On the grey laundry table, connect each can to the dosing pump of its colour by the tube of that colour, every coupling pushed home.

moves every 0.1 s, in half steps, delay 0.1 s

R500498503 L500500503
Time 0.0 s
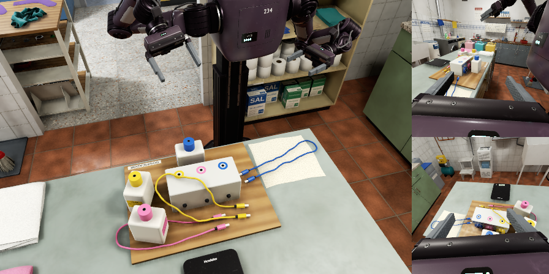C545 R477624436545556431414508450110e414631533 L584662497413511452452503588110e621688592

R500494503 L500494503
R501480504e500482500 L500480503e500482500
R501464504e501464501 L503464503e500464500
R501452504e500456497 L501454504e500456500
R501448504e499454493 L501448504e503458497
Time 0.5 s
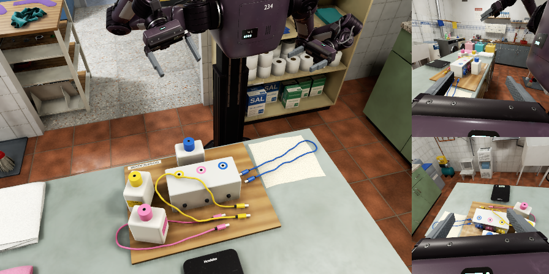C545 R477620436545556431414508450110e414627533 L584658497413511452452503588110e621684592

R501450501e499456496 L500452503e503458497
R501456501e500458500 L500458503e500460500
R500466503e500462506 L500466503e497460503
R501480504e501472510 L501480501e494466506
hold
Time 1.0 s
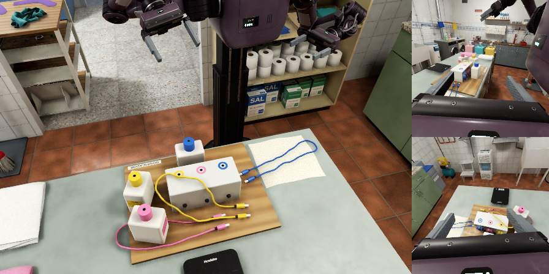C545 R477607436545557431414508450110e414615532 L584645497413511452452503588110e621672592

hold
R500498503
hold
hold
B501496504
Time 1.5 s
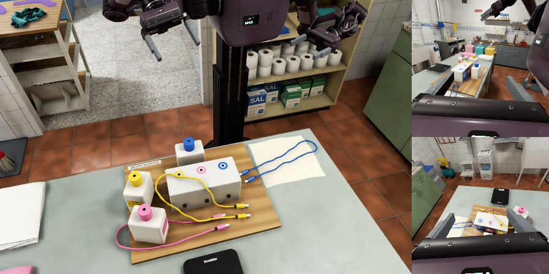C545 R477607436545556431414508450110e414613533 L584645497413511452452503588110e621670592

B504486513
L497498503 B509473526
B513462536
B516454544
B517450547
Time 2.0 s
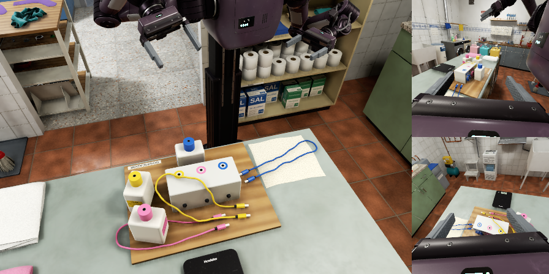C545 R478606425551556435418507443110e407614518 L578645495418511445445503583110e609670592

B517451547
B516456542
B513465535
B508476525
B504488512
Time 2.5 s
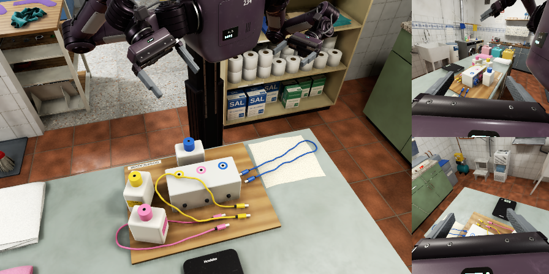C545 R479607399561557444429508430110e395613480 L567645484427512432432503573110e582670586

hold
hold
hold
hold
hold
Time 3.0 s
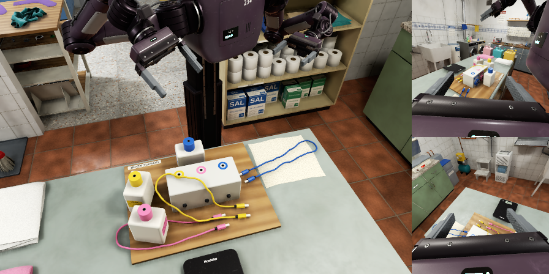C545 R481606399561556445430507429110e394613475 L568645485428511431431503573110e579670586

hold
hold
hold
hold
R514510500504502499484
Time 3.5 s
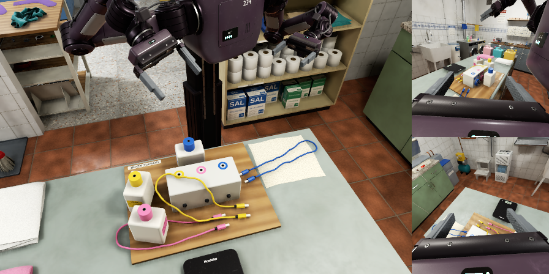C545 R480607398561556445430508429110e394613475 L567645484428511431431503573110e579670585

R528528492508504497464
R547554482517506494500
R564576476527508493460
R568590475534512492460
R565596477538516490465
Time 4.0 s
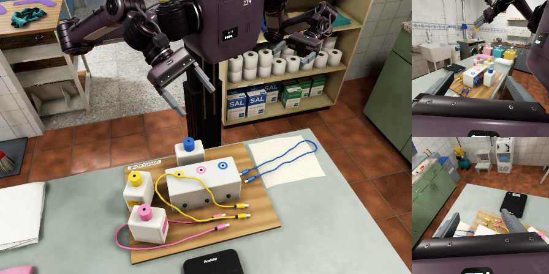C545 R490618394561561450427520435088e395610469 L567645484428511431431503573110e579670585

R561598482544520490500
R555596484548522492486
R551596486551526494500
R545594489555530496492
R541592493557532497500
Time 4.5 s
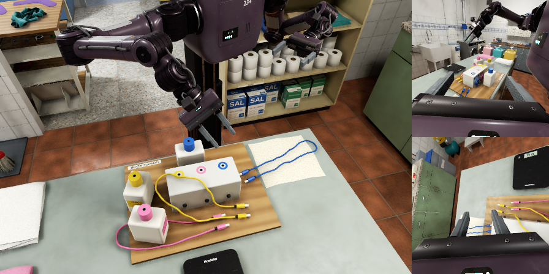C545 R507648388558576471419550470039e403607448 L567645484428511431431503573110e579670586

R535588493555532501494
R530584496557536506500
R527582499558538507500e559510441
R523578500557540511500e565510446
R518574499555540516500
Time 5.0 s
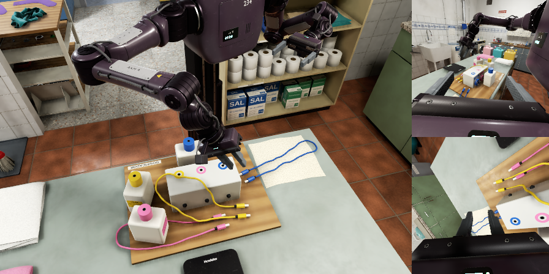C545 R516673385550587498417548528031e418610430 L567645484428511431431503573110e579670586

R517576503555540518500
R514576503552542521500
R510578504548542526500
R508582506545540528500e592522465
R506586506541534527500e598514470
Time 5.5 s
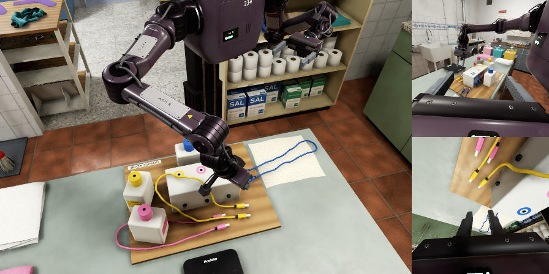C545 R520695385536589526433506574031e439616417 L567645484428511431431503573110e579670586

R503586503531528523500e592518479
R501570501518518516500e569522490
R499548501508508508500
R499520501
R497504503
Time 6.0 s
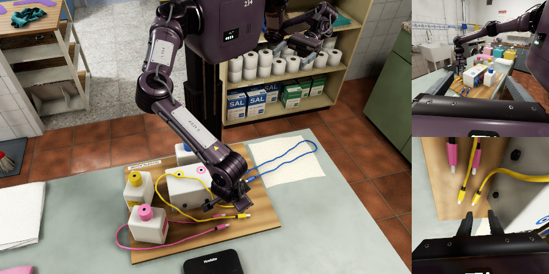C545 R521714386528587540448479583031e459621412 L568645484428511431431503573110e579670586

hold
hold
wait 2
R500498503
R500496506
hold
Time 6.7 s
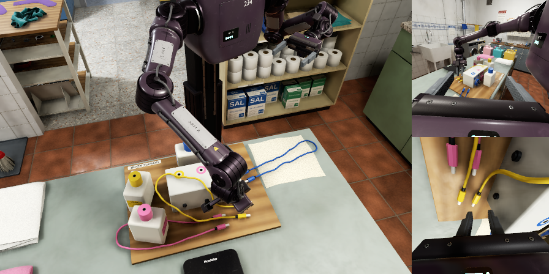C545 R521714386529587540448479583031e459622412 L568645484428511431431503573110e579670586

hold
hold
R500508503
R497520503
R497532503
R497538503
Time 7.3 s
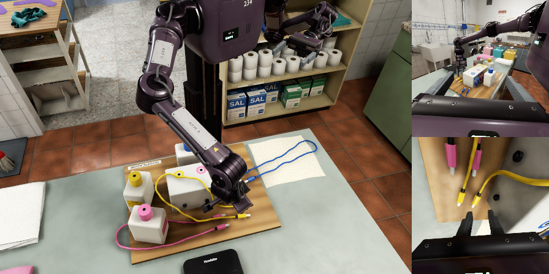C545 R521716386529587540448479583031e460623412 L567645484428511431431503573110e579670586

R497540503500502500500
R499536504
R499526504
R500514503
R499504501
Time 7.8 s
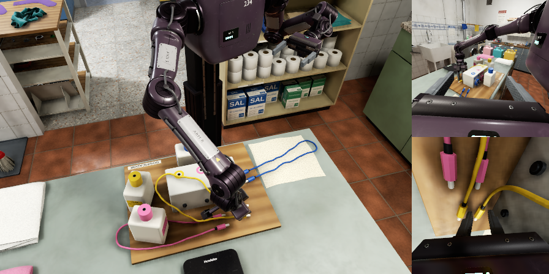C545 R521726386529587540449479583031e463628413 L568645484428511431431503573110e579670586

hold
R499500504500500500468
hold
hold
hold
hold
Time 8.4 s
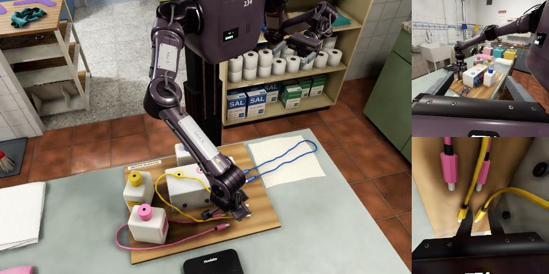C545 R521727386529587539449479583028e464628413 L567645484428511431431503573110e579670586

R499500504
hold
hold
R500482503500498500500
R500458503497496497500
R499426501490494493500
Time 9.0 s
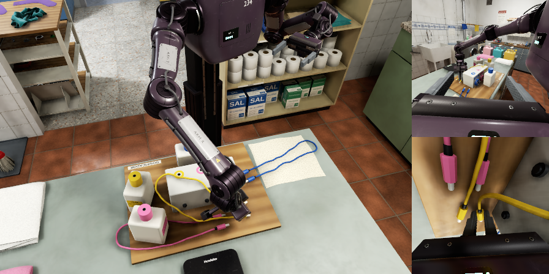C545 R521726386529587540448479583014e463628413 L568645484428511431431503573110e579670586

R496402501483488489500
R493402501472476480500
R490416501460468475500
R487436501452464474500
R487452501445460476500
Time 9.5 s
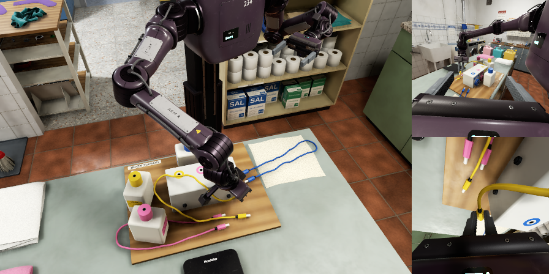C545 R519703386536590525434505575014e442617416 L567645484428511432431503573110e579670586

R486466503442458479500
R482474504441458483500
R475478506439460487500
R470480507438462491500
R466484511438462494500
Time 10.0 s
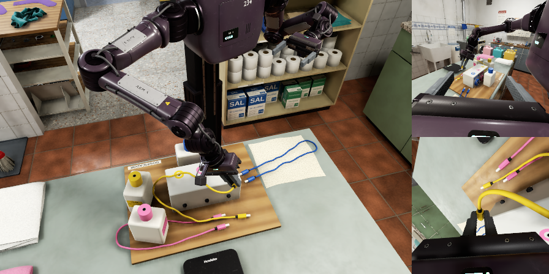C545 R514694386548587492417549528014e419613429 L567645484428511432431503573110e579670586

R460484514436462499500
R452486517435466506500
R445486518435468508500
R435488525436470510500e450472589
R425490530438474514500e457468593
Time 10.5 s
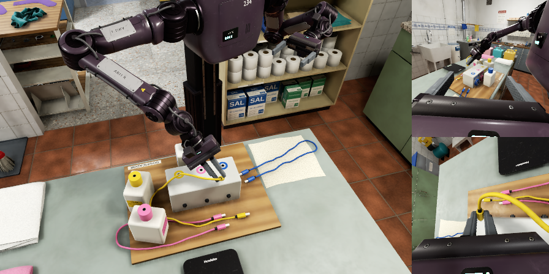C545 R504690389555575463416548474014e403607449 L567645484428511432431503573110e579670585

R415492534441478514500e472466588
R405496538446482517500
R405500538456486516500
R415508537466490511500
R441514525477494508500
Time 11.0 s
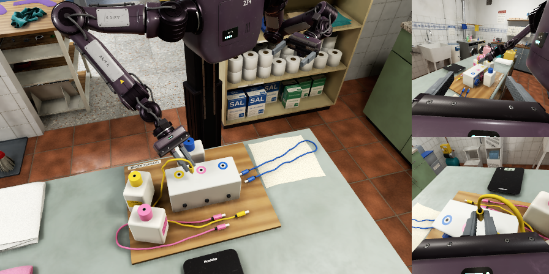C545 R478689399556555438422509438014e395597473 L567645484428511431431503573110e579670585

R466512514489496506500
R487508507496498501500e499504504
R497502503
hold
hold
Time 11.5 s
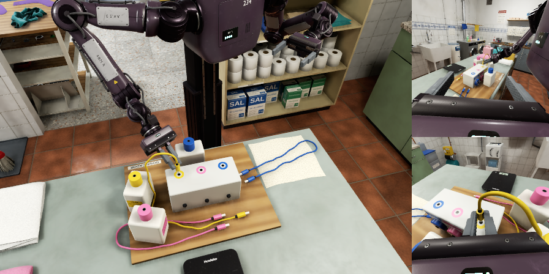C545 R469691403556550434424499435014e395595475 L567645484428511431431503573110e579670585

hold
hold
R501500501
R501504501
R501508501
R501510501
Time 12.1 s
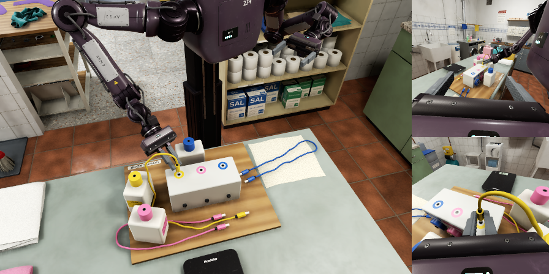C545 R469692403556550434424499435014e395596475 L567645484428511431431503573110e579670585

R500512503
R500512503e503504480
R500510503501500501500e506502477
R500508503e504498482
R499508501
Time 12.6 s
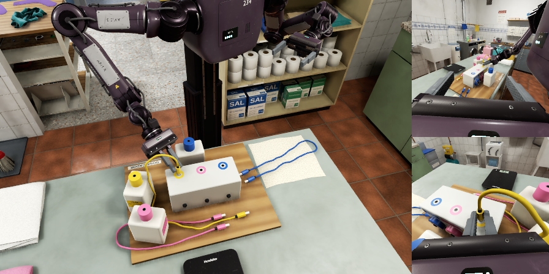C545 R469695403556550434424499435014e396597470 L567645484428511431431503573110e579670585

hold
hold
R497512503
R496520504503500503500e503502483
R493528507506500506500e506500475
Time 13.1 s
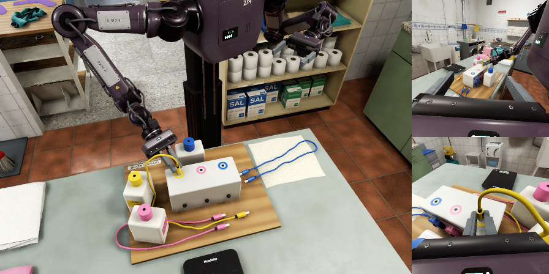C545 R469696403556549434424499435014e396597469 L567645485428511431431503573110e579670585

R489534508510500507500e509502475
R487538510e504504482
R486542511511500508500
R484542510
hold
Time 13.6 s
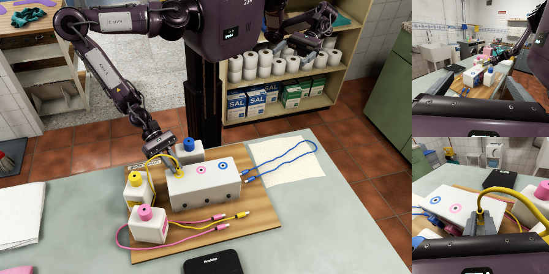C545 R469697403557549434424499435014e397598464 L568645485428511431431503573110e579670586

hold
hold
R484538510511502511500
R483540511
R483538511513500510500
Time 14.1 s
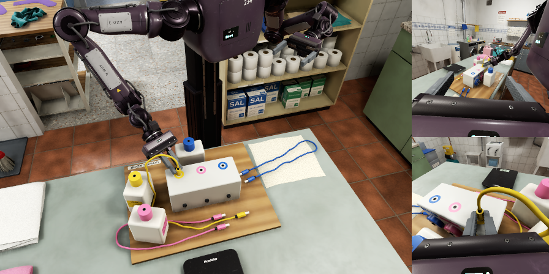C545 R469698403556550434424499435014e397598464 L568645485428511431431503573110e579670585

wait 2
R487528510510502507500
R492518506506502506500
R497508503503500503500
R500500500501500501500
R500498500
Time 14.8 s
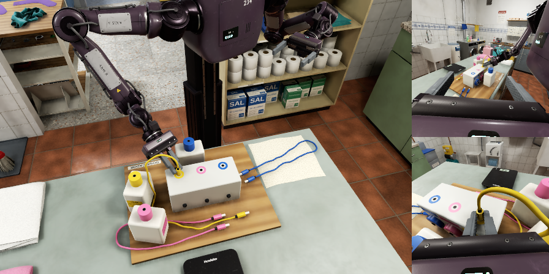C545 R469698403556550434424499435014e397598464 L568645484428511431431503573110e579670585

R500496500499500501500
hold
hold
R500496500499502499517
hold
hold
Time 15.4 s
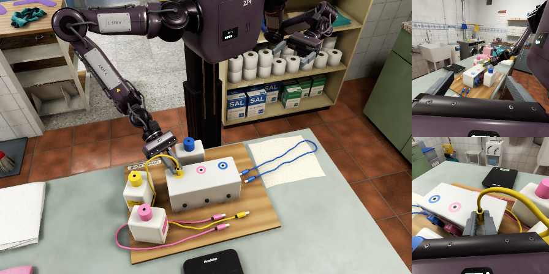C545 R469698403556551434424499435014e397597465 L567645484428511431431503573110e579670585

hold
hold
hold
R499500504
R494492511
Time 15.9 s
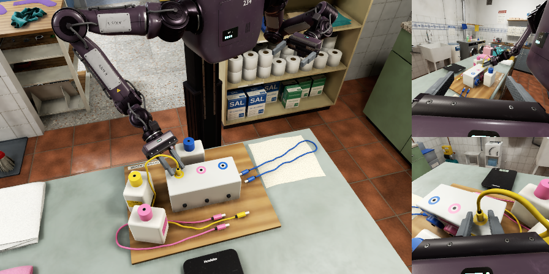C545 R469697403556550434424499435031e397597464 L567645484428511431431503573110e579670585

R487482518
R482462527
R479440533
R491420520501500499500e507430578
R511410500506500497500e514432574
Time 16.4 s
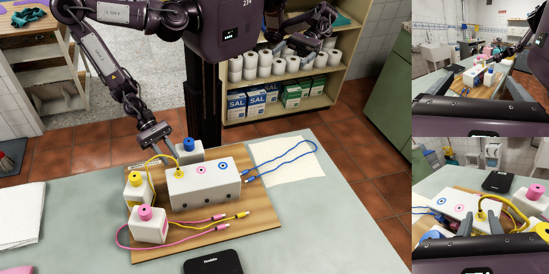C545 R465687408555550434424499436031e397589474 L567645484428511431431503573110e579670585

R540420477511502494500e514456542
R565444460518504490500e504490501
R581478448527508484500e493530456
R588506441533510482500e487560422
R586526442540514480500e494570401
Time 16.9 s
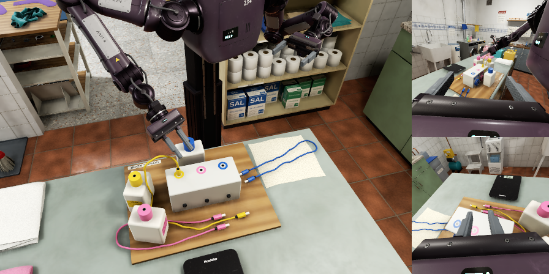C545 R480673399558556440422518440031e398582480 L568645485428511431431503573110e579670585

R581536448547518479500e507572397
R575542456551520477500
R568544463554522477500
R559544469557524480500
R552546473558526485500
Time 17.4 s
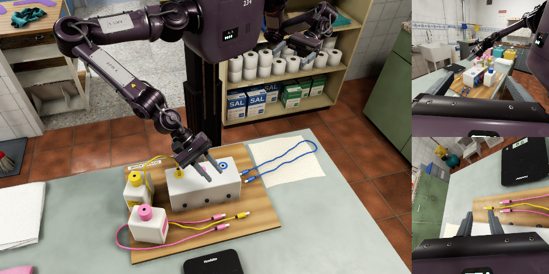C545 R501684385562567459422556472031e401601453 L567645484428511431431503573110e579670585

R545544477561528487500
R541544482562530489500
R535542484562532492500
R530540487561534496500
R525538492562534500500
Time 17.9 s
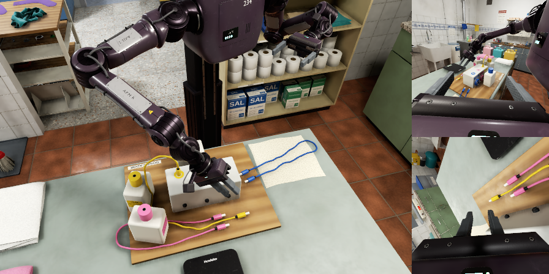C545 R512696379562576482428565525031e414615435 L567645484428511431431503573110e579670586

R523538494562534503500
R521536496561534507500
R517536497558534510500
R514536497557534511500e574522466
R511534500551532514500
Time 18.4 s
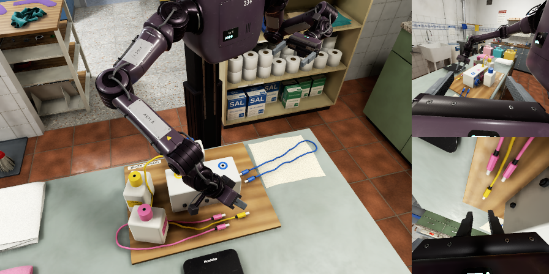C545 R519708376558581512446526580031e431626423 L567645484428511431431503573110e579670586

R507526501537522511500
R503520503521514507500
R500510503510506504500
hold
hold
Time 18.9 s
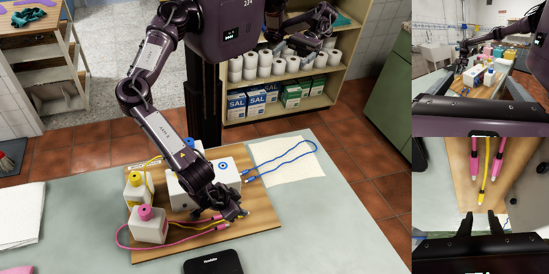C545 R520714376554580524459501591031e444629418 L567645484428511431431503573110e579670586

hold
R500508503500502500500
R499520504499504501500
R499532507499506501500
R499540507499506501500
R500540506500504500500
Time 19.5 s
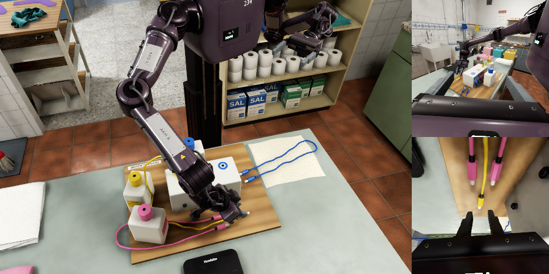C545 R520717376554581523460500592031e444631418 L567645484428511431431503573110e579670586

R501534504500502500500
R500526503
R500516503
R500506503
hold
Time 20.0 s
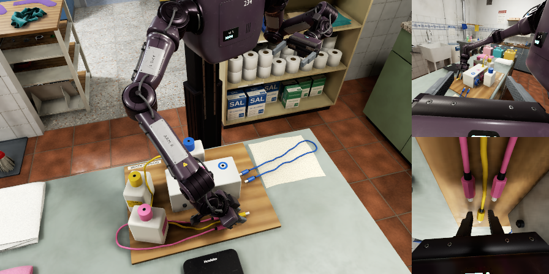C545 R520727377554581522463500593031e447635419 L567645484428511431431503573110e579670586

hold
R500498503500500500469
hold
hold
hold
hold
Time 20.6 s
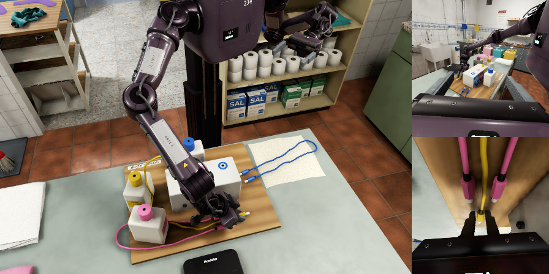C545 R520727377554581522462500593015e447635419 L567645484428511431431503573110e579670586

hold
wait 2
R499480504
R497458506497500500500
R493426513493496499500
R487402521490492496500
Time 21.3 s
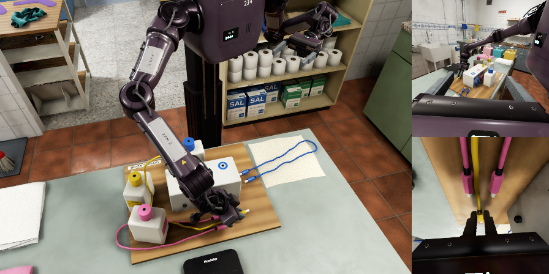C545 R520723377554581521463501593014e444633419 L568645484428511431431503573110e579670586

R476396533482486493500
R466402542470482490500
R455416551462476490500
R448426555455472491500
R441436554449468491500
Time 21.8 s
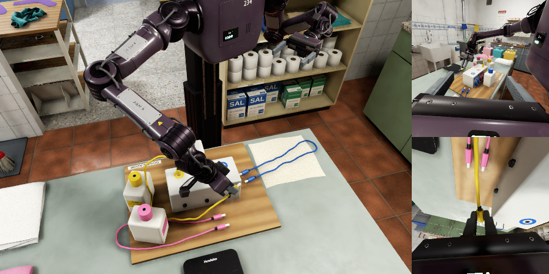C545 R512697386557582510451524584014e420620429 L567645484428511432431503573110e579670586

R436442552448466493500
R433448547448468496500
R431454541446468500500e446428605
R426456534443468503500
R424458528442468504500
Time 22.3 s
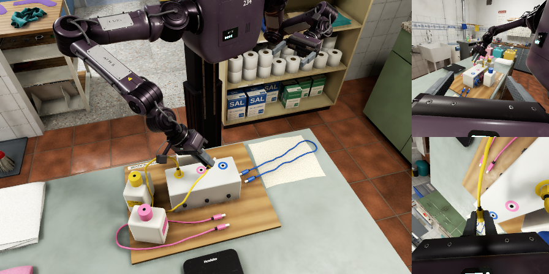C545 R494682399561578487432560543014e400599455 L567645484428511432431503573110e579670586

R421462523442470507500
R418462517442470510500
R415466508442470515500
R414468501441472517500
R411472496442474518500
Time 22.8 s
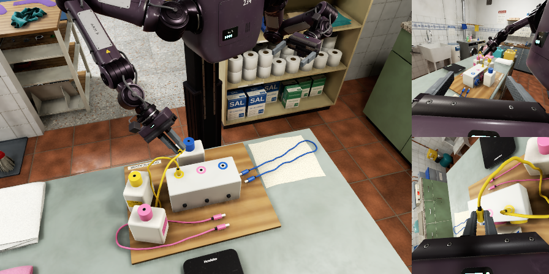C545 R472672404561570463422561486014e398581485 L567645484428511431431503573110e579670585

R410476489442476521500e514484562
R410486483443478525500e508498542
R411498479445480527500
R417518476452484525500
R431538476459488521500
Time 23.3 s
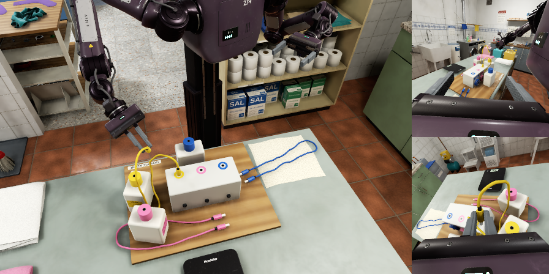C545 R447667400558557442421524444014e401578499 L567645484428511431431503573110e579670585

R455552480473492516500
R475556489486496508500
R490542496493498504500
R500524500
hold
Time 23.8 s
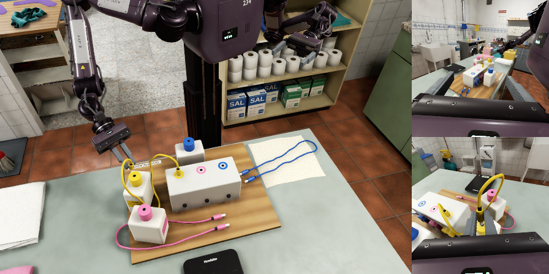C545 R435680395557550434424501435014e397586492 L567645484428512431431503573110e579670585

R501500504
hold
hold
R500500500496500496500e496518507
R500500500489500492500e493530510
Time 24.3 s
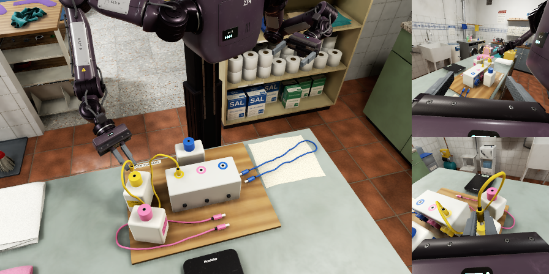C545 R435681395556550434424501435014e396587492 L567645484428511431431503573110e579670585

R501500501483500486500
R500502503480500483500
R499504501480502483500
R500502500480502483500
R501504501482500484500
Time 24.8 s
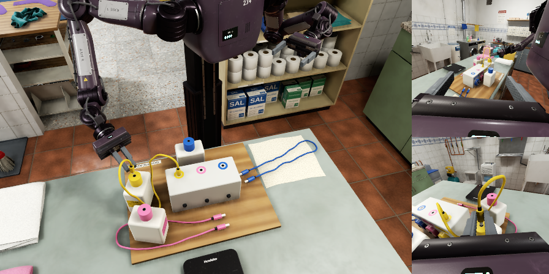C545 R435682395561532428424501436014e394598494 L567645484428511431431503573110e579670585

R501506504486500489500
R501510504492500494500
R500512503
R501512501
R500510503
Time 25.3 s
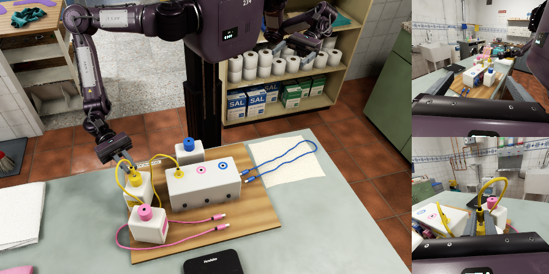C545 R435684395563518425424501436014e394608494 L567645484428512431431503573110e579670585

R499508501
R499506501
hold
hold
R497512503504500501500
R494520503507502501500
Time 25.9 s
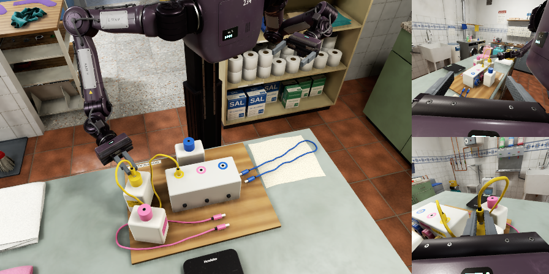C545 R435685395564517425424500435014e394610493 L567645485428511431431503573110e579670585

R493528504508502503500
R490534504510502504500e500506497
R489540506513502504500e500508506
R487540507513502504500e501508507
R487540507e501506507
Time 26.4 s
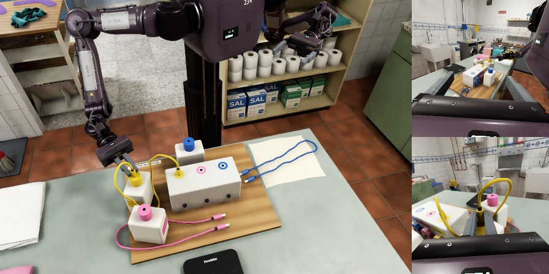C545 R435688395564518425424501435014e394613494 L568645485428511431431503573110e579670585

R487540507516502504500
hold
hold
hold
R490530504513502504500
R493520504508502506500
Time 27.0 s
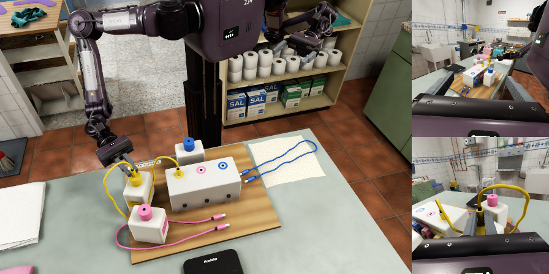C545 R435688395564517425424501435014e394614495 L568645485428511431431503573110e579670585

R497508503504500504500
R499500501503500503500
R499498501501500501500
hold
hold
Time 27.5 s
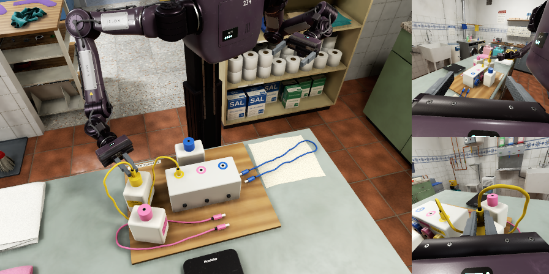C545 R435688395564518425424501435014e394613496 L567645484428511432431503573110e579670585

R499498501499500501517
hold
hold
hold
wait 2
R501498504
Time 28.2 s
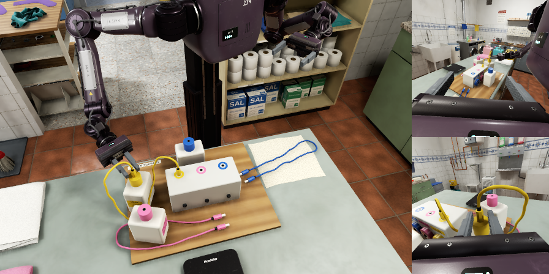C545 R435688395564518425424500435031e394613496 L567645484428511431431503573110e579670585

R494494511
R486488520
R479470530
R477450534504500499500
R490428524510500496500
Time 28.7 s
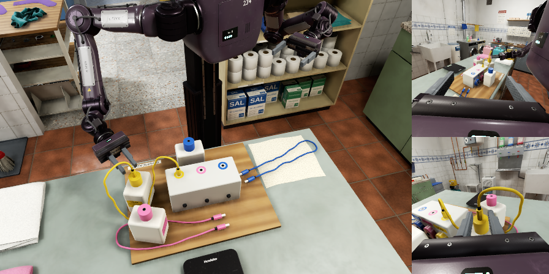C545 R432684399564518425424500435031e394609499 L567645484428511431431503573110e579670585

R511416506518500493500e511402497
R535424487534500486500e513392462
R557442475547502479500e517406455
R567468468555506476500
R568488469561508479500
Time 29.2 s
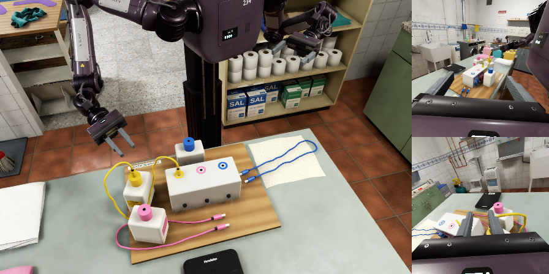C545 R436665399566530431424525439031e398584496 L567645485428511431431503573110e579670585

R565500469562510480500
R565506469564514482500
R568512469565518483500
R568516469565520486500
R565518469562522489500
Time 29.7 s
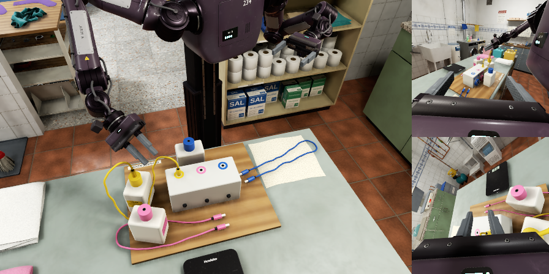C545 R455666389567554449428566477031e399579485 L567645484428511431431503573110e579670585

R564520470562524492500
R565524472562528494500
R564526470561530499500
R564528470561530501500
R562530472558532504500
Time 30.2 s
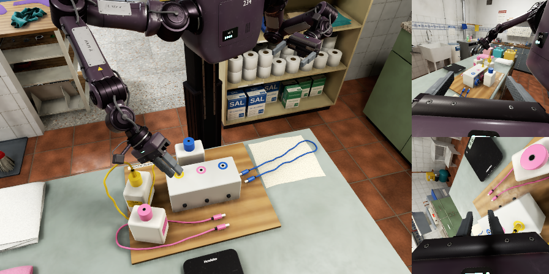C545 R471672381563572470435570530031e399589462 L567645484428511431431503573110e579670585

R562536472557534509500
R561542473555536510500
R559550477554536511500e582602401
R558560479551534514500e599582410
R552574482541528516500
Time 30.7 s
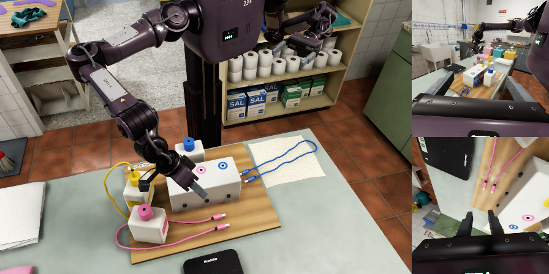C545 R490684371552585497453531583031e413615435 L567645484428512431431503573110e579670585

R544590487534524514500
R528600492523518511500e581534456
R514598494513510507500
R504574499504506504500
R501550501
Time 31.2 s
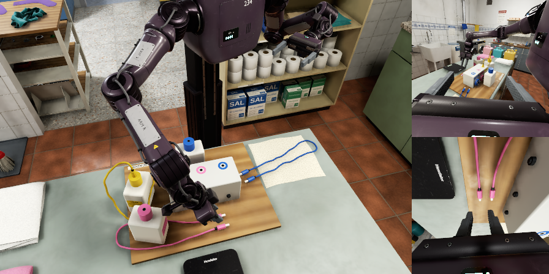C545 R500709366543589513469501595031e437628421 L568645484428511431431503573110e579670586

R499522501
R500504503500500500500
R500498503
hold
hold
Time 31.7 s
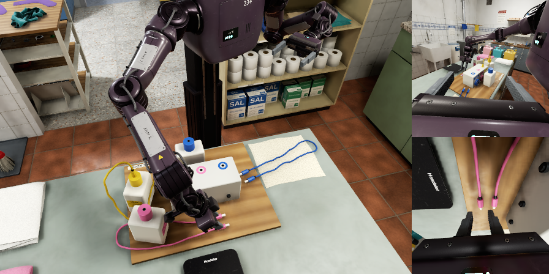C545 R500715366543589514470500596031e439631420 L567645484428511431431503573110e579670586

hold
hold
R500496506
hold
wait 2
R501506501
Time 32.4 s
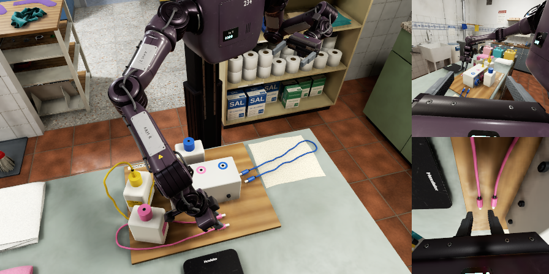C545 R500715367543589514470500595031e439631420 L567645484428511431431503573110e579670586

R501516501500502500500
R501530504500504500500
R501538504
R500538503
R500532503499502499500
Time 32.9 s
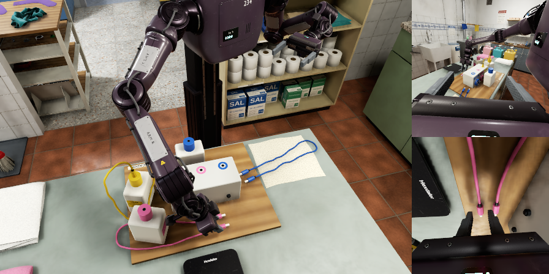C545 R501722367543589513472500596031e441633420 L567645484428511431431503573110e579670586

R503522503
R500512503
R500504503
R500500503
hold
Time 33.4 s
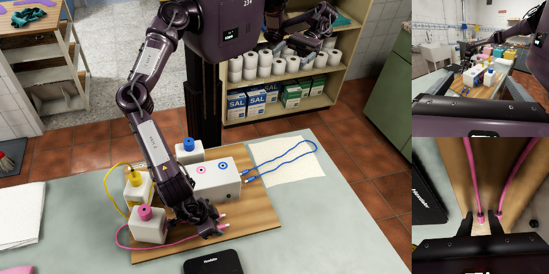C545 R501728366544589512473500596031e443636421 L567645484428511431431503573110e579670586

R500498503499500501469
hold
R500498503500500500500
hold
hold
hold
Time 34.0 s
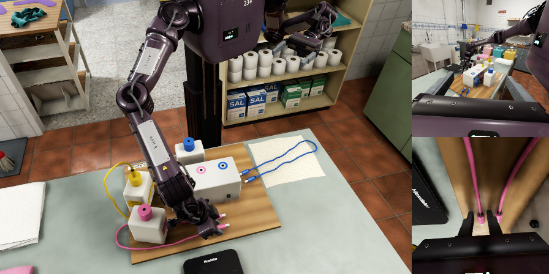C545 R501728366543589512473500596020e443636421 L567645484428511431431503573110e579670586

hold
hold
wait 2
R494480503496498501500
R489462503490496504500
R472440500477490508500
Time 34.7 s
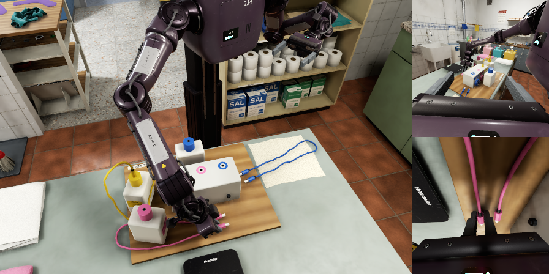C545 R500725366542590510472502596014e441635421 L568645484428511431431503573110e579670586

R456426499463484514500
R442424499453480521500
R435432500448478527500
R435436497446476531500
R435438497448474535500
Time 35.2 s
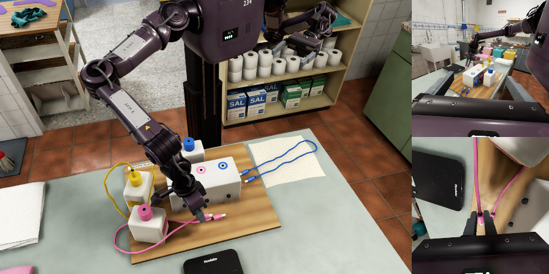C545 R487709365528595483456528585014e420622430 L567645484428511432431503573110e579670586

R432440497450474541500
R431442499452476545500
R429440500453478547500
R428440499456482549500
R428442499460484554500
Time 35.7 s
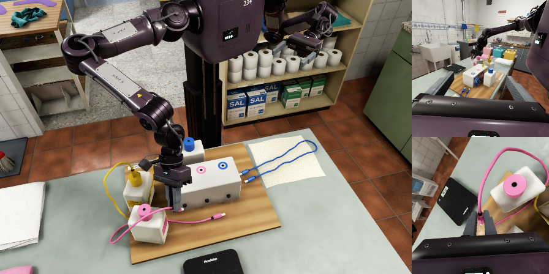C545 R466690364498580440422536551014e407609442 L567645484428511432431503573110e579670586

R429444500463486557500
R438454500465488555500
R442468501469492551500
R458482503479496535500
R476494504489498520500
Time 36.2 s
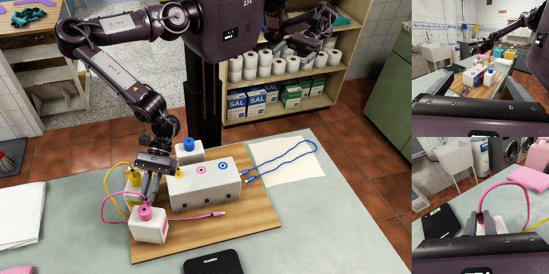C545 R449679364472550418406505534014e403600449 L567645484428511431431503573110e579670585

R490498501496498510500
hold
hold
hold
R500500503
R499504504
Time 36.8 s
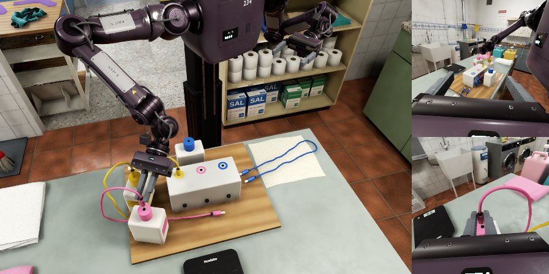C545 R447679364470545416406500533014e403599449 L567645484428511431431503573110e579670585

R499508504
R499510504
R500512503
R500512503
R501512504
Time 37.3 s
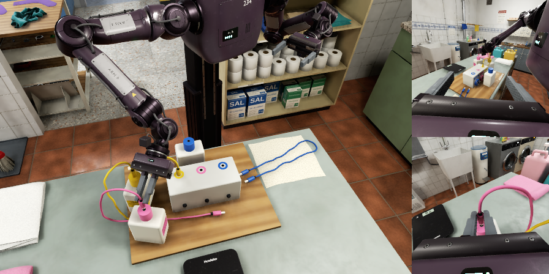C545 R446682364470546416406500533014e404599448 L567645484428511431431503573110e579670585

R501508504
hold
R500504503
hold
hold
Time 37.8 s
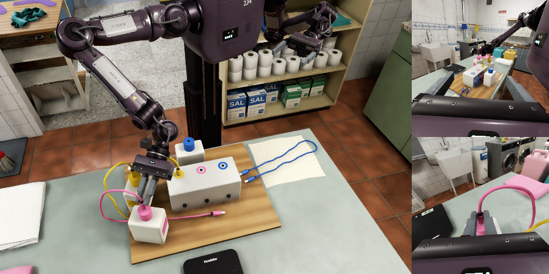C545 R446683364470545416406500533014e404600447 L567645484428511431431503573110e579670585

R501510504
R501518504503498500500
R501526507507498501500
R501534507508496500500
R503538508510496499500
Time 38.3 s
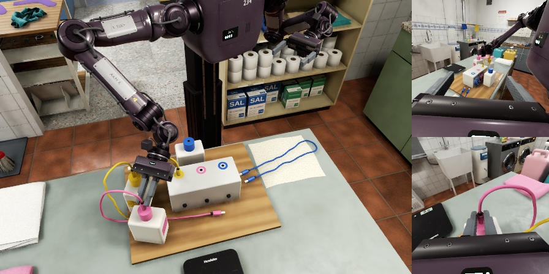C545 R446684364470545416406500533014e404601447 L567645485428511431431503573110e579670585

R501542510511496500500
R501542510
hold
hold
hold
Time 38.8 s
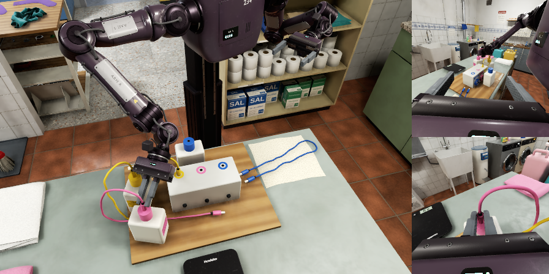C545 R446686364470545416406499533014e405602446 L568645485428511431431503573110e579670585

hold
R501524507508498497500
R500516506506500497500
R500506503503500497500
R499498501500502497500
R499496501
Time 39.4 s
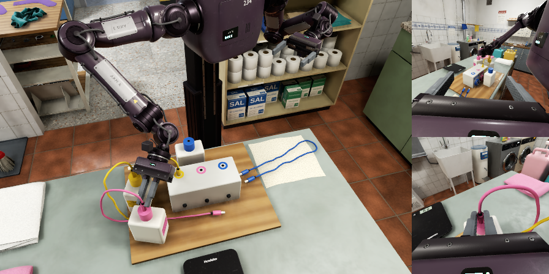C545 R446686364470545416406499533014e405602446 L568645485428511431431503573110e579670585

hold
hold
hold
R500496503497500500517
hold
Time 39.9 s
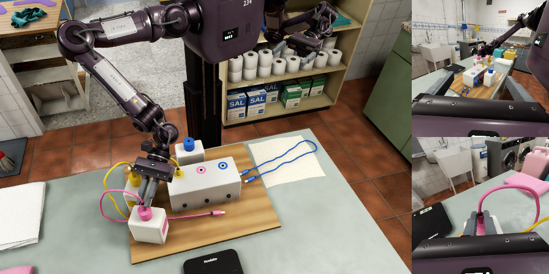C545 R446686364470546416406500534014e405602447 L567645484428511431431503573110e579670585

hold
hold
hold
hold
R503496508
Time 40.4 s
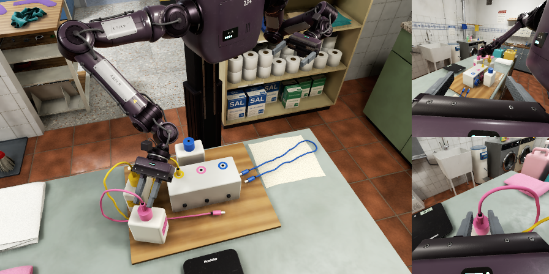C545 R446685364470545416406501534031e405601446 L567645484428511431431503573110e579670586

R506488517
R514480528503500497500e491492517
R527476541510500490500
R535482538516500482500
R535500524521500476500
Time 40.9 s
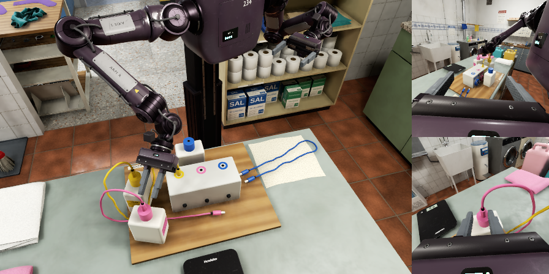C545 R451681371473550418406504533031e403600450 L567645484428511431431503573110e579671585

R535512513525502472500
R541518507531504466500
R552526507541506459500
R562532511550508453500
R566532513554510452500
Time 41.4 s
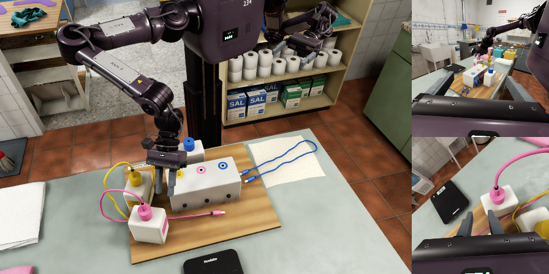C545 R461686373489575435410521539031e404604448 L567645484428511431431503573110e579671585

R568530514557510455500
R568528514559512458500
R566530516561514462500
R568528514562514463500
R566528516564514468500e568544438
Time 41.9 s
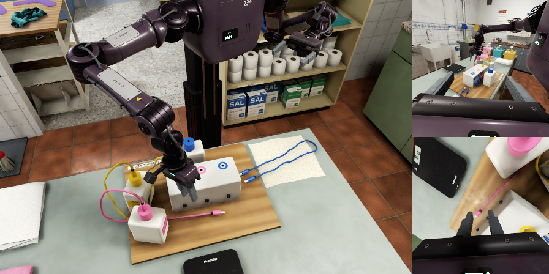C545 R481695376524596488430526566031e412613437 L567645484428511431431503573110e579671585

R565532517566512473500e589540431
R559536514562510477500e602538435
R549542510551508483500e606530445
R538546510542508489500e613524452
R525542506528506494500e605518463
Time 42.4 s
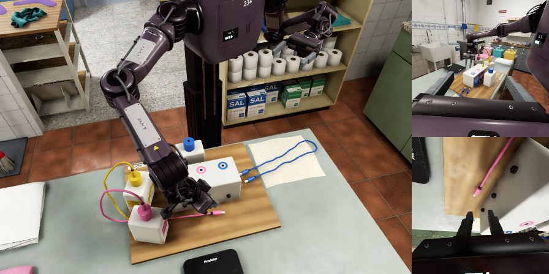C545 R497706379546581536440498580031e435623420 L567645484428512431431503573110e579670586

R514536503516502496500e588514477
R504522501507502499500e552506490
R500508503e520504497
hold
hold
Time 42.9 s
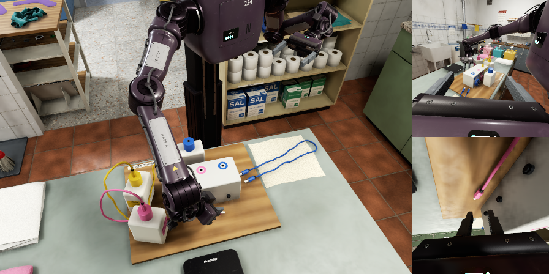C545 R500713379549575544442490581031e453626414 L568645484428511431431503573110e579670586

R500508506
R501518507
R500530508e513508499
R500540508499498501500e516506501
R500540508e520512500
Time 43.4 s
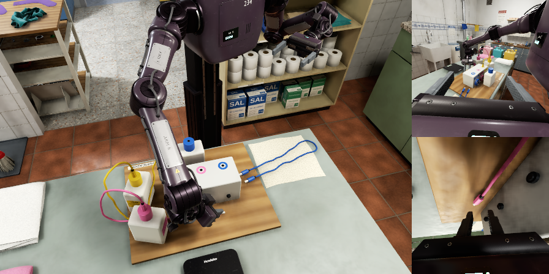C545 R500718380548575544442490581031e454628415 L567645484428511431431503573110e579670586

R500534506e521512499
R500524503
R499514501
hold
R500500503
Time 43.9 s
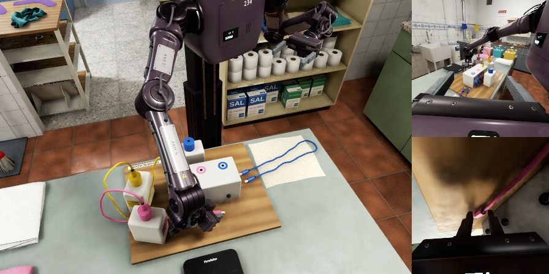C545 R500726380548576544441490580031e458630415 L567645484428511431431503573110e579670586

R500498503500500500469
hold
hold
hold
hold
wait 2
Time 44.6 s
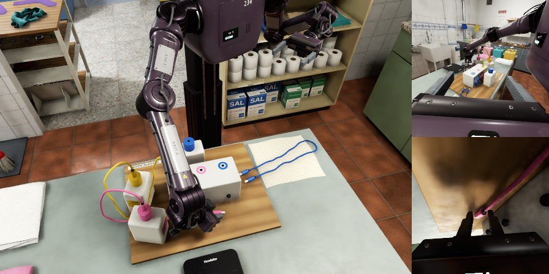C545 R500726380548576544442490580031e459631415 L567645484428511431431503573110e579670586

hold
hold
hold
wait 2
R500482506
R500460506496500499500
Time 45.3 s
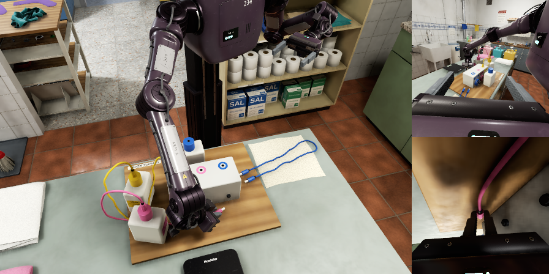C545 R500726380548576544442490580014e459631415 L567645484428511431431503573110e579670586

R500428503492496494500
R499402504486490492500
R499398507475482486500
R499408507463476480500e409450531
R501426507453468476500
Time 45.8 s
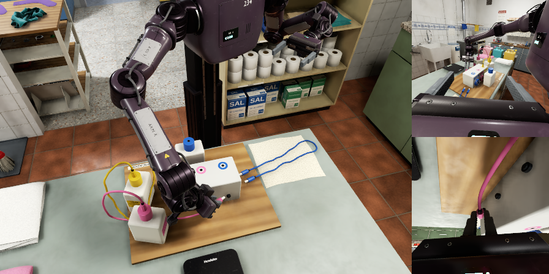C545 R500707380550578538435504576014e438620418 L567645484428511432431503573110e579670586

R501444507448464476500
R499460507445464479500
R497468508442462482500
R497474511441462483500
R496478513439462487500
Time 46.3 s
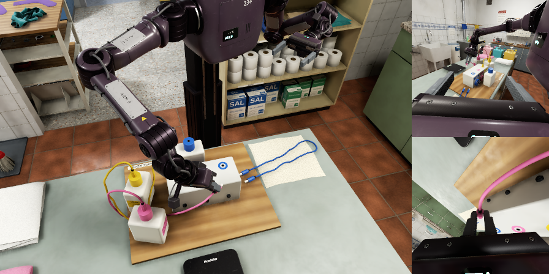C545 R499692382557581516421548538014e418612430 L567645484428511432431503573110e579670586

R494480517439462493500
R491482520439464496500
R490486521438464497500
R489488525439464501500
R487488533438464506500
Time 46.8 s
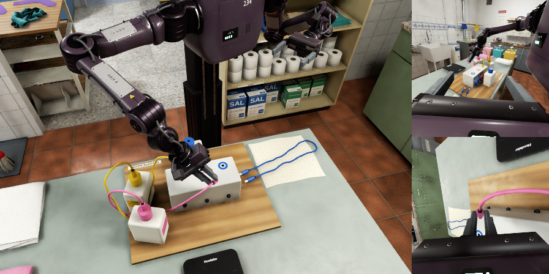C545 R498688385561579492421559482014e405609445 L567645484428511432431503573110e579670585

R484490538438464508500
R479492549439466510500e470482572
R476498558442470513500
R473512564448474513500
R473524564458478514500
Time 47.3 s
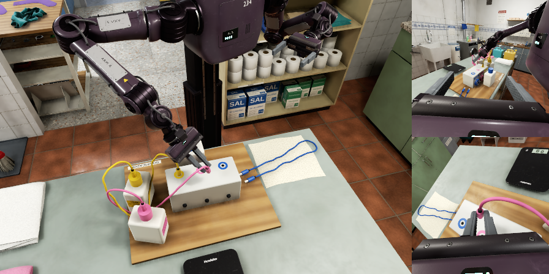C545 R492686397562571466435522428014e397603464 L567645484428511432431503573110e579671585

R480528545473486510500
R489526525486494506500
R497516511
hold
R500500503500498500500
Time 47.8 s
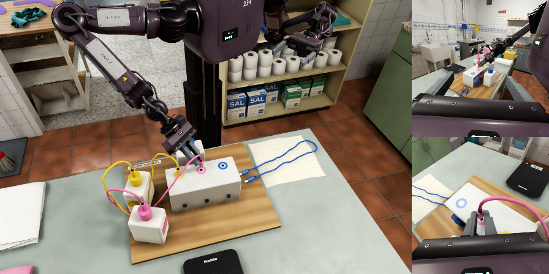C545 R488692407560567457442499418014e396599470 L567645484428511431431503573110e579671585

hold
hold
R500498503496500501500
R497500503493500501500
R497504503493500499500
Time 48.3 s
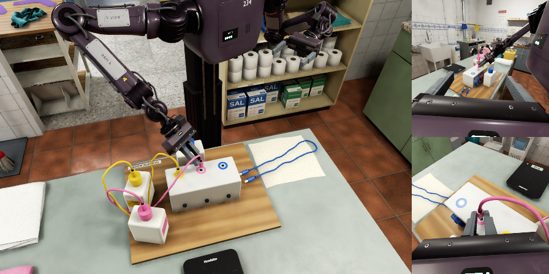C545 R488692407561567456443498418014e396598470 L567645484428511431431503573110e579671585

R497508503494500500500
R499512504
R499512504
hold
hold
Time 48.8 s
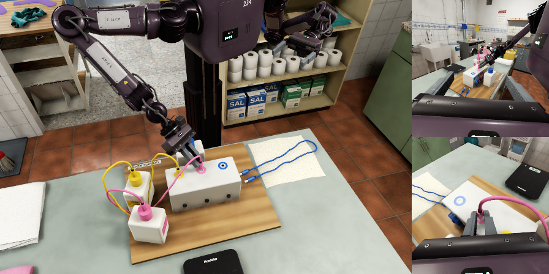C545 R487695407561564453443495418014e396599468 L567645484428511431431503573110e579671585

R497510503503500503500
R494518506
R490526507506500506500e501512493
R486534508508500508500
R484536507
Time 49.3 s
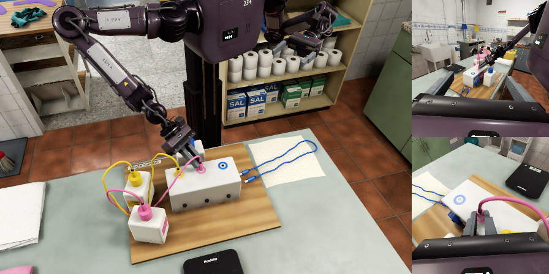C545 R487696408561564454443495418014e396600468 L568645485428511431431503573110e579670585

R483542508508502511500
R482542507
hold
hold
hold
R480546508
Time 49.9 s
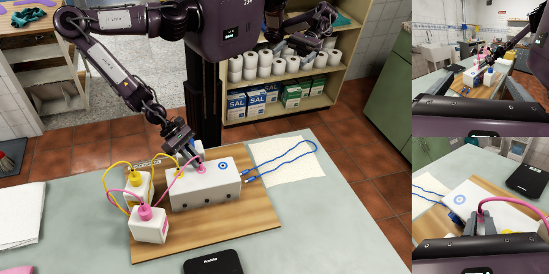C545 R487696408561564453443495418014e396600467 L568645485428511431431503573110e579670585

R479548510511500514500
hold
hold
hold
hold
hold
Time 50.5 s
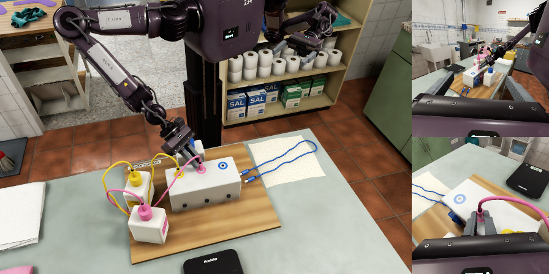C545 R487696408562564454443495418013e396600467 L568645485428511431431503573110e579670585

hold
R484534507508502511500
R492522503506502508500
R497510500503500506500
R501500499500500503500
R503498497
hold
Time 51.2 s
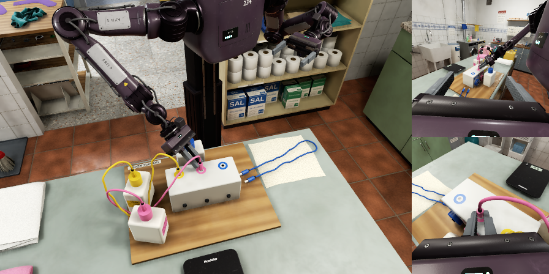C545 R487696408561565454443496418013e396600467 L567645485428511432431503573110e579671585

R501498499
hold
R501498499497502500510
hold
hold
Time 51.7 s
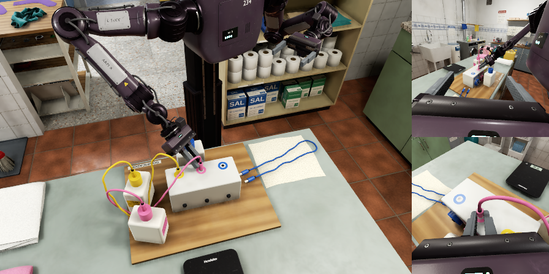C545 R487696408560565454443495418013e396600467 L567645484428511431431503573110e579670585

R501498499499500499500
hold
hold
R501496504
R506488503
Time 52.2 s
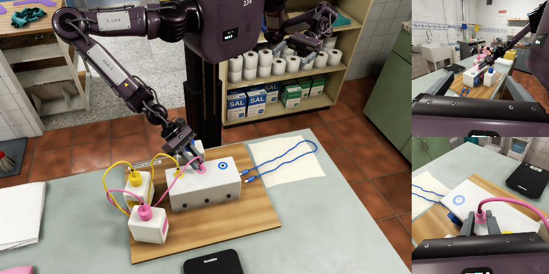C545 R487696407561565454443495418023e396600467 L567645484428511431431503573110e579670585

R510480499
R513478496
R513478496
hold
R503494503501498501500
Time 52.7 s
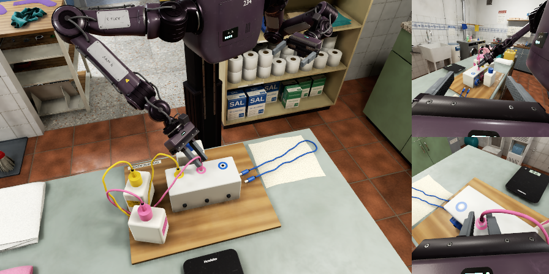C545 R490691406561565454443495418023e396600468 L567645484428511431431503573110e579670585

R500498503
R500500503500500500476
hold
hold
R500498503
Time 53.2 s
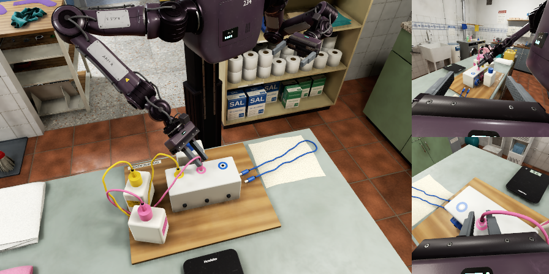C545 R490691406561565455443495418023e396600468 L567645484428511431431503573110e579670585

hold
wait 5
R497506506501500501500
R494514506503500503500
R489526508504500504500
R484536510507500507500
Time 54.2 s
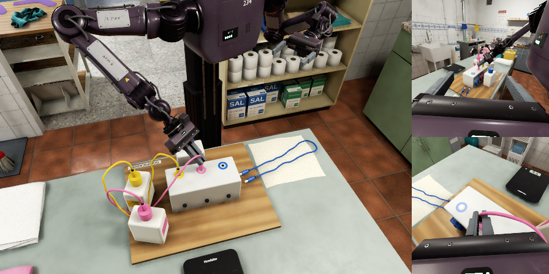C545 R490691406561565454443495418006e396599468 L567645484428511431431503573110e579670585

R480544511510500510500
R480550511
R480550511511500511500
hold
hold
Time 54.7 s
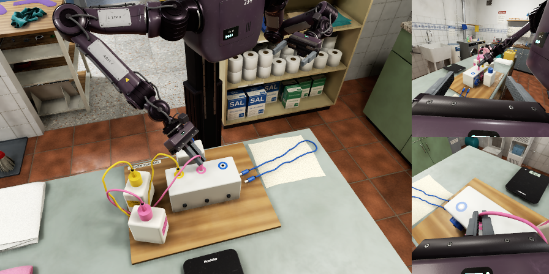C545 R490691406561565454443495418007e396599467 L568645485428511431431503573110e579670585

R479552513e503512486
R479554513e501514487
Re504510482
hold
hold
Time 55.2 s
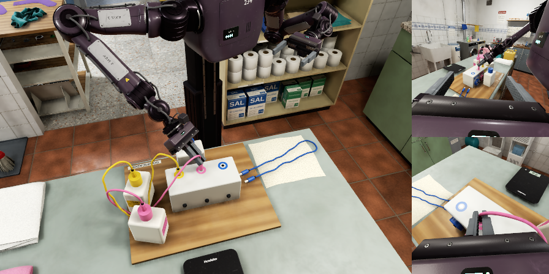C545 R490691406561564454443495418007e396600468 L568645485428511431431503573110e579670585

R484540510511502508500
R490526507508502506500
R497512506504500504500
R501500504501500501500
R503498503
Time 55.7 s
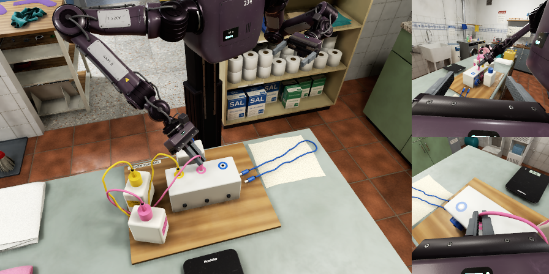C545 R490691406561565454443495418007e396600469 L568645484428511431431503573110e579671585

hold
hold
hold
R501498501504500501500
R500502500508500503500
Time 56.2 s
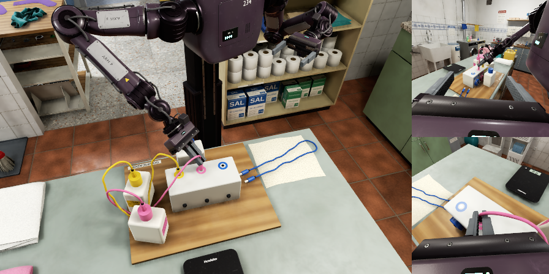C545 R490691406560566454443496418007e396600468 L567645484428511432431503573110e579670585

R496508501508500503500
R493516504508502503500
R489526506508502506500
R484536507508500508500
R483544508510500510500
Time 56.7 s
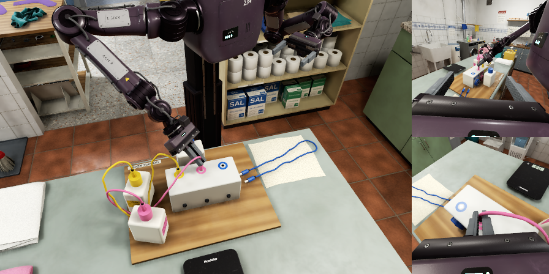C545 R490691405559569458442499418007e396600467 L568645485428511431431503573110e579670585

R480548508
hold
hold
R482546507
hold
hold
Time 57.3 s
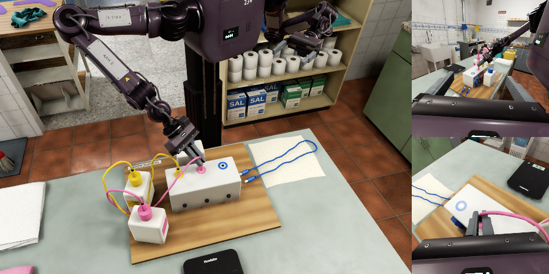C545 R490692406559569458443499418007e396600467 L568645485428511431431503573110e579670585

R482550507511502511500
R480554506513502513500
hold
R479550507
hold
hold
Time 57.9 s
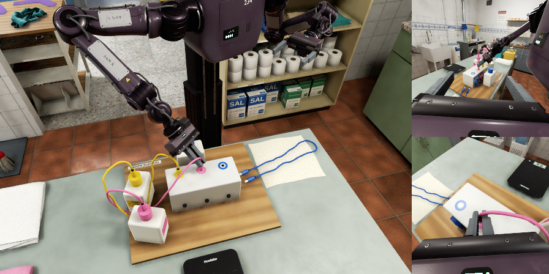C545 R490693405559570459443500418007e396600466 L568645485428511431431503573110e579670585

R479550507
R477550508
R477552508510500513500
R477550508
R483538506507500507500
R490524504504502504500e499510499
R497510503500502500500e499508501
R503498503497500497500
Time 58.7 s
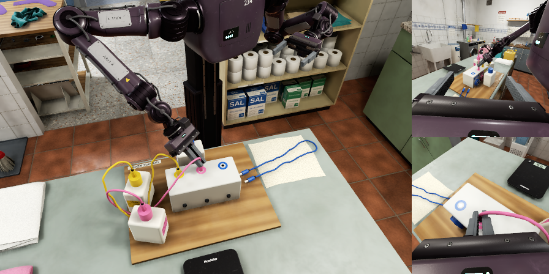C545 R490693405559570459443500418007e396601467 L568645485428511431431503573110e579671585

R504496501
hold
hold
R503496503499500499524 L499508496508500506487e513490510
R501494501 L493516484520498511470e530480518
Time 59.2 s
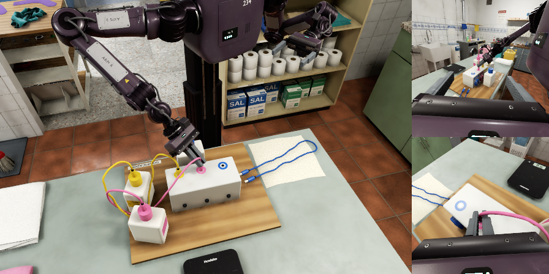C545 R490693405559569459443500418007e396601467 L567645484428511432431503573110e579670585

R497486506 L487528470537496520500e551468520
R487478513 L480540460549494527460e569464510
R475462520 L476550453557492531500e564480485
R463444523 L476554450561490533461e551504458
R449434520 L476554448561486533500
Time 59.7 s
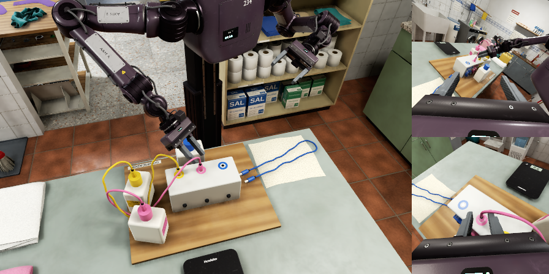C545 R487688407560569458443500418031e395598474 L563654474427522435432462563087e593664587

R434434518 L476554448562484531484
R414446518 L476554448561484530500e541506436
R405462515 L479554450558482527493e534506438
R426478511 L484540465544486518500
R456490507 L490522479525490511500
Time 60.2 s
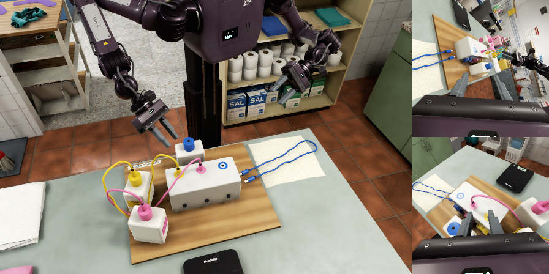C545 R465672412559569458443500418031e398586501 L556670459427537442446417514049e604667570

R467494504 L493514487517492506500
R470494507 L493514490514494506500
R470494507e516454496 L493514490516494507500
R472494506e533406453 L494514489516494507500
R470494504e547386425 L496514487516494507500
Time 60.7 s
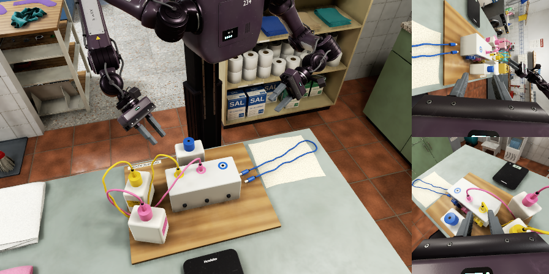C545 R456670413560568458443500418031e402579506 L554674455428542444452412496049e604669563

R469494506e558394408 L497516486518494507494
R462494507e559416407 L493518484520492509500e511498477
R458494508e547446425 L490520482523490509500e517494477
R455492511e530474453 L490520484523490509500e510498473
R455490511e517488472 L490520484523488509500
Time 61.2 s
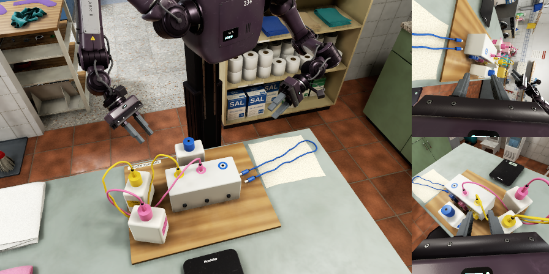C545 R446668414560569459443500418031e416554484 L552680449429547448460412476043e605669556

R441490511e506496486 L487528476530484513494
R414488513e493506501 L482540462544478518500e494506441
R395486514e483514508 L477552452555472521495e501498428
R394486515e483516494 L479556448559468520500e494498424
R412490514e486516480 L477554449558466518500e486500424
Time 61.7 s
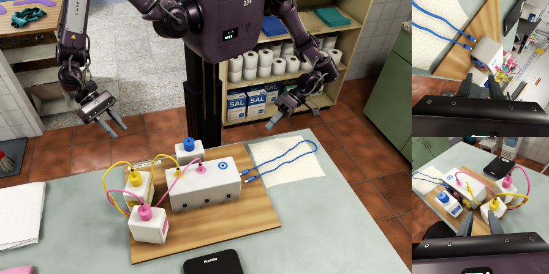C545 R426665417560568458443500418031e417554481 L547689440431554453479422441032e605671543

R441494511e486516489 L479554450557464517500
R466496508e489512500 L480554452557462514500
L480552452557460514500
R499496504 L480552452554460514500
L479550453551460511500
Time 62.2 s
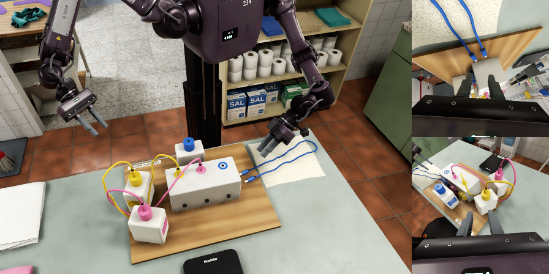C545 R412664419560568458443500418031e414557479 L541706424436568464520470407032e597671523

L482544462544466507500
L487532473530476504500
L494518486516484501500
hold
L501500504
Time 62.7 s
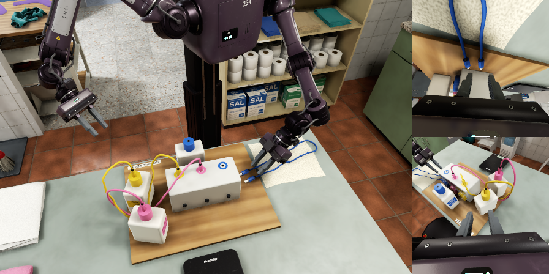C545 R411664419560568458443500418031e414556480 L537715415440574471543500410032e590668509

L501498504500500500500
hold
hold
hold
hold
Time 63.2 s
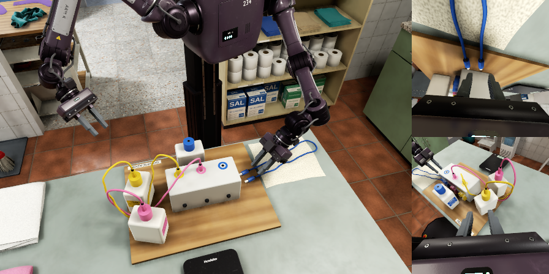C545 R412664419560568458443500418031e414556480 L537715415440575471543500410032e589668509

hold
L500498506
hold
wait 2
L497504500499498504500
L490514496496496507500
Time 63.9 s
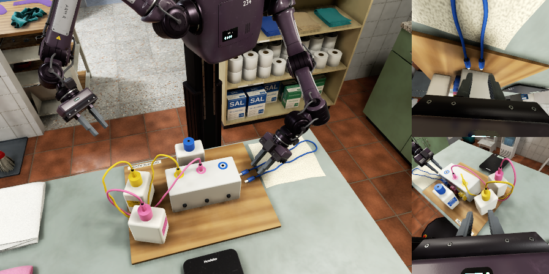C545 R412664419560568458443500418031e414556480 L537715416440575471543500410032e589668509

L484524493494492508500
L483532491494490511500
L486536494496494510500
L493532499
L499524501
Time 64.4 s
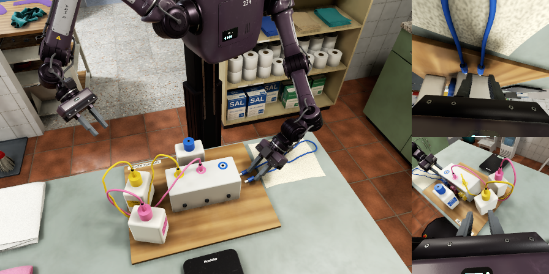C545 R412664419560568458443500418031e414556480 L533723413436568465549501413032e586671512

L501516501
hold
L503500503
L503498503500498500467
hold
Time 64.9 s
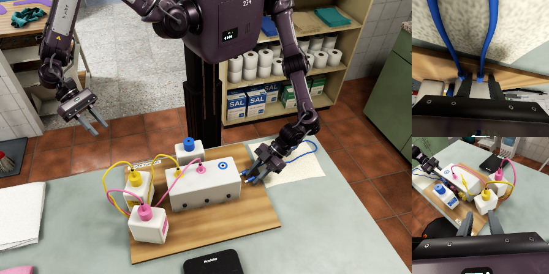C545 R412664419560568458443500418031e414556480 L533727413436568464549500413032e585671512

hold
L500498503
hold
hold
hold
hold
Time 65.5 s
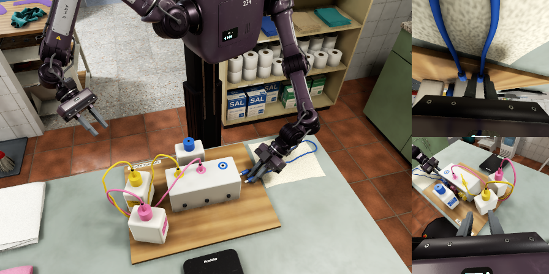C545 R412664419560568458443500418031e414556480 L533727413436568464549501413013e585671512

L501480504499500499500
L500458506496502499500
L496426513493506496500
L491404523487508490500
L487400533476514482500
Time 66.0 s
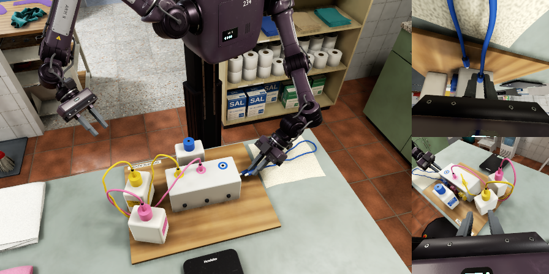C545 R412664419560568458443500418031e414556480 L532715415437568463547495412013e587672514

L482408541466522472500
L477420542459526465500e518504524
L475434540455530460500e516502521
L473446535456532456500
L472452528458532452500
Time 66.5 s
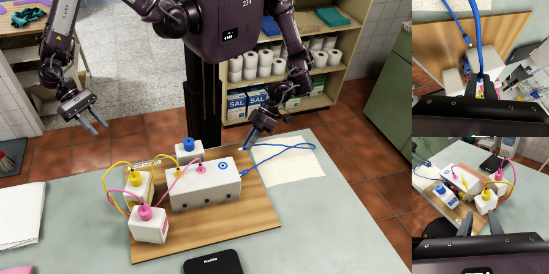C545 R412664419560568458443500418031e414557480 L527693425449571450518453414013e593672521

L473458521459532450500
L475462514462532448500
L475466508463534446500
L475468500466534443500
L475470491468532442500
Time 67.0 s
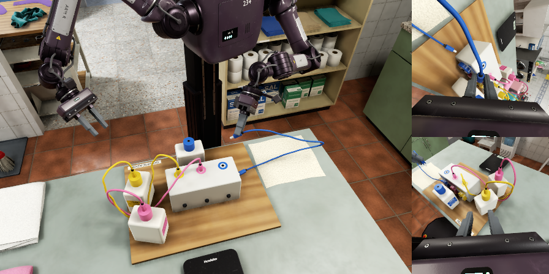C545 R412664419560568458443500418031e414556480 L519683429467570437463429440013e598668516

L473472484472530441500
L475478477476530439500
L475482472477530438500
L476488465480530438500
L476500459483528438500
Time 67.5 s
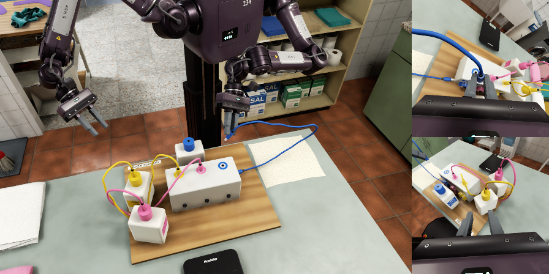C545 R411664419560568458443500418031e414556480 L512677422488566426414456475013e595655497

L477522458486524443500
L482542459489520452500
L489552472493514467500
L496554484497506483500
L500542494500502494500
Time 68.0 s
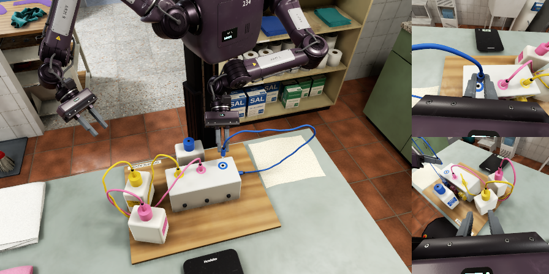C545 R411664419560568458443500418031e414556480 L507686411502561421400496495013e586637481

L501526501
L501512504500500500500
hold
hold
hold
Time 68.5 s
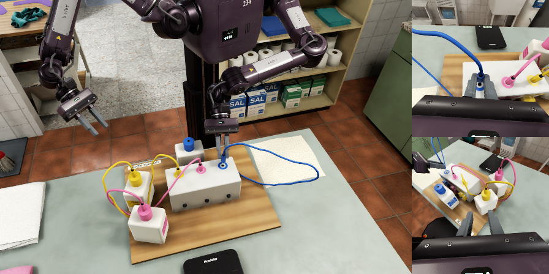C545 R412664419560568458443500418031e414556480 L507692410503561421400498495013e584634479

hold
hold
hold
hold
hold
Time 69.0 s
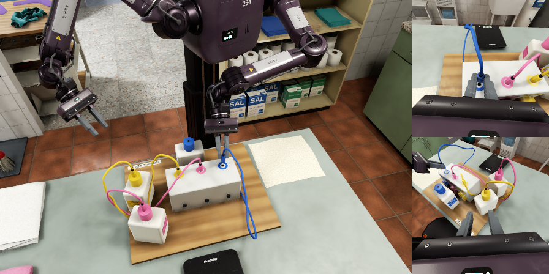C545 R412664419560568458443500418031e414556480 L507692410503561421400498495013e584634479

hold
hold
hold
hold
hold
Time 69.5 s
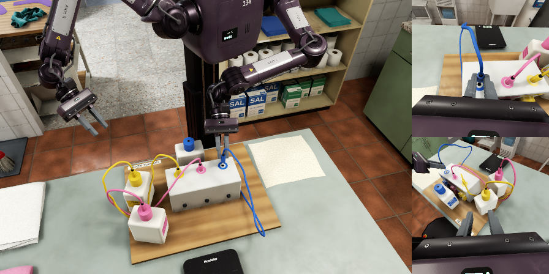C545 R412664419560568458443500418031e414556480 L507692410503561421400498495013e584634479

hold
hold
hold
L500500503501500499500
L500506506503500497500
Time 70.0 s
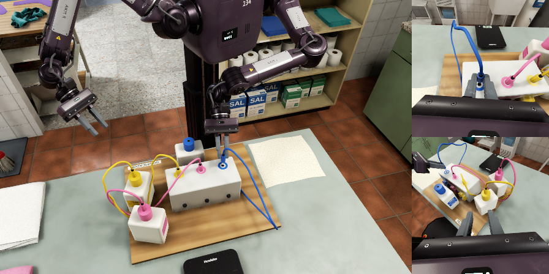C545 R412664419560568458443500418031e414556480 L507692410503561421400498495013e584634479

L499510507503500497500
L500514506
L500514503503500500500
L500512503
L501506504
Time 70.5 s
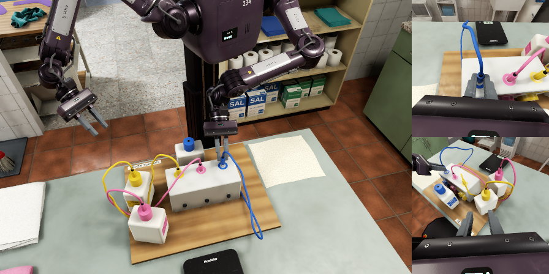C545 R412664419560568458443500418031e414556480 L506695411504563423400500495013e583636479

L501504501500502500500
hold
hold
hold
hold
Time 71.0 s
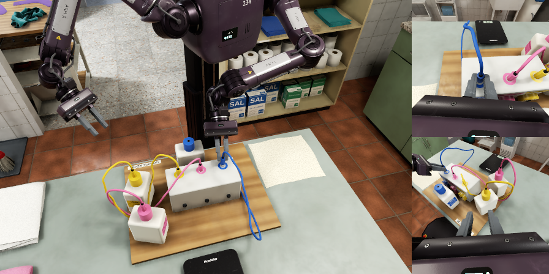C545 R412664419560568458443500418031e414556480 L506695411503563422400500496013e583635479

hold
L501508504
L501516504501500499500
L503524506504502499500
L506530506507502499500
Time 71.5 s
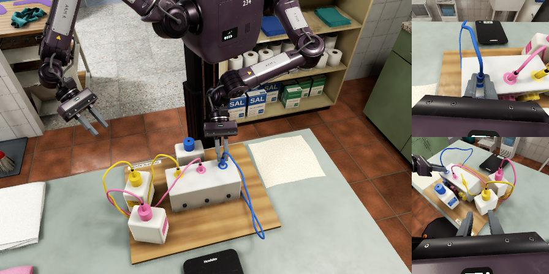C545 R412664419560568458443500418031e414556480 L506697411504563422400500496013e583635479

L506532506
L506536508508502497500
L506536506511502497500
hold
L507536507
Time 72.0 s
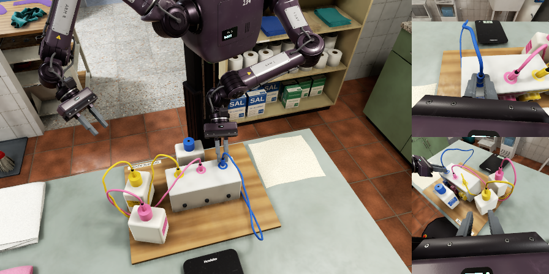C545 R411664420560568458443500418031e414556479 L506697411503562422400500496013e583634479

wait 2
L506536508511502497500
L507540510
L507542510511502497500
L508546511513504496500
hold
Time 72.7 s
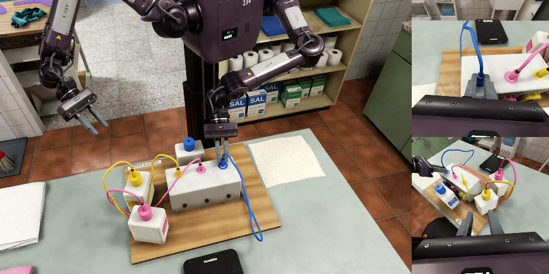C545 R411664420560568458443500418031e414556479 L506698411503563422400500496013e583635479

hold
L508548511514502497500
L508552511516502496500
L508552511
R501500499 L501500499500500500500
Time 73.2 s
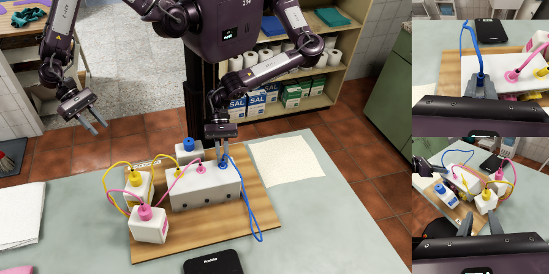C545 R411664420560568458443500418031e414556479 L506698411503563422400500497013e583634479

hold
hold
hold
R500498506
hold
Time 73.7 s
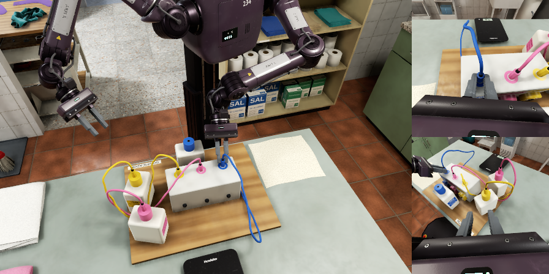C545 R412664419560568458443500418031e414556480 L506698411503564423400500497013e583635479

hold
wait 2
L501498501
L501494501
hold
hold
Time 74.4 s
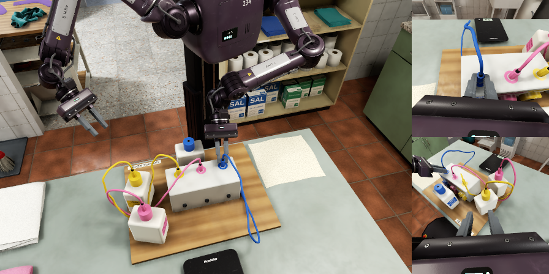C545 R411664419560568458443500418031e414556480 L506698411503564423400500497013e583635479

hold
L501494501497500500518
hold
hold
hold
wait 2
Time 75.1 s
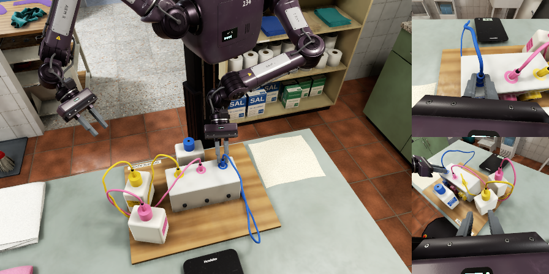C545 R411664419560568458443500418031e414556480 L506698411503564423400500497015e583635479

hold
hold
L500494508
L500486517
L501478530503500500500
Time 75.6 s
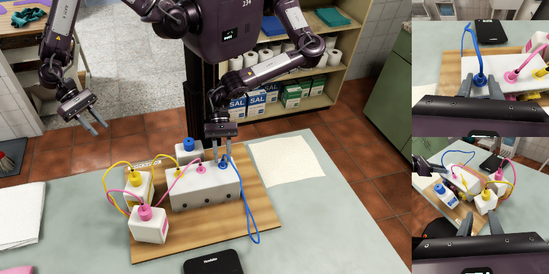C545 R411664419560568458443500418031e414556480 L506697411503563422400500497031e583635479

L506474545508502500500
L516496552521508499504
L525532551538514496500
L532564547550516496506
L535580541554518497500
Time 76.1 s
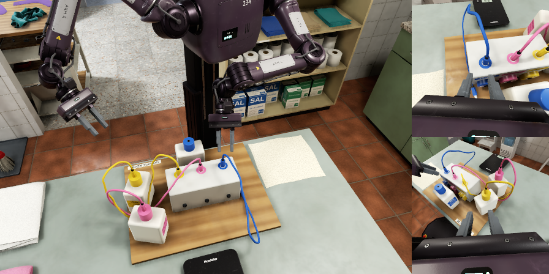C545 R412664419560568458443500418031e414556480 L510696422499575434400502503031e587645485

L528574531547516499500
L518552521531512500500
L510530513516506499500
L504510507506502500500
hold
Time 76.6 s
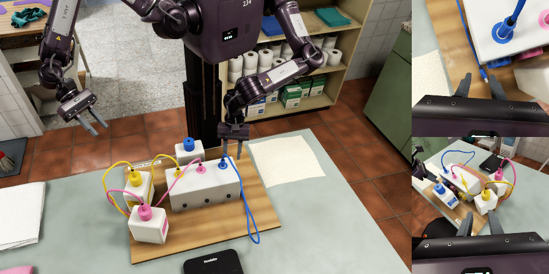C545 R412664419560569458443500418031e414556480 L516713429494594465401500516037e587648487

hold
hold
L500504500504502501500
L497512497508506503495
L493524493517510506500
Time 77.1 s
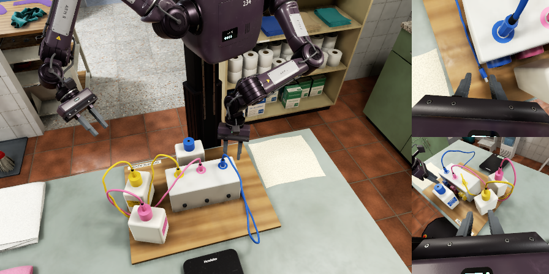C545 R412664419560568458443500418031e414556480 L516714429493594468402498517037e587648487

L492532492524512507494
L493534493520510506500
L493532496514506506500
L497532500508504503500
L500528503
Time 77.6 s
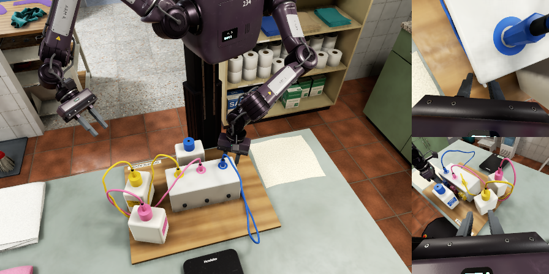C545 R411664419560568458443500418031e414556480 L514723426486598485404490524031e580648485

L501520504
L501514504
hold
hold
L501498501500500500468
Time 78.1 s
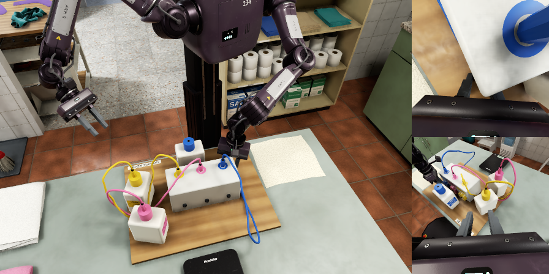C545 R412664419560568458443500418031e414556480 L514728426486598486404490525031e579649485

hold
L501498504
hold
hold
hold
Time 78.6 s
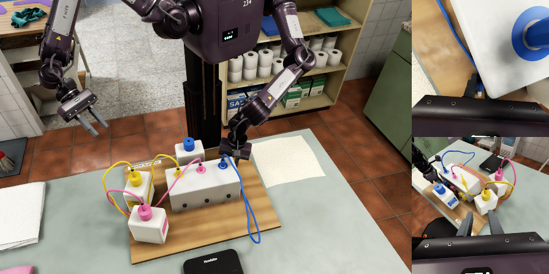C545 R412664419560569458443500418031e414556479 L515728425487598485403491524014e579649485

hold
hold
hold
hold
L494480511500502503500
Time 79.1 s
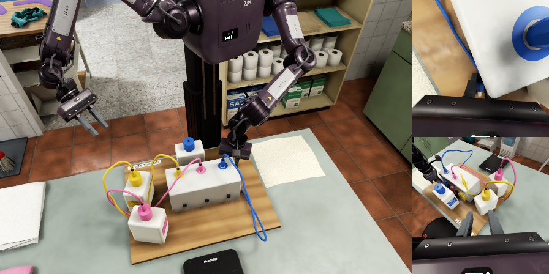C545 R412664419560568458443500418031e414556480 L515728425487598485403491524014e579649485

L500458514
L503422511497502503500
L504390504494502503500e533440476
L500372494493506507500e538404465
L490372484490508513500e540390469
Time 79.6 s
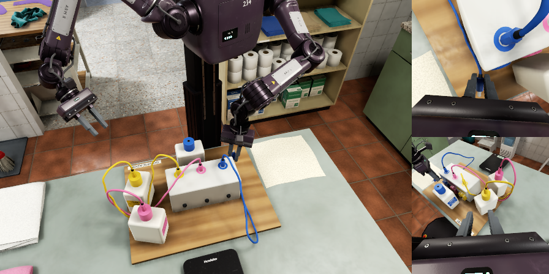C545 R411664419560568458443500418031e414556480 L517710426486597483404490525014e585642483

L476376470482514521500e544400484
L462380459473520530500e544436501
L458394452463524537500e547484518
L458414446456526541500
L453430439452526542500
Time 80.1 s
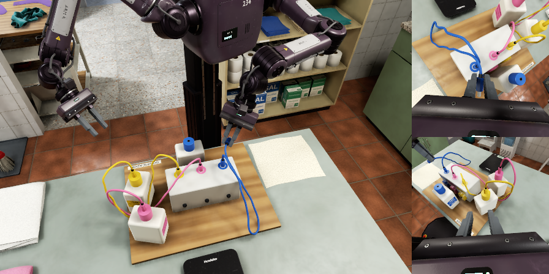C545 R411664419560568458443500418031e414556480 L509680416459584466414476544014e597623481

L451444436448524544500
L446454435445522544500
L442462436442520541500
L436470448441516540500
L432476466441512540500
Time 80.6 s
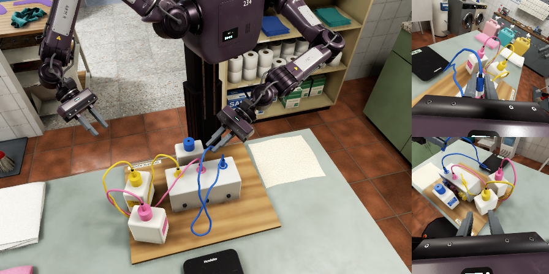C545 R412664419560569458443500418031e414556480 L494666398424538447437477574014e601636488

L435484506442508538500
L441494548448504532500
L455506588459502527500
L467516612472502520500
L483530616482500513500
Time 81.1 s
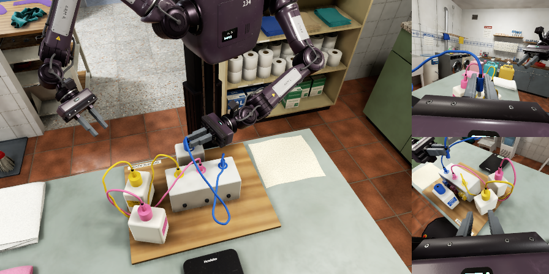C545 R411664419560568458443500418031e414556480 L479664404417492445445495584014e592656495

L490538609489500508500
L497546585492502506500
L499548558
L499540533
L501526516
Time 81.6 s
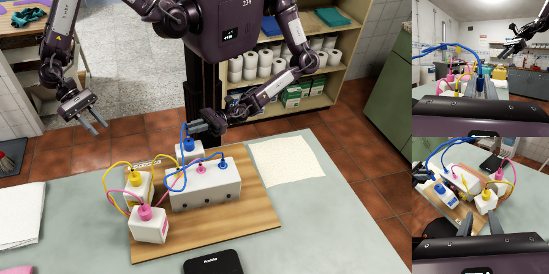C545 R412664419560568458443500418031e414556479 L477675429418479447446501584014e594666509

L501512507
hold
hold
hold
hold
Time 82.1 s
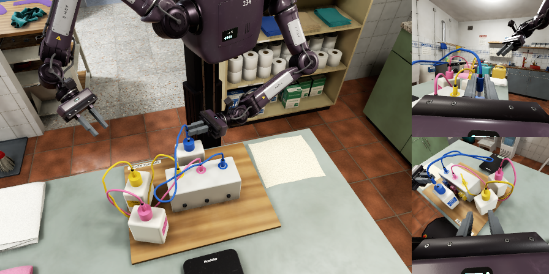C545 R412664419560568458443500418031e414556479 L477679431418480447446501584014e593667511

hold
hold
hold
hold
hold
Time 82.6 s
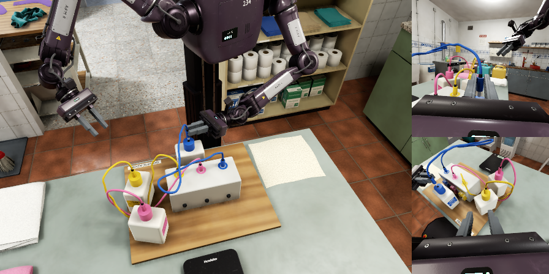C545 R411664419560568458443500418031e414556479 L477679431418480447446500584014e593667511

hold
hold
hold
hold
hold
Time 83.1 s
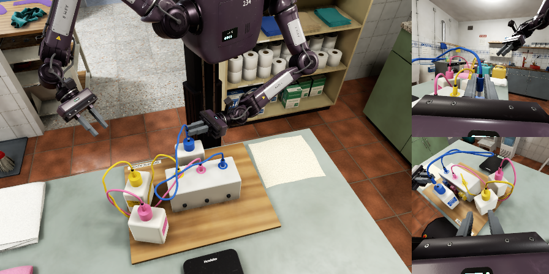C545 R411664419560568458443500418031e414556479 L477679431418480447446500584014e593667511

L501498504499500501500
hold
hold
hold
hold
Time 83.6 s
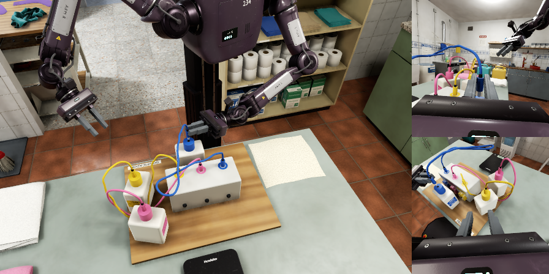C545 R412664419560568458443500418031e414556479 L477679431418479447446501584014e593667511

hold
L500500503
L500504503
L500506503
L500508503
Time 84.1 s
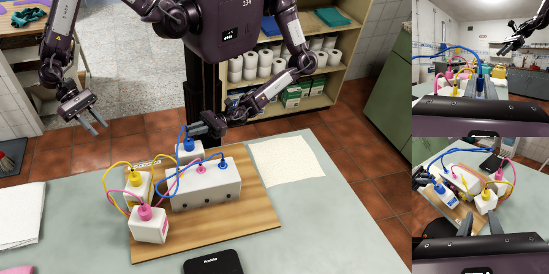C545 R412664419560568458443500418031e414556479 L477679431418479447446501584014e593667511

L500510503
L500512503
L501512501
L501510501
hold
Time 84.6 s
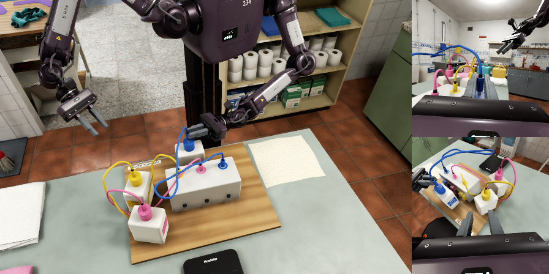C545 R412664419560568458443500418031e414556479 L477682431418478448446501584014e591668511

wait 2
L501512501501500496500
L501520501503498494500
L503528500506498494500
L504534499507500493500
L504544499507500490500
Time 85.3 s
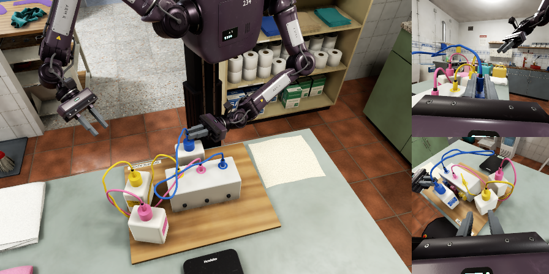C545 R412664419560568458443500418031e414557479 L477683431418479447446501584014e591669511

L506554497508498489500
L507564496511498486500
L510570496513498484500
L510572496514498483500
L508576494516498482500
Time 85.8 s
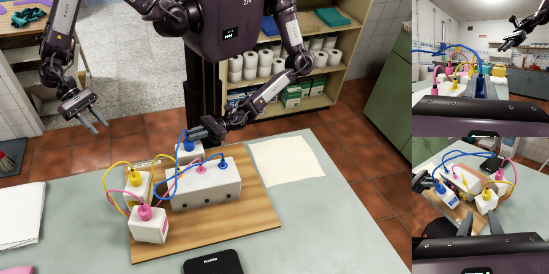C545 R412664420560568458443500418031e414557479 L477685431418478447446500584015e589669511

hold
L511562494
hold
hold
hold
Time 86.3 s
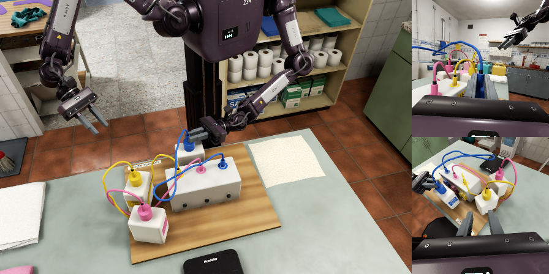C545 R412664420560568458443500418031e414557479 L477687431417480447446499584014e589669511

hold
hold
hold
L510556496
L510550496511498486500
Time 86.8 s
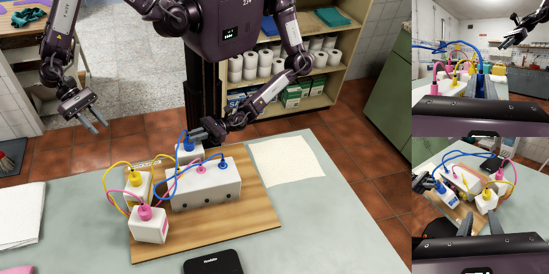C545 R412664420560568458443500418031e414557479 L477687431417480447446499584014e589669511

L508544497508498489500
L507536499507498490500
L504528499507498493500
L504520499506498494500
L503514500504500496500
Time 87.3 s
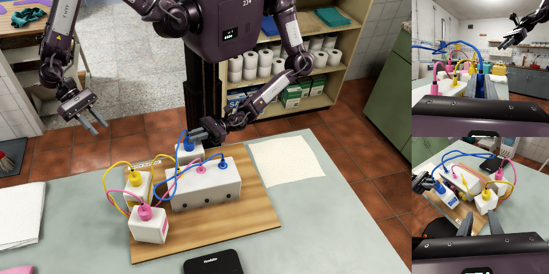C545 R412664419560568458443500418031e414557479 L477687431418480447446499584014e589669511

L501506501501500499500
L501500501
L500494503500500500500
hold
hold
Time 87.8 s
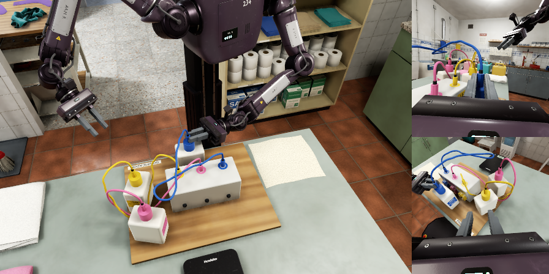C545 R412664419560568458443500418031e414557479 L477687431417480447446499584014e590669511

hold
L500494503499500501517
hold
L500494503
hold
hold
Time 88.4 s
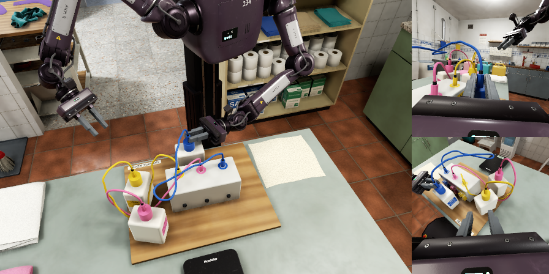C545 R412664419560568458443500418031e414556480 L477686431418479447446499584024e590669511

hold
L507502507
L516500513
L528492520500500500507
L541480530
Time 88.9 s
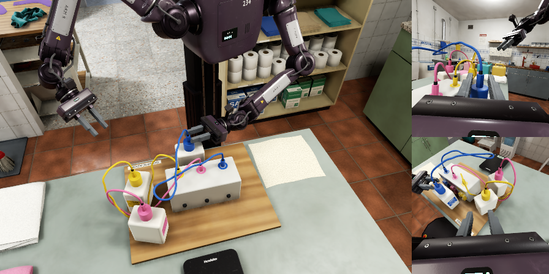C545 R411664419560568458443500418031e414556480 L478686432418480447446499584031e591669512

L549458535500500500521
L548430534
L544412530499500501512
L540408528
L533420524
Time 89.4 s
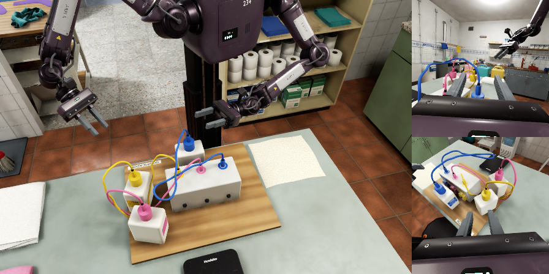C545 R412664419560568458443500418031e414556480 L489674439418480447446499584058e607662519

L523444517
L511470511
hold
hold
L500498503
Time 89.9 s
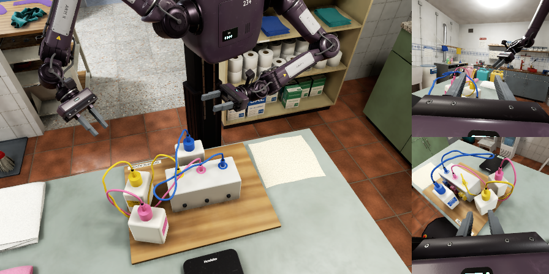C545 R412664419560568458443500418031e414557479 L496659443418479447446499584059e615657522

hold
hold
hold
hold
hold
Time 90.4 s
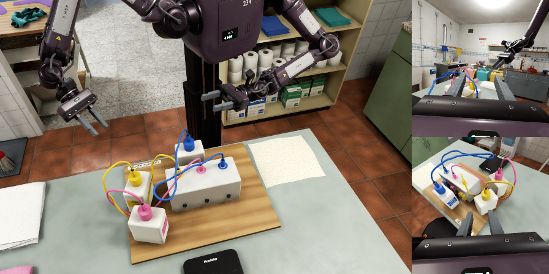C545 R412664419560568458443500418031e414557479 L496659443418479447446499584059e615657522

hold
hold
hold
hold
hold
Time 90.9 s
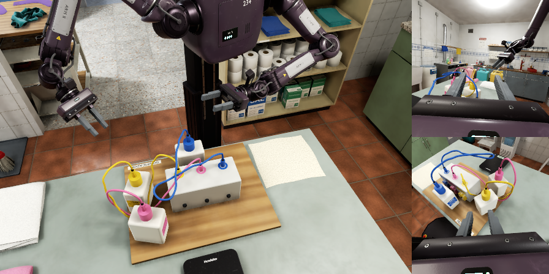C545 R412664419560568458443500418031e414557479 L496659443418479447446499584059e615657522

done
